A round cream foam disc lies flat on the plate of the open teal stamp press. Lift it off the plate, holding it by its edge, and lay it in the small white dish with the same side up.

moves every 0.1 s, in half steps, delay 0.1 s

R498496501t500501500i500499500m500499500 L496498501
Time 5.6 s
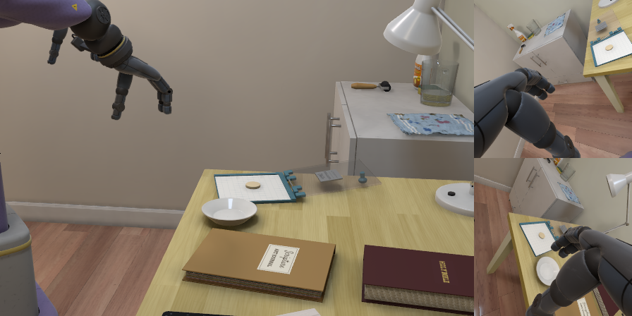C518 R455569527500600501581500558083t517489604i526592607m507592607e395497458 L411552584501600500418501442083t517511604i526408607m507408607e336509624

R504496507t500511501i500488500m500488500
R517492518
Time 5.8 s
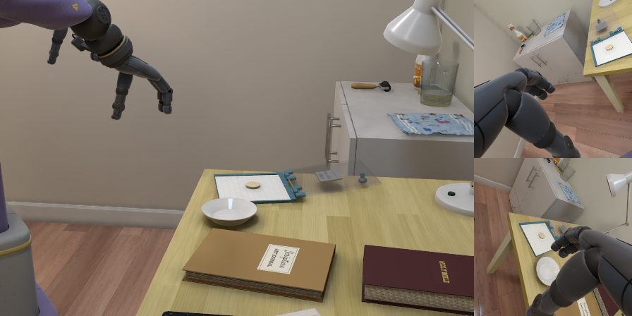C518 R456569527499600501581500558083t517490604i526591607m507591607e395497458 L411553584501600500418501442083t517511604i526408607m507408607e336509624

R537488534t500515501i500489500m500489500
R557484548t500513500i500489500m500489500
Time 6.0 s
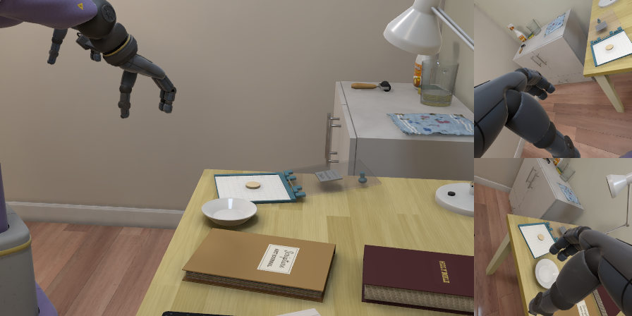C518 R458568529499600501581500558067t517499605i526582607m507582607e396498459 L411553584501600500418501442083t517511604i526408607m507408607e336509624

R571480560t500512500i500488500m500488500
R577480565t500506500i500490500m500490500
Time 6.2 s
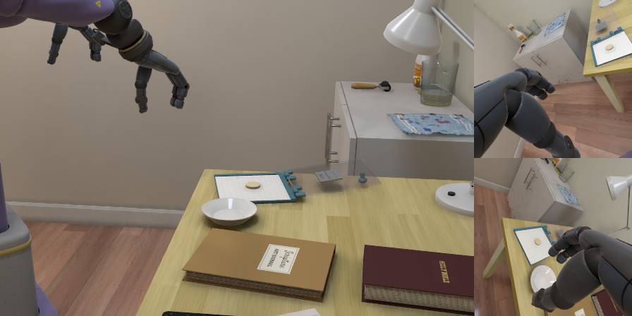C518 R468566537499600501581500558050t517508606i526574607m507574607e405501466 L411553584501600500418501442083t517511604i526408607m507408607e336509624

R578480566t500504500i500495500m500495500
R578480566499500498500t500504500m500499500
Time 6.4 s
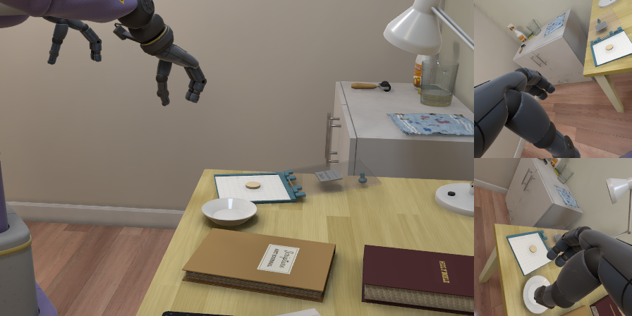C518 R474565542499600500581500558043t517511606i526569607m507569607e409501470 L411553584501600500418501442083t517511604i526408607m507408607e336509624

R578480566t501513498i500492498m500496499
R578480566t500503500i500496499m500497499
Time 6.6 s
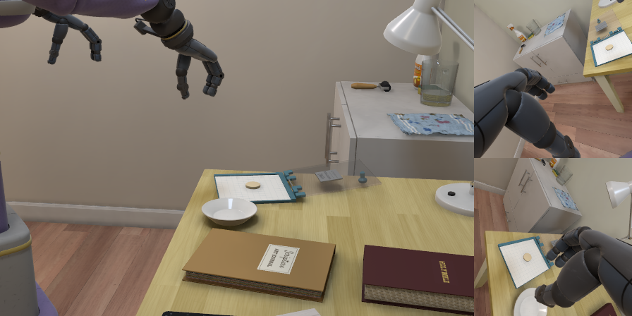C518 R483563550500600500581500558040t517513606i526569607m507569607e416502478 L411553584501600500418501442083t517511604i526408607m507408607e336509624

R578480566t500498500i500499500m500499500
R577482565i500502501m500502501
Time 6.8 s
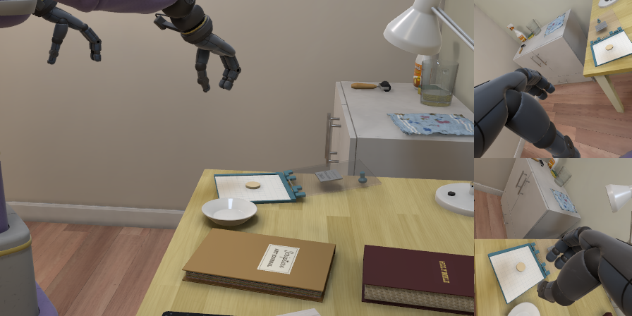C518 R492562557500600500581500559032t517518605i526565606m507565606e423502487 L411553584501600500418501442083t517511604i526408607m507408607e336509624

R568482557
R557484548
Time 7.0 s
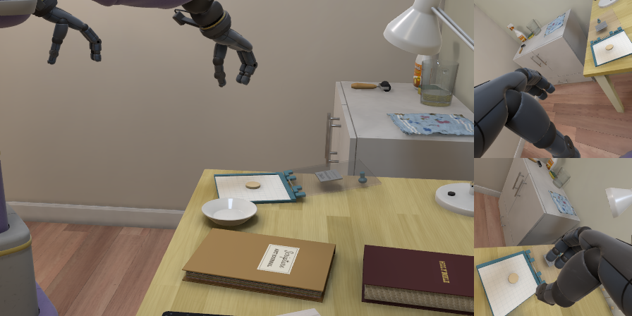C518 R501560564500600500581500559037t517514605i526567607m507567607e429500496 L411553584501600500418501442083t517511604i526408607m507408607e336509624

R541488534i500501500m500501500
R525492523
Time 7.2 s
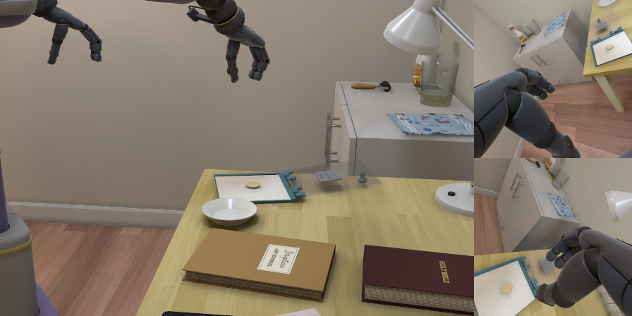C518 R507559569500600500581500559038t517513605i526567607m507567607e434497504 L411553584501600500418501442083t517511604i526408607m507408607e336509624

R511494513500502500500
hold
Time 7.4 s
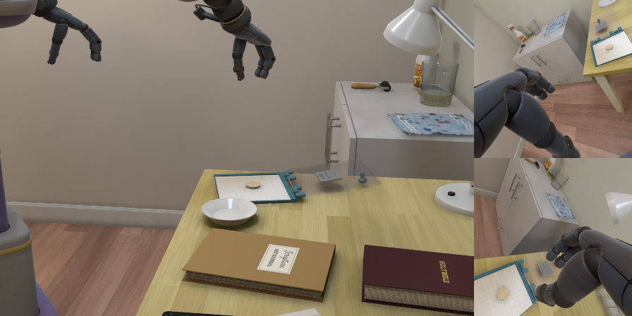C518 R509558571500600500581500558039t517513605i526568607m507568607e437495509 L411553584501600500418501442083t517511604i526408607m507408607e336509624

hold
hold
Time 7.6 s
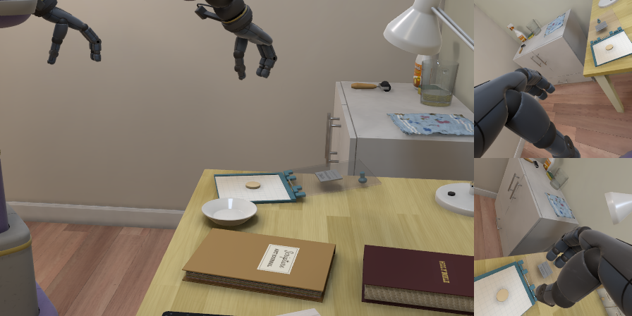C518 R509558571500600500581500558039t517513605i526568607m507568607e437495510 L411553584501600500418501442083t517511604i526408607m507408607e336509624

hold
hold
R496494499
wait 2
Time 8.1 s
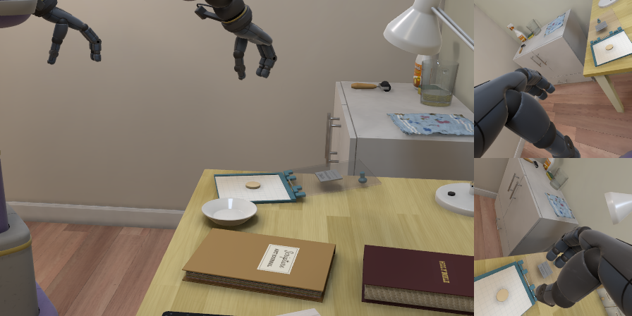C518 R509558571500600500581500558039t517513605i526568607m507568607e437495509 L411553584501600500418501442083t517511604i526408607m507408607e336509624

hold
R496500501 L497500499
R496508501e501510504 L497508499e502510499
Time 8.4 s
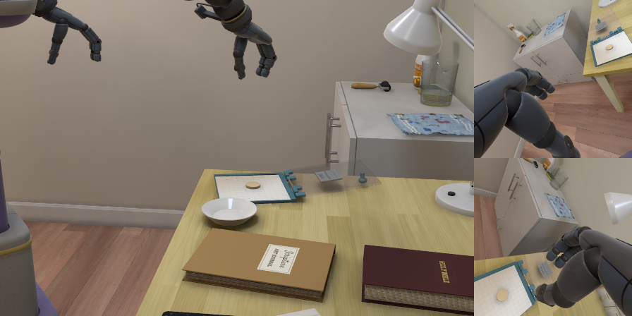C518 R509558571500600500582500558039t517513605i526568607m507568607e437495509 L411553584501600500418501442083t517511604i526408607m507408607e336509624

R496518501e499524503 L497518499e501522502
R496528499e499536503 L496528501e501532502
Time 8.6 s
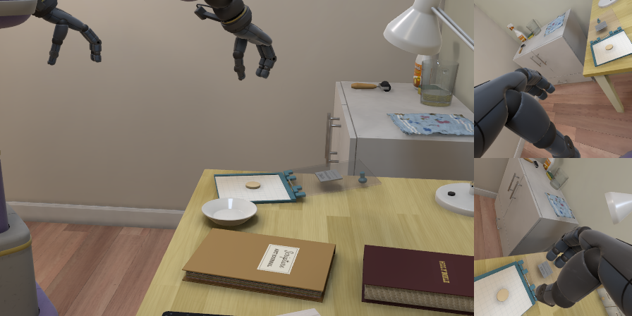C518 R509559571500600500581500558039t517513605i526568607m507568607e437496510 L411553584501600500418501442083t517511604i526408607m507408607e336510624

R498536501e498540505 L498536501e501538502
R498544501e499544509 L498546501e500542500
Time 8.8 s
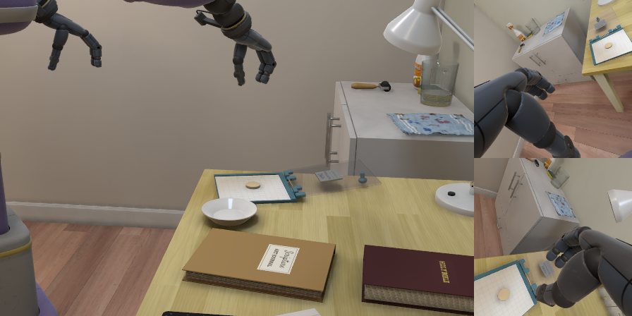C518 R509564571500600500581500558039t517513605i526568607m507568607e436502510 L411558584501600500418501442083t517511604i526408607m507408607e336515624

R498548501e499544509 L498550501e499544498
R496546499e500544506 L496548499e497544499
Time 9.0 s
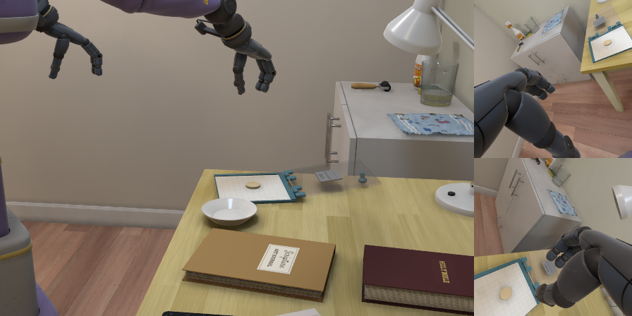C518 R509568571500600500582500558039t517513605i526568607m507568607e436505510 L411562584501600500418501442083t517511604i526408607m507408607e336518624

R496540499e499542504 L496542499e500542500
R497536499e501542502 L498536501e501540502
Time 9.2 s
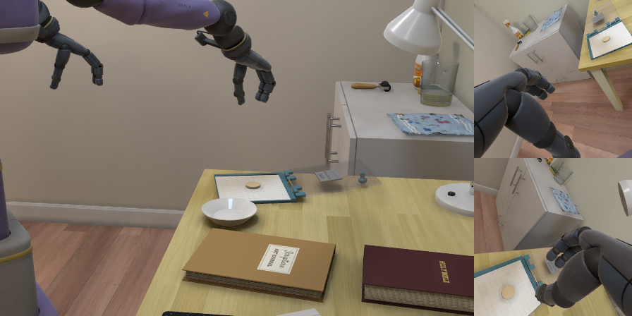C518 R509573571500600500581500558039t517513605i526568607m507568607e436509511 L411568584501600500418501442083t517511604i526408607m507408607e336523624

R498536501e501542502 L498536501e503540501
R498538501e501542502 L498540501e501542502
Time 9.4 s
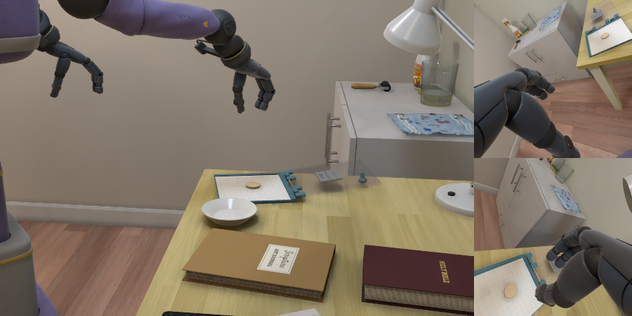C518 R509579571500600500581500558039t517513605i526568607m507568607e436516511 L411573584501600500418501442083t517511604i526408607m507408607e336529624

R496540501e501544504 L498542501e501542502
R497538499e501544502 L496538501e501542502
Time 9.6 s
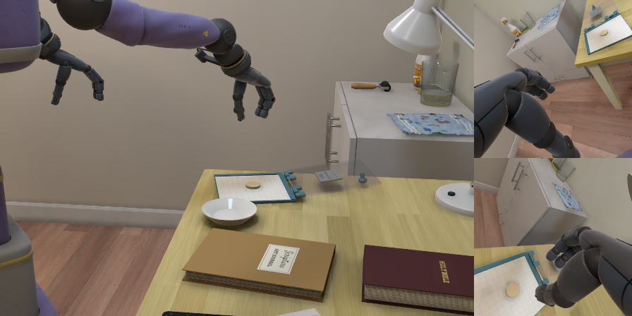C518 R509583571500600500581500558039t517513605i526568607m507568607e436519511 L411577584501600500418501442083t517511604i526408607m507408607e336532624

R497538499e501544502 L496538501e501542502
R496538499e501544502 L498540501e503542501
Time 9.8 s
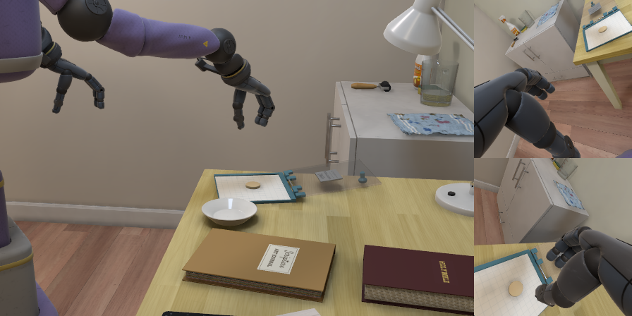C518 R509587571500600500582500558039t517513605i526568607m507568607e436524511 L411581584501600500418501442083t517511604i526408607m507408607e336536624

R496540501e501542504 L497542499e503542501
R498536501e501542502 L497538499e503542501
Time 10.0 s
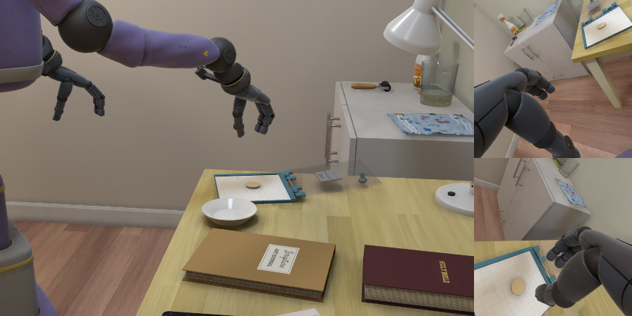C518 R509592571500600500581500558039t517513605i526568607m507568607e435529511 L411586584501600500418501442083t517511604i526408607m507408607e336541624

R498536501e501542502 L498538501e501542502
R497538499e501542502 L498538501e501542502
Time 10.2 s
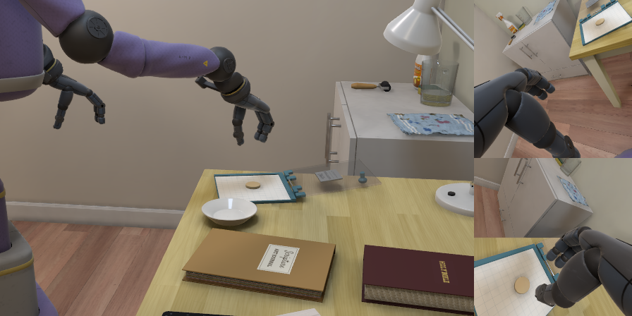C518 R509596571500600500582500558039t517513605i526568607m507568607e436533511 L411591584501600500418501442083t517511604i526408607m507408607e336546624

R498536501e501544502 L496536501e501542502
R496536501e501544502 L496538499e503542501
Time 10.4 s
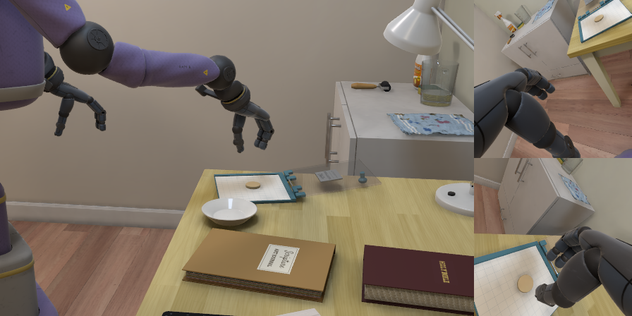C518 R509601571500600500582500558039t517513605i526568607m507568607e435538511 L411595584501600500418501442083t517511604i526408607m507408607e336550624

R496536501e501544502 L498538501e503542501
R497536499e501544502 L498538501e503542501
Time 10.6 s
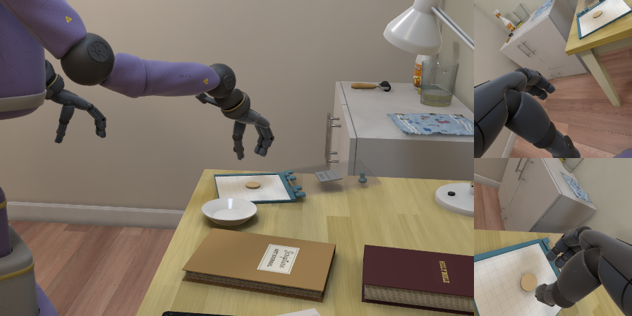C518 R509605571500600500582500558039t517513605i526568607m507568607e435543511 L411599584501600500418501442083t517511604i526408607m507408607e336555624

R497532499e502544499 L497532499e506540506
R498524501e501544496 L497526499e513536513
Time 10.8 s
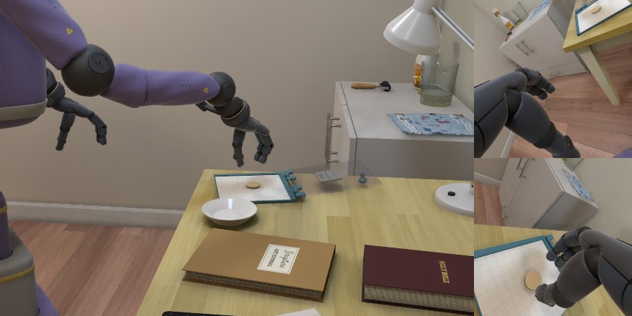C518 R509609571500600500582500558039t517513605i526568607m507568607e435548511 L411604584501600500418501442083t517511604i526408607m507408607e336559624

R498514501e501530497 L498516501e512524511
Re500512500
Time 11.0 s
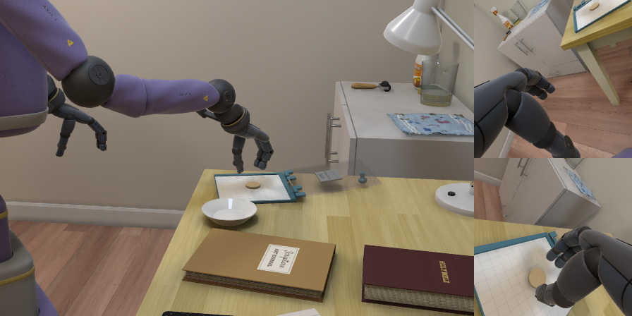C518 R509613571500600500581500558039t517513605i526568607m507568607e435553510 L411607584501600500418501442083t517511604i526408607m507408607e338564626

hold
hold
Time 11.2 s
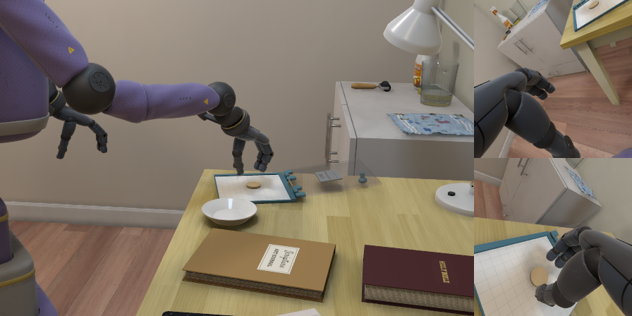C518 R509613571500600500582500558039t517513605i526568607m507568607e435555510 L411608584501600500418501442083t517511604i526408607m507408607e338565626

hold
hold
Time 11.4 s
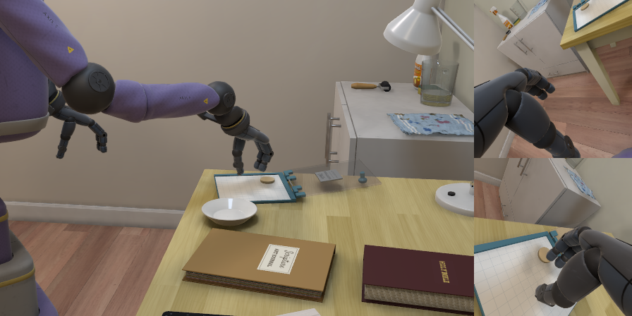C518 R509613571500600500582500558039t517513605i526568607m507568607e435555510 L411608584501600500418501442083t517511604i526408607m507408607e338565626

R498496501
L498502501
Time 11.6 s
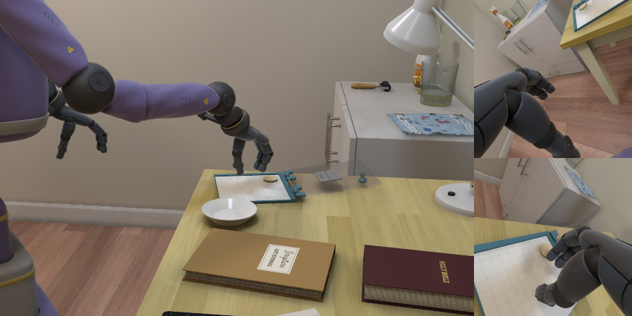C518 R509613571500600500582500558039t517513605i526568607m507568607e435555510 L411608584501600500418501442083t517511604i526408607m507408607e338565626

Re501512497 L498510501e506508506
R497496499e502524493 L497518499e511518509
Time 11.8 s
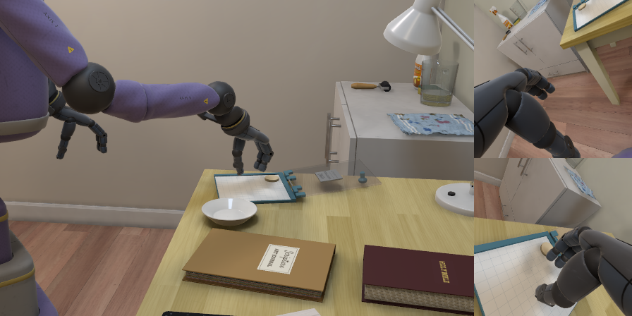C518 R509613571500600500582500558039t517513605i526568607m507568607e435555510 L411608584501600500418501442083t517511604i526408607m507408607e338565626

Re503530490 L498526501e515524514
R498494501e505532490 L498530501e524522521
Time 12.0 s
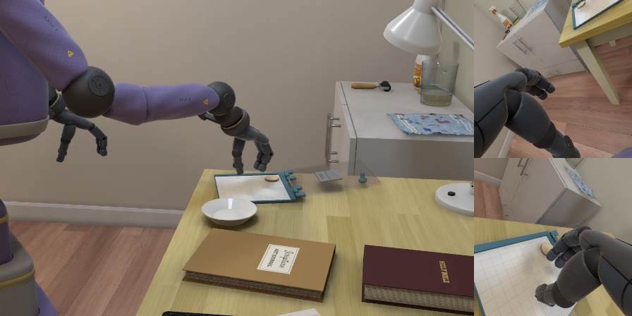C518 R509613571500600500582500558039t517513605i526568607m507568607e435557509 L411610584501600500418501442083t517511604i526408607m507408607e339567627

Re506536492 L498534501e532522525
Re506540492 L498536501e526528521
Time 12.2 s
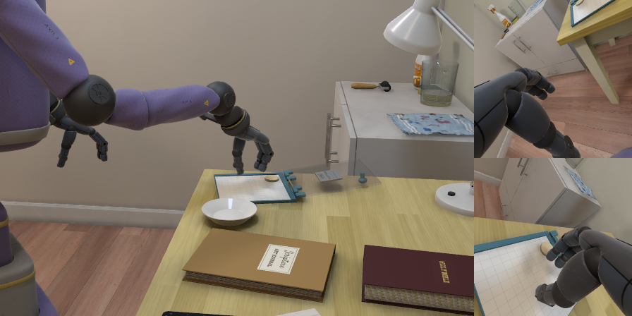C518 R509613571500600500582500558039t517513605i526568607m507568607e436561508 L411614584501600500418501442083t517511604i526408607m507408607e342569629

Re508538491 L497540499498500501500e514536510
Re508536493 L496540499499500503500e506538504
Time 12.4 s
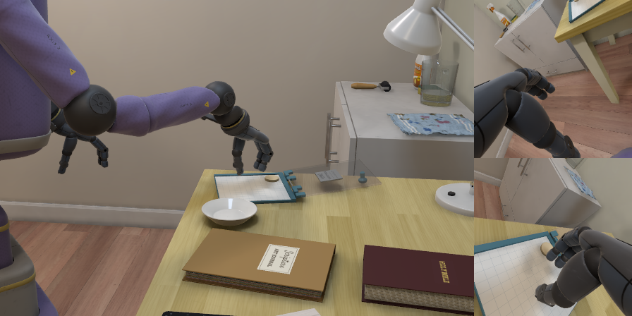C518 R509613571500600500582500558039t517513605i526568607m507568607e436565506 L411618584501600500418501442083t517511604i526408607m507408607e345572631

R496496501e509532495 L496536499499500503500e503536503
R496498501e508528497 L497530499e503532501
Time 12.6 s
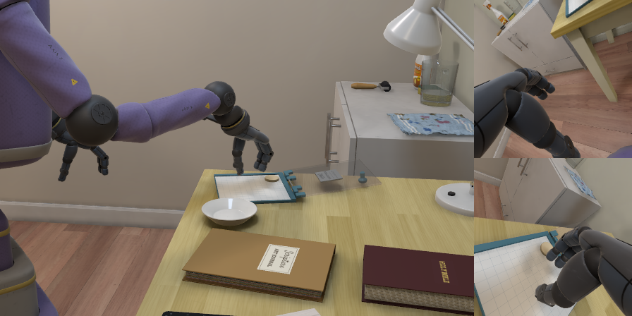C518 R509613571500600500582500558039t517513605i526568607m507568607e437569505 L411623584500600500418499442083t517511604i526408607m507408607e345576632

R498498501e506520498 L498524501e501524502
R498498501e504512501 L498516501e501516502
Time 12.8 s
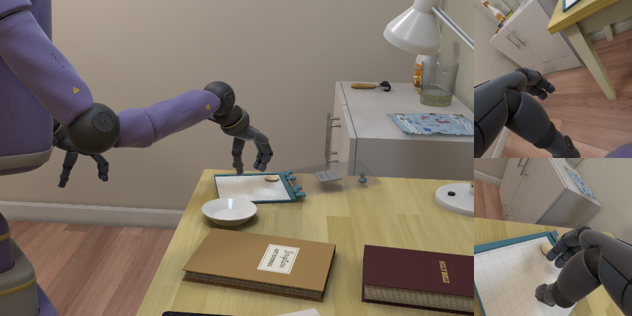C518 R509613571500600500582500558039t517513605i526568607m507568607e438572505 L411627584499600499418499442083t517511604i526408607m507408607e345580632

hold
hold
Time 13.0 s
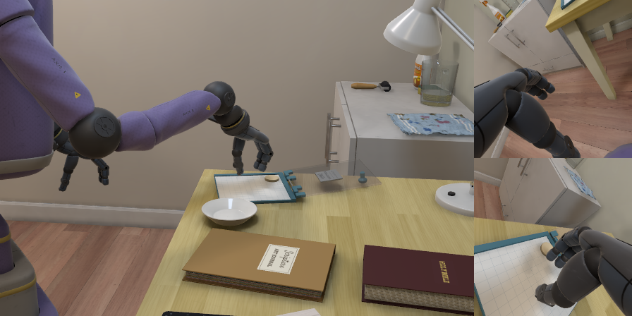C518 R509613571500600500582500558039t517513605i526568607m507568607e438574504 L411629584499600499418499442083t517511604i526408607m507408607e345582632

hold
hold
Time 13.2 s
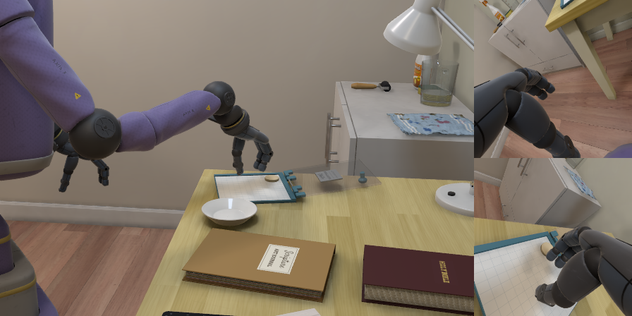C518 R509613571500600500582500558039t517513605i526568607m507568607e438574504 L411629584499600499418499442083t517511604i526408607m507408607e346582632

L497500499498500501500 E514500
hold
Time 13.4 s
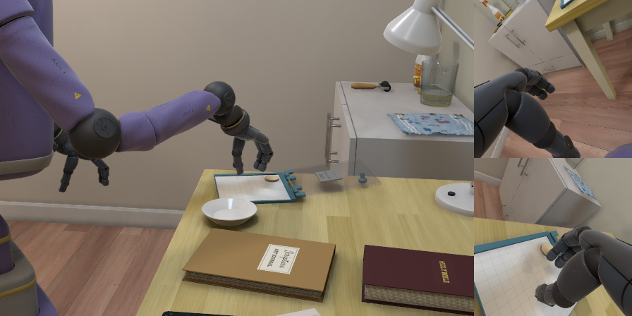C518 R509613571500600500582500558039t517513605i526568607m507568607e438574504 L411629584499600499418499442083t517511604i526408607m507408607e346582632

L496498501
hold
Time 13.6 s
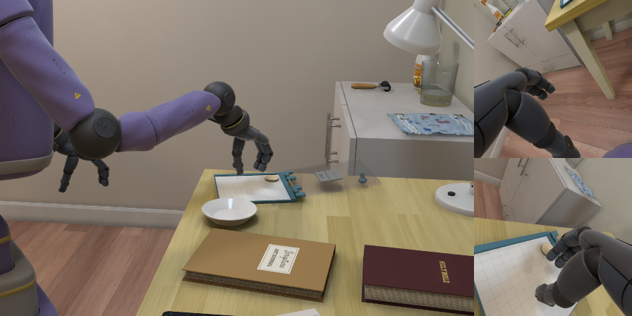C518 R509613571500600500582500558039t517513605i526568607m507568607e438574504 L410629584499600498418498442083t517511604i526408607m507408607e345582632

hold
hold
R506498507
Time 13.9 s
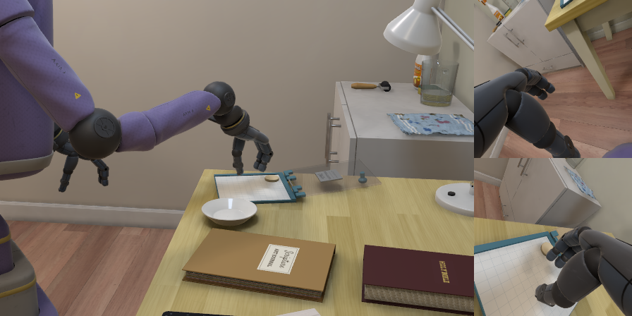C518 R509613571500600500582500558039t517513605i526568607m507568607e438574504 L410629584499600498418498442083t517511604i526408607m507408607e345582632

R515500516
R529504529499498498500
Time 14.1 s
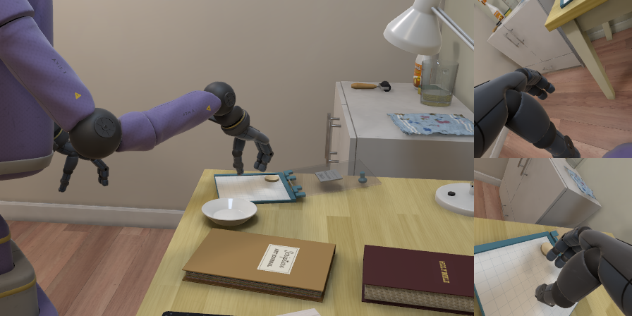C518 R510614572500600500582500558039t517513605i526568607m507568607e438574505 L410629584499600498418498442083t517511604i526408607m507408607e345582632

R537506535
R538506537
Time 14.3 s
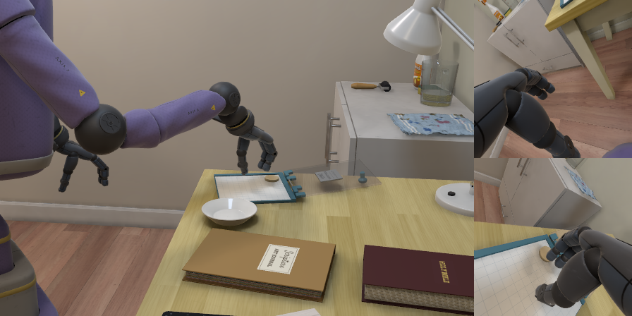C518 R514615576500600500581500559039t517513605i526568607m507568607e442571512 L410629584499600498418498442083t517511604i526408607m507408607e345582632

R532504532
R523502522
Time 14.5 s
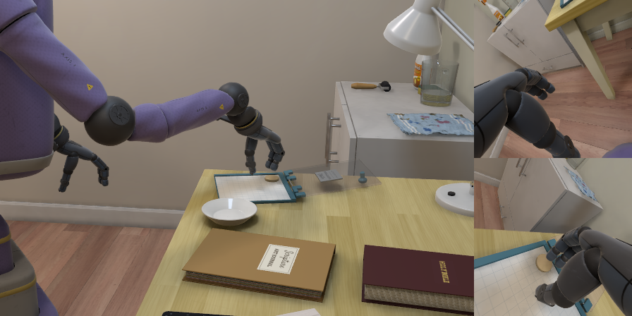C518 R518616580500600500581500559039t517513605i526568607m507568607e445568517 L410629584499600498418498442083t517511604i526408607m507408607e345582632

R514500513
hold
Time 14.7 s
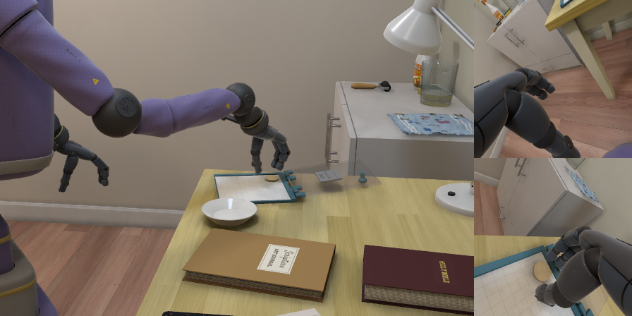C518 R520616581500600500581500559039t517513605i526568607m507568607e446567519 L410629584499600498418498442083t517511604i526408607m507408607e345582632

hold
hold
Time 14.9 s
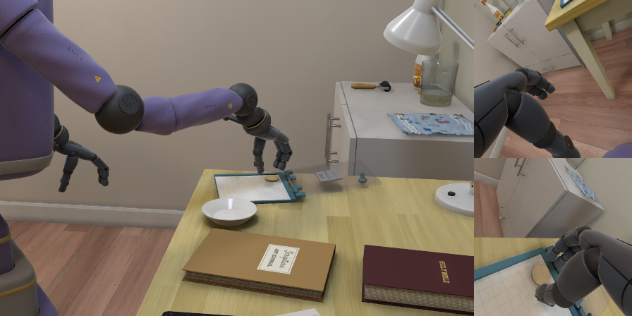C518 R521616582500600500581500559039t517513605i526568607m507568607e446567520 L410629584499600498418498442083t517511604i526408607m507408607e345582632

R501504504
R506514507500502500500
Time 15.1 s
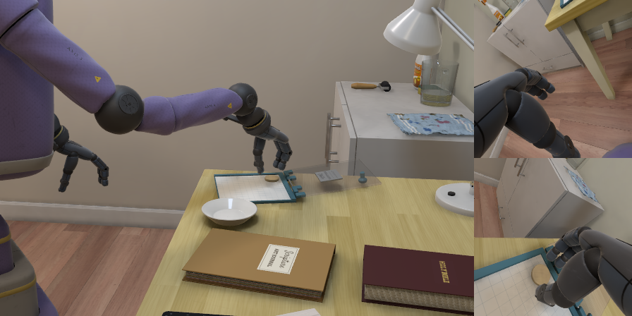C518 R521616582500600500581500559039t517513605i526568607m507568607e446567520 L410629584499600498418498442083t517511604i526408607m507408607e345582632

R504522507
R501524504
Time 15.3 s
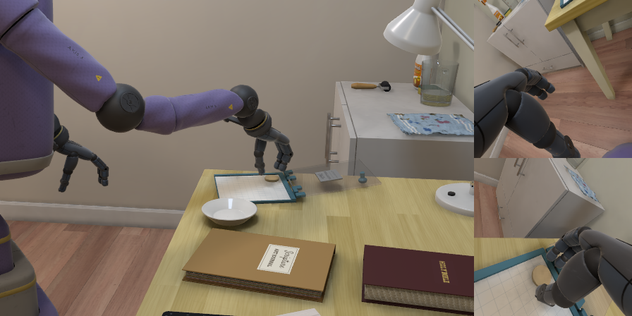C518 R522618583500600500581500558039t517513605i526568607m507568607e447566522 L410629584499600498418498442083t517511604i526408607m507408607e345582632

R498518501
R498510499
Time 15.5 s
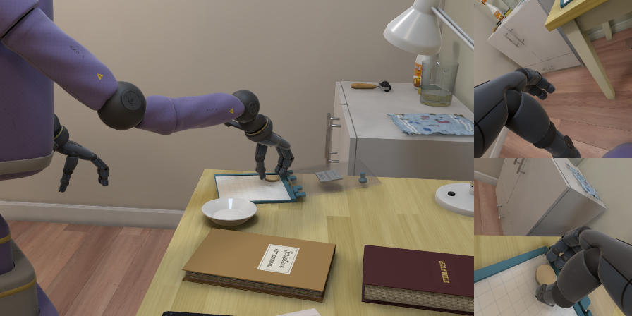C518 R522621583500600500581500558039t517513605i526568607m507568607e447565523 L410629584499600498418498442083t517511604i526408607m507408607e345582632

R498508499501500502500
hold
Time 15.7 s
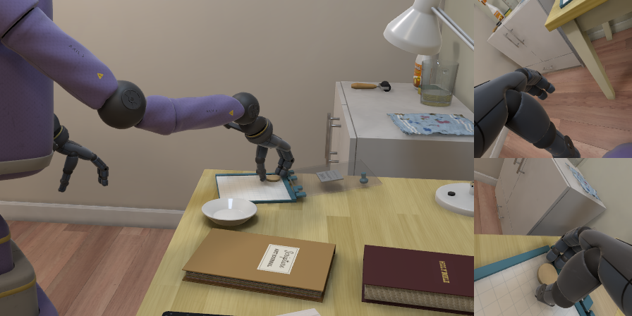C518 R523622584501600500581499558038t517513605i526567606m507567606e447565524 L410629584499600498418498442083t517511604i526408607m507408607e345582632

R495506497
Rm500502500 L500498500
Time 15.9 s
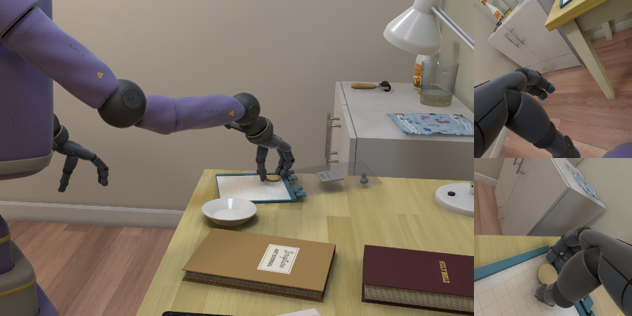C518 R523622584501600501581499558038t517513605i526566606m507566606e447565524 L410629584499600498418498442083t517511604i526408607m507408607e345582632

hold
Rm500503500
R495502497
R495500497t500505500i500496500m500497500
Rm500496500
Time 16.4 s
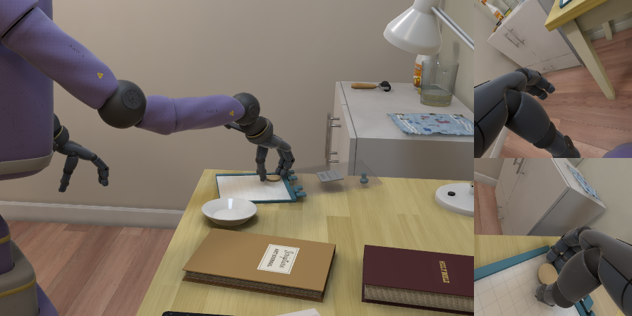C518 R523622584501600501581499558038t517513605i526567606m507567606e447565524 L410629584499600498418498442083t517511604i526408607m507408607e345582632

R495500497t500505500
Rt500504500i500496500m500496500
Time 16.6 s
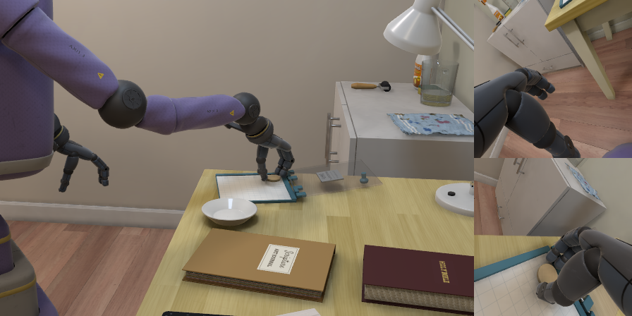C518 R523622584500600501581499558031t517517605i526564606m507564606e447565524 L411629584499600498418498442083t517511604i526408607m507408607e345582632

Rt499500500i500500501m500501500
Rt500499500i500500501m500501500
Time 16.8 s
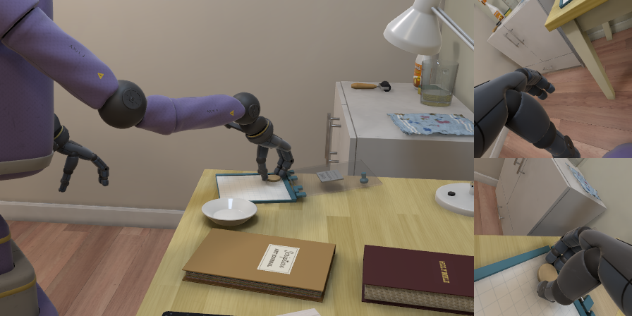C518 R523622584500600501581500558029t517518605i526563606m507563606e447565524 L410629584499600498418498442083t517511604i526408607m507408607e345582632

Rt500501500m500501500
Rt500501500
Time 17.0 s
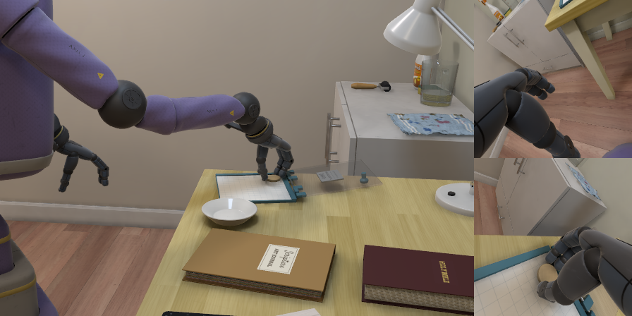C518 R523621584500600500581500558030t517518605i526563606m507563606e447565524 L410629584499600498418498442083t517511604i526408607m507408607e345582632

hold
Ri500499500m500499500
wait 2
R497494497
R495486497
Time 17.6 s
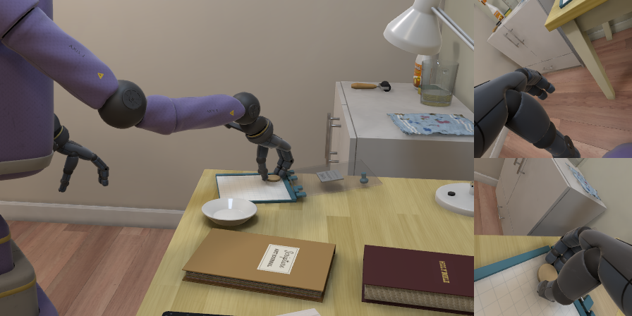C518 R523621584500600500581500558029t517518605i526563606m507563606e447565524 L410629584499600498418498442083t517511604i526408607m507408607e345582632

R494474495
R494466493
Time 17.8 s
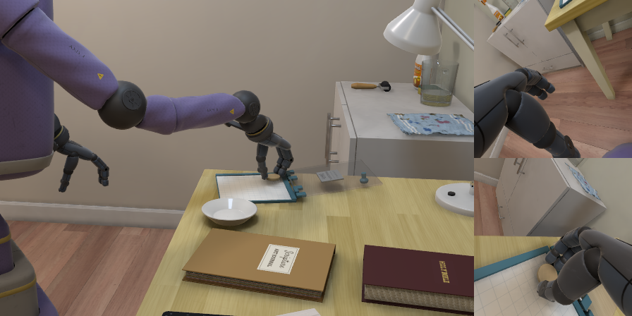C518 R522620583500600500581500558029t517518605i526562606m507562606e447565523 L410629584499600498418498442083t517511604i526408607m507408607e345582632

R493464490
R492468488t500501500
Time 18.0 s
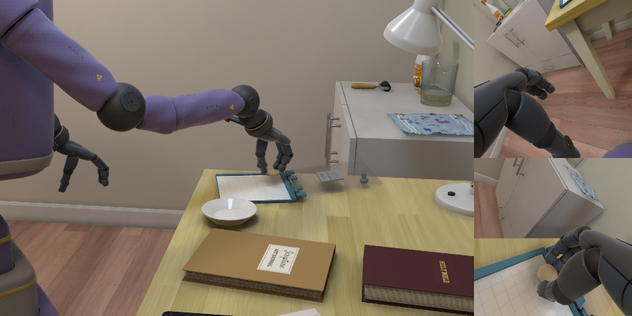C518 R522616582500600500581500558029t517518605i526562606m507562606e447566521 L410629584499600498418498442083t517511604i526408607m507408607e345582632

R493480492
hold
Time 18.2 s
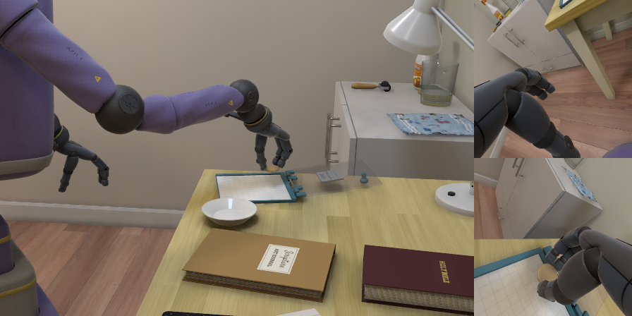C518 R522614581500600500581500558028t517519606i526562606m507562606e446566519 L410629584499600498418498442083t517511604i526408607m507408607e345582632

Ri500499500
R498496501
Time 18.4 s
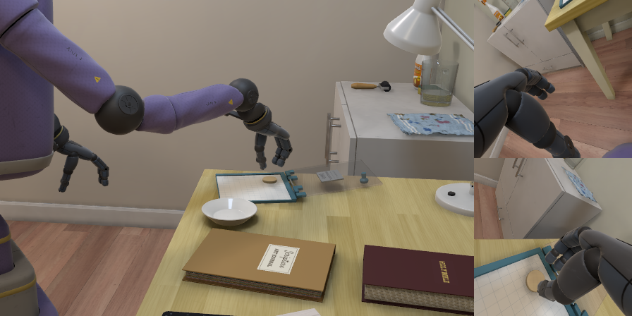C518 R521613581500600500581500558027t517519606i526562606m507562606e446567519 L410629584499600498418498442083t517511604i526408607m507408607e345582632

Ri500501500
Rt500501500i500499500
Rt500501500i500501500
R496500499t500497500i500502500m500503500
R496504499t500494500i500505500m500505500
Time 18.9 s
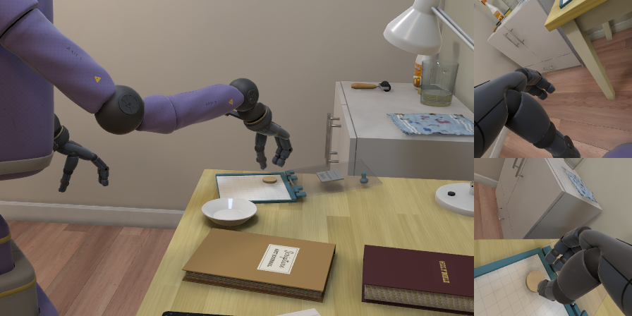C518 R521613581500600500581500558027t517520606i526562606m507562606e446567519 L410629584499600498418498442083t517511604i526408607m507408607e345582632

R494506500499500498500t500493500i500505500m500505500
R494504500
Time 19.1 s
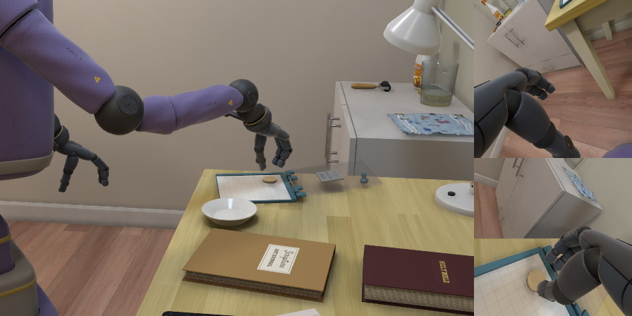C518 R521614581500600500581500558032t517517606i526564606m507564606e446567519 L410629584499600498418498442083t517511604i526408607m507408607e345582632

R496502501
R496500501t500499500
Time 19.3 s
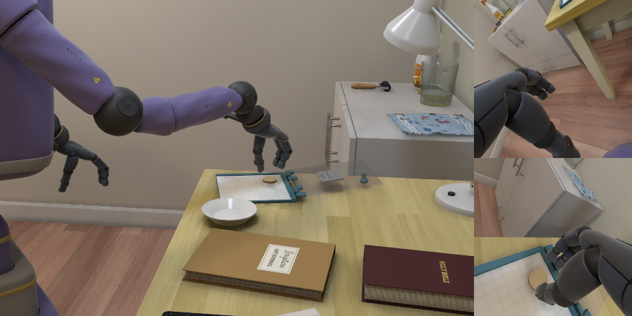C518 R521615581500600500581500558038t517514606i526567606m507567606e446567518 L410629584499600498418498442083t517511604i526408607m507408607e345582632

hold
R498498499
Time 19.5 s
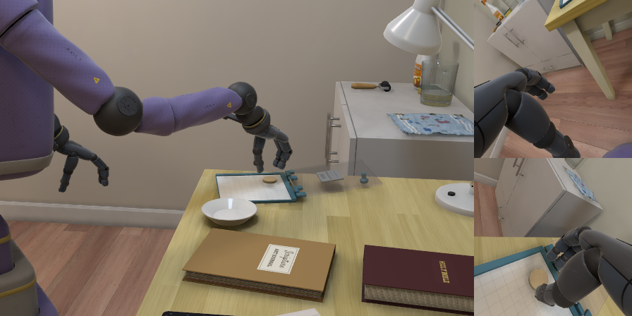C518 R521615581500600500581500558039t517513606i526568606m507568606e446567519 L410629584499600498418498442083t517511604i526408607m507408607e345582632

hold
hold
R498506499
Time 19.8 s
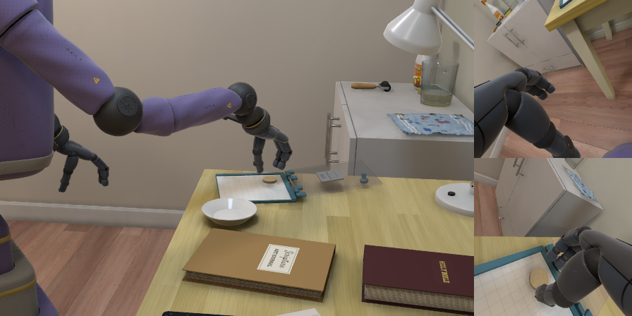C518 R521616581500600500581500558040t517513606i526568606m507568606e446567519 L410629584499600498418498442083t517511604i526408607m507408607e345582632

R496516499
R496522499
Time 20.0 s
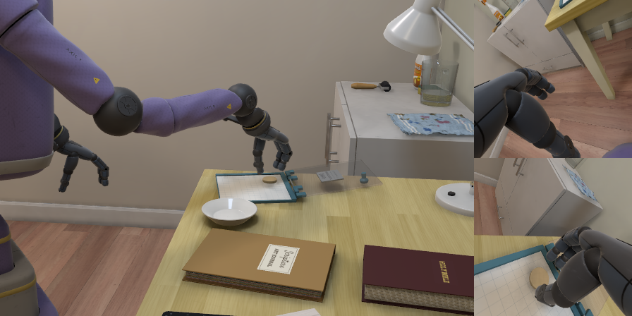C518 R521618581500600500581500558040t517513606i526568606m507568606e445568519 L410629584499600498418498442083t517511604i526408607m507408607e345582632

R498522501
R498518501
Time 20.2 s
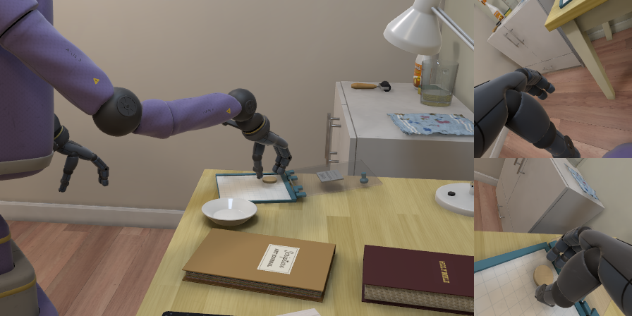C518 R521620581500600500581500558040t517513606i526568606m507568606e445568519 L410629584499600498418498442083t517511604i526408607m507408607e345582632

R498508501
R498502499
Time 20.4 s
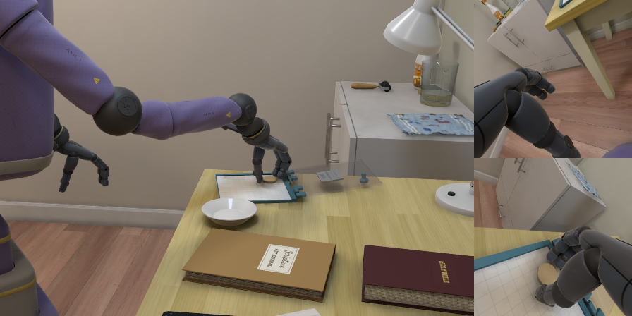C518 R521622581500600500581500558040t517513606i526568606m507568606e445568520 L410629584499600498418498442083t517511604i526408607m507408607e345582632

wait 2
R498502499
R498504501
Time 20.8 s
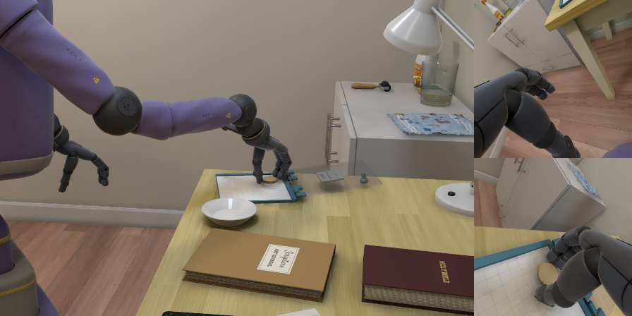C518 R521622581500600500581500558040t517512606i526567606m507567606e445567520 L410629584499600498418498442083t517511604i526408607m507408607e345582632

hold
Rt500501500
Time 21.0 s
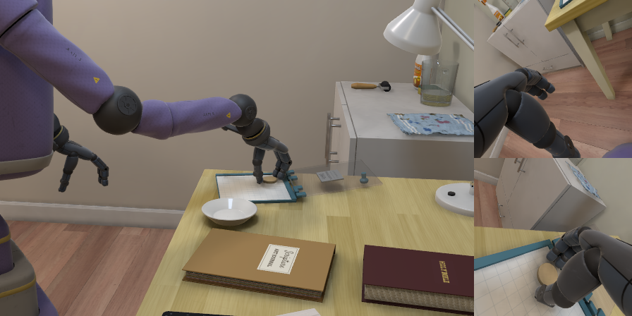C518 R521622581500600500581500558040t517512605i526567606m507567606e445567521 L410629584499600498418498442083t517511604i526408607m507408607e345582632

R496504499
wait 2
R498502499
R498500499t500506500i500496500m500496500
R496500499500500500500
Ri500495500m500495500
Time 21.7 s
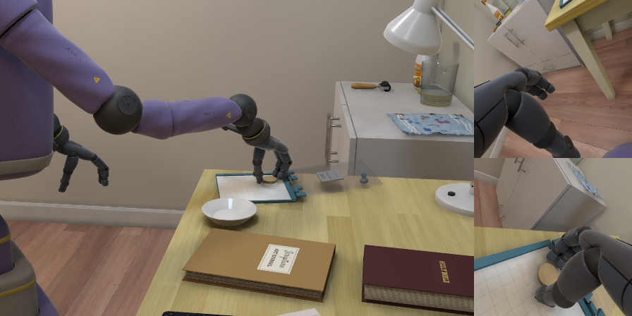C518 R521622581500600500581500558039t517512605i526567606m507567606e445567521 L410629584499600498418498442083t517511604i526408607m507408607e345582632

R498500499t500505500i500496500m500496500
hold
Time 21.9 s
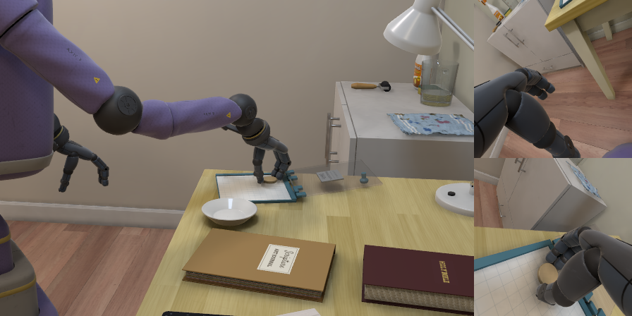C518 R521622581500600500581500558033t516515606i526563606m507563606e445567520 L410629584499600498418498442083t517511604i526408607m507408607e345582632

Rt501501500i500500501m500501500
Rt500502500m500501500
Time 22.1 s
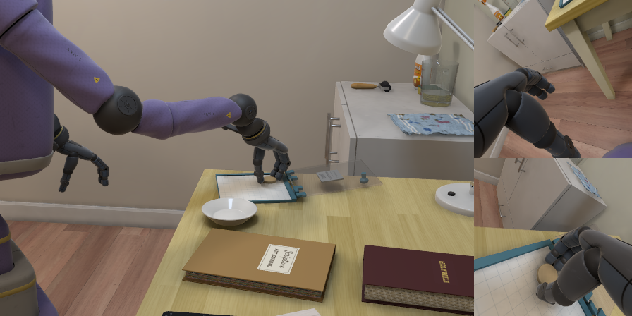C518 R521622581500600500581500558030t516515606i526561606m507561606e445567521 L410629584499600498418498442083t517511604i526408607m507408607e345582632

Ri500499500
Rm500499500
hold
hold
Rt500503500
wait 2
R498494499
R498488499i500499500
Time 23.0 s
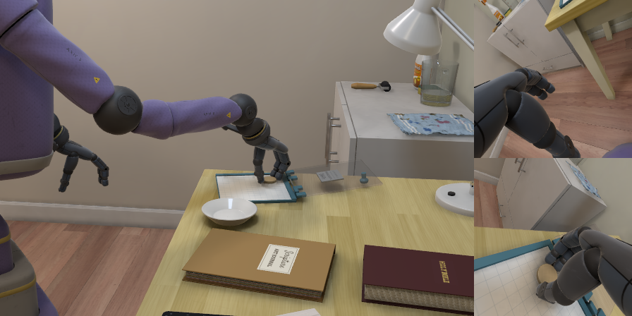C518 R521622581500600500581500558030t516516606i526561606m507561606e445567520 L410629584499600498418498442083t517511604i526408607m507408607e345582632

R497474497m500499500
R494464493
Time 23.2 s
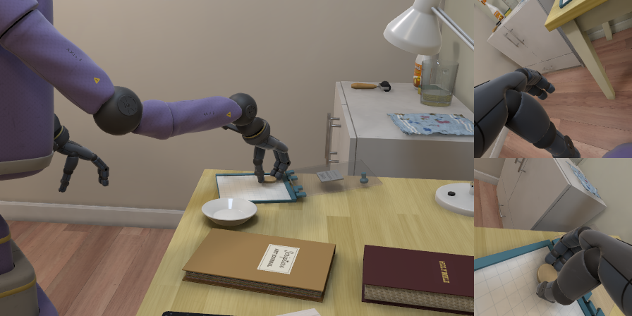C518 R521621581500600500581500558029t517517606i526561606m507561606e445567520 L411629584499600498418498442083t517511604i526408607m507408607e345582632

R493464490
R490468488
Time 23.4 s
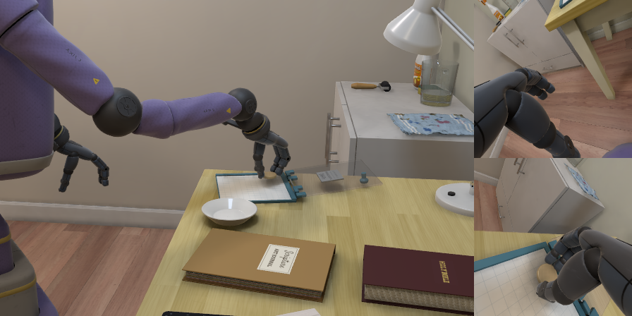C518 R520617580500600500581500558029t517517606i526561607m507561607e445568517 L410629584499600498418498442083t517511604i526408607m507408607e345582632

R493478492
hold
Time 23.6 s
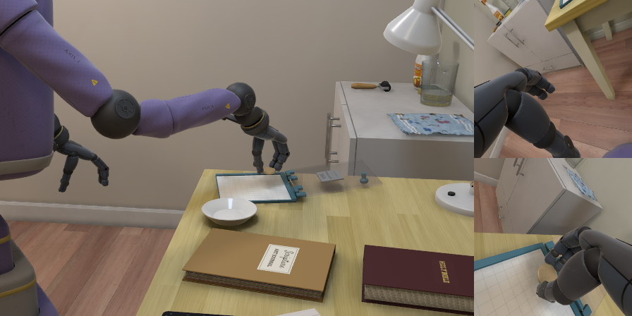C518 R520615579500600500581500558029t517517606i526561607m507561607e445568516 L410629584499600498418498442083t517511604i526408607m507408607e345582632

hold
hold
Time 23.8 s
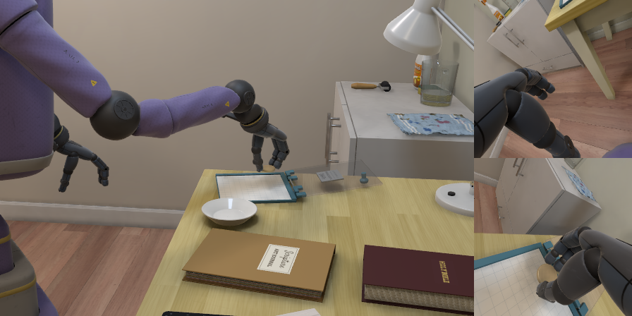C518 R520614578500600500581500558028t517517606i526561607m507561607e445568516 L410629584499600498418498442083t517511604i526408607m507408607e345582632

R493492490
R484488473
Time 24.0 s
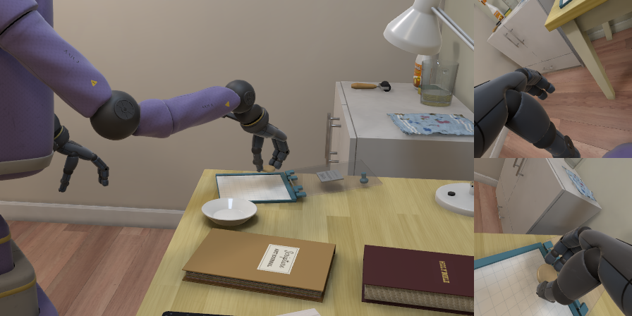C518 R520614578500600500581500558028t517517606i526561607m507561607e445568516 L410629584499600498418498442083t517511604i526408607m507408607e345582632

R474486447
R467484428
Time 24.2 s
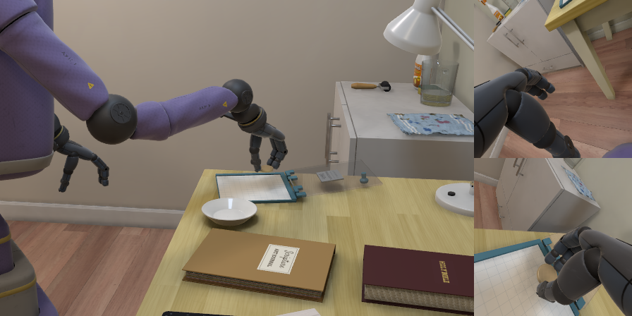C518 R518613574500600500581500558028t517517606i526561607m507561607e444569513 L410629584499600498418498442083t517511604i526408607m507408607e345582632

R460484418
R458488412
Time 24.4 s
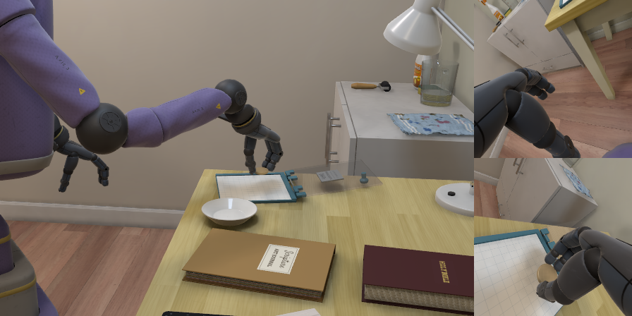C518 R514611566500600500582500558028t517517606i526561607m507561607e441572504 L410629584499600498418498442083t517511604i526408607m507408607e345582632

R457492410
R457496410t500502500i500498500m500499500
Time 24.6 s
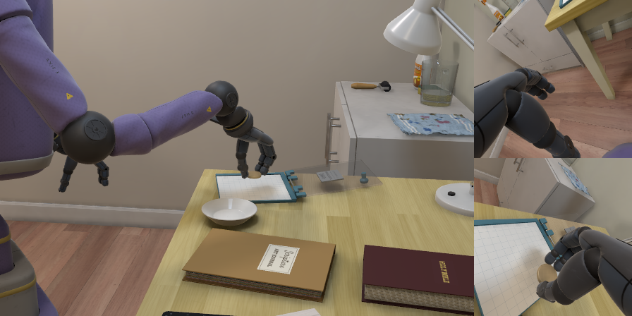C518 R509610553500600500582500558028t517517606i526561607m507561607e435573490 L410629584499600498418498442083t517511604i526408607m507408607e345582632

R459502414
R460506420500498500500
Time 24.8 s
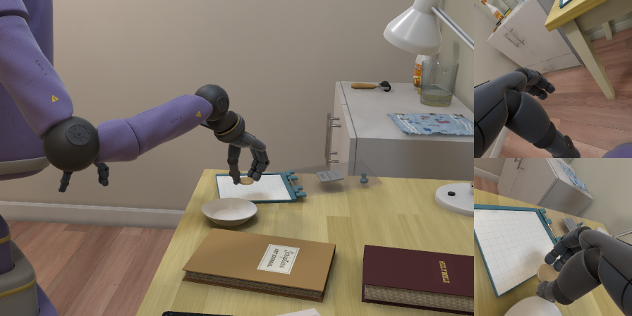C518 R505610546500600500582500558028t517517606i526560607m507560607e433573485 L410629584499600498418498442083t517511604i526408607m507408607e345582632

R465510431i500499500
R474514445
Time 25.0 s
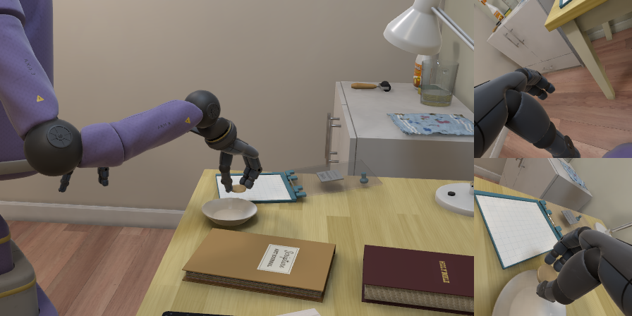C518 R501612537500600500581500558027t517517606i526560607m507560607e428572476 L410629584499600498418498442083t517511604i526408607m507408607e345582632

R481514464
R488510481
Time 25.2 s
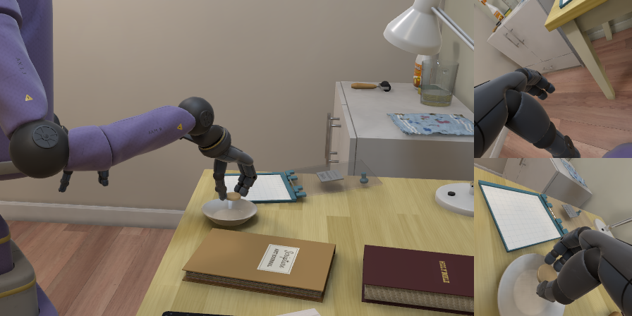C518 R499614531500600500581500558027t517517606i526560607m507560607e423570470 L410629584499600498418498442083t517511604i526408607m507408607e345582632

R493504492
R497500497
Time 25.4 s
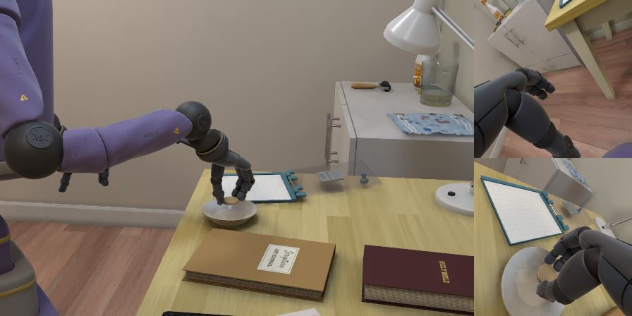C518 R498615530500600500581500558027t517517606i526560607m507560607e423570469 L410629584499600498418498442083t517511604i526408607m507408607e345582632

hold
hold
R496508501
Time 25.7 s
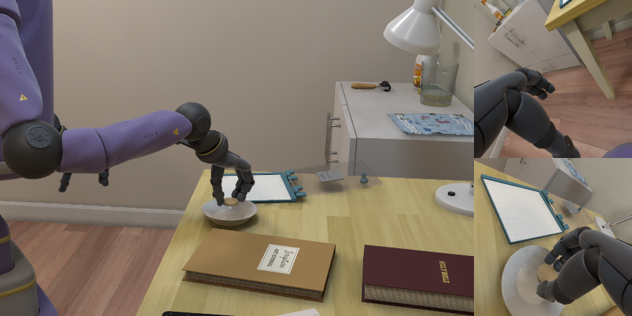C518 R498615530500600500581500558027t517517606i526560607m507560607e423570469 L410629584499600498418498442083t517511604i526408607m507408607e345582632

R496520501
R496526501
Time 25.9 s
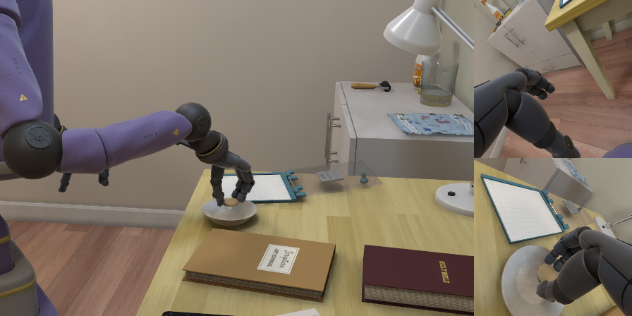C518 R498616530500600500581500558027t517517606i526560607m507560607e422570469 L410629584499600498418498442083t517511604i526408607m507408607e345582632

R498526501
R496520501
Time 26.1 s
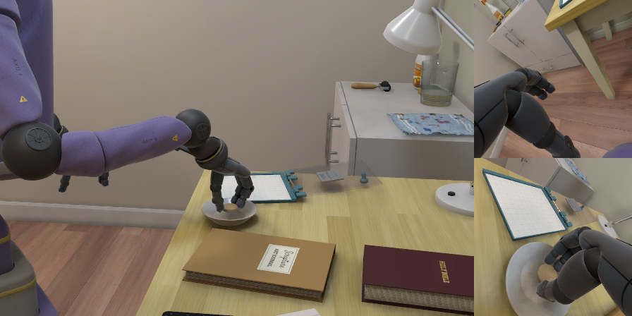C518 R498619530500600500581500558027t517517606i526560607m507560607e422571470 L410629584499600498418498442083t517511604i526408607m507408607e345582632

R496512501
R498504499
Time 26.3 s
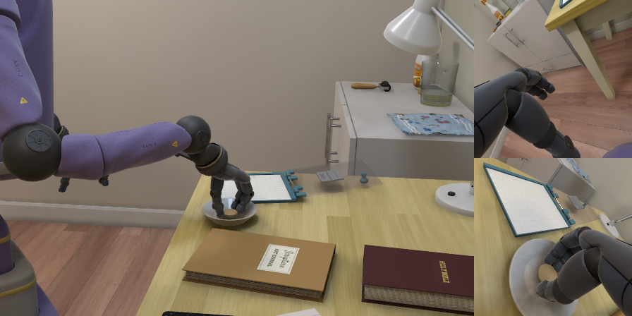C518 R498622530500600500581500558027t517517606i526560607m507560607e421572471 L410629584499600498418498442083t517511604i526408607m507408607e345582632

R498502499
hold
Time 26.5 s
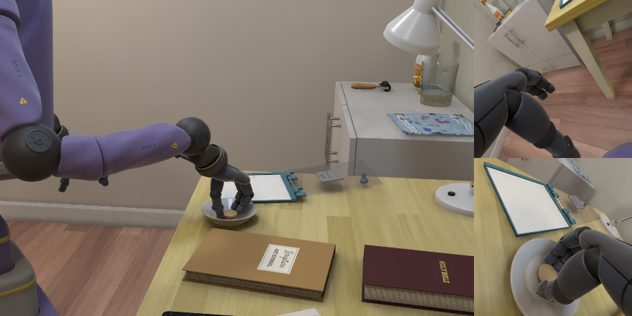C518 R498622530500600500581500558027t517517606i526560607m507560607e421572471 L410629584499600498418498442083t517511604i526408607m507408607e345582632

hold
Rt500501500
R498498499t500501500i500501500
R496494499t500498500i500502500m500502500
R496484499t500499500i500501500m500501500
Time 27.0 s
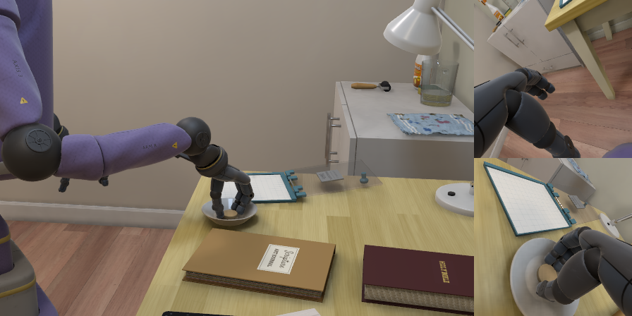C518 R498622530500600500581500558027t517517606i526560607m507560607e422572471 L410629584499600498418498442083t517511604i526408607m507408607e345582632

R498464501t500497500i500503500m500503500
R498446501t500496500i500505500m500505500
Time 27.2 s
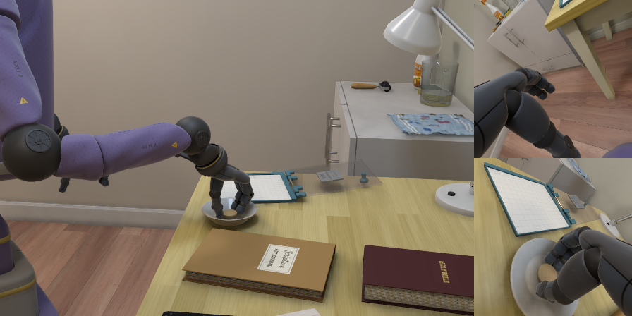C518 R498621530500600500581500558030t517516606i526561607m507561607e421572470 L411629584499600498418498442083t517511604i526408607m507408607e345582632

R493432498t500485500i500516500m500516500
R488424495i500516500m500516500
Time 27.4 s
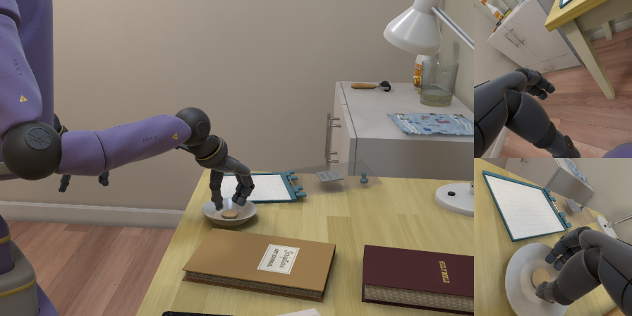C518 R498616530500600500581500558033t517515606i526563607m507563607e422570469 L410629584499600498418498442083t517511604i526408607m507408607e345582632

R483426492
R483434490t500496499
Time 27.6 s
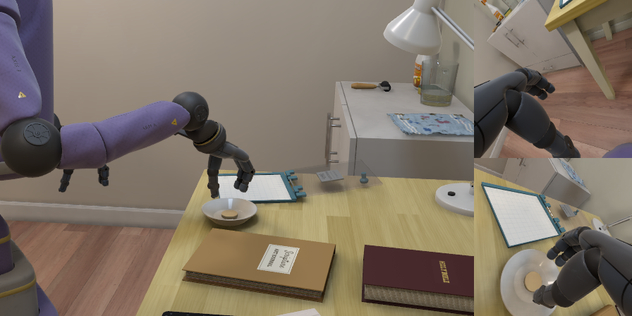C518 R497608530500600500581500558053t517505606i526574607m507574607e423568466 L410629584499600498418498442083t517511604i526408607m507408607e345582632

R485454492
R490470495
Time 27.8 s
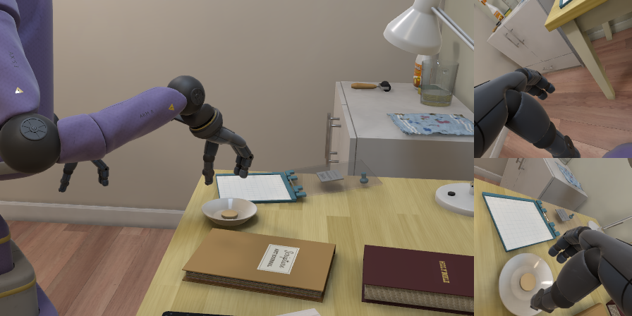C518 R495600528500600500581500558062t517502606i526579607m507579607e423565463 L410629584499600498418498442083t517511604i526408607m507408607e345582632

R493484498
hold
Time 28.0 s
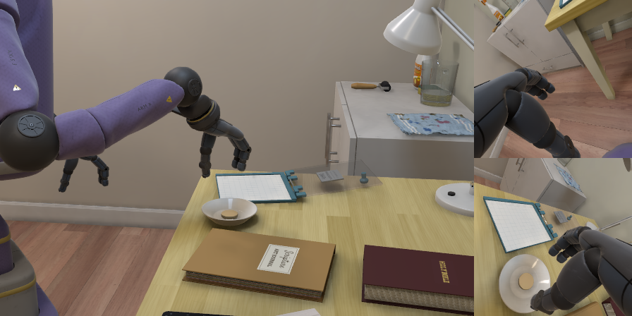C518 R494598528500600500581500558062t517502606i526579607m507579607e423565463 L410629584499600498418498442083t517511604i526408607m507408607e345582632

hold
hold
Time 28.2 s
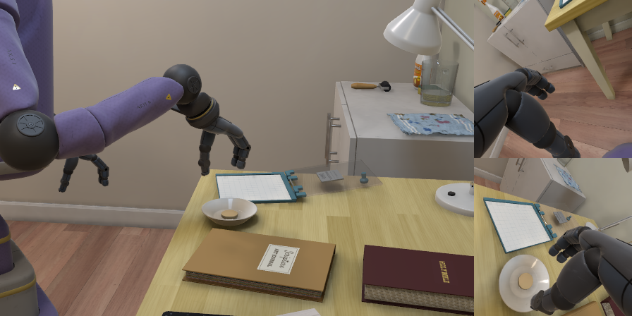C518 R494597528500600500581500558062t517502605i526579607m507579607e423565462 L410629584499600498418498442083t517511604i526408607m507408607e345582632

hold
hold
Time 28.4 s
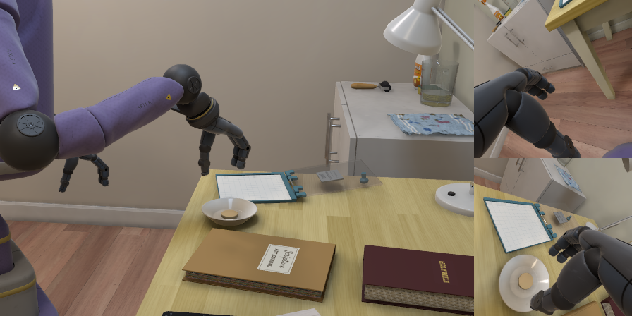C518 R494597528500600500581500558062t517502605i526579607m507579607e423565462 L410629584499600498418498442083t517511604i526408607m507408607e345582632

hold
hold
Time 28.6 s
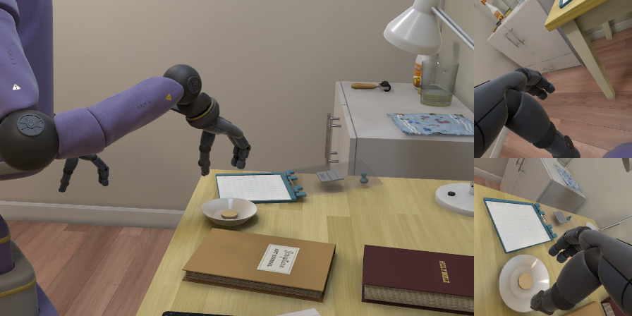C518 R494597528500600500581500558062t517502605i526579607m507579607e423565462 L410629584499600498418498442083t517511604i526408607m507408607e345582632

hold
hold
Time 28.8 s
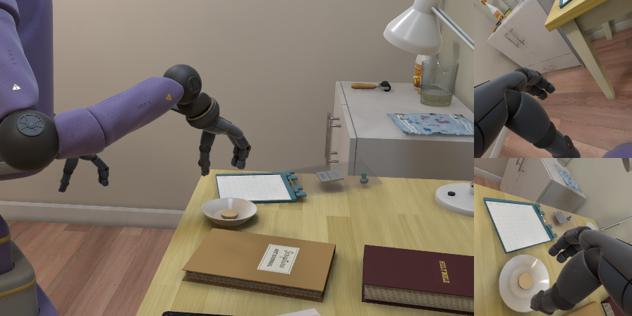C518 R494597528500600500581500558062t517502605i526579607m507579607e423565462 L410629584499600498418498442083t517511604i526408607m507408607e345582632

done
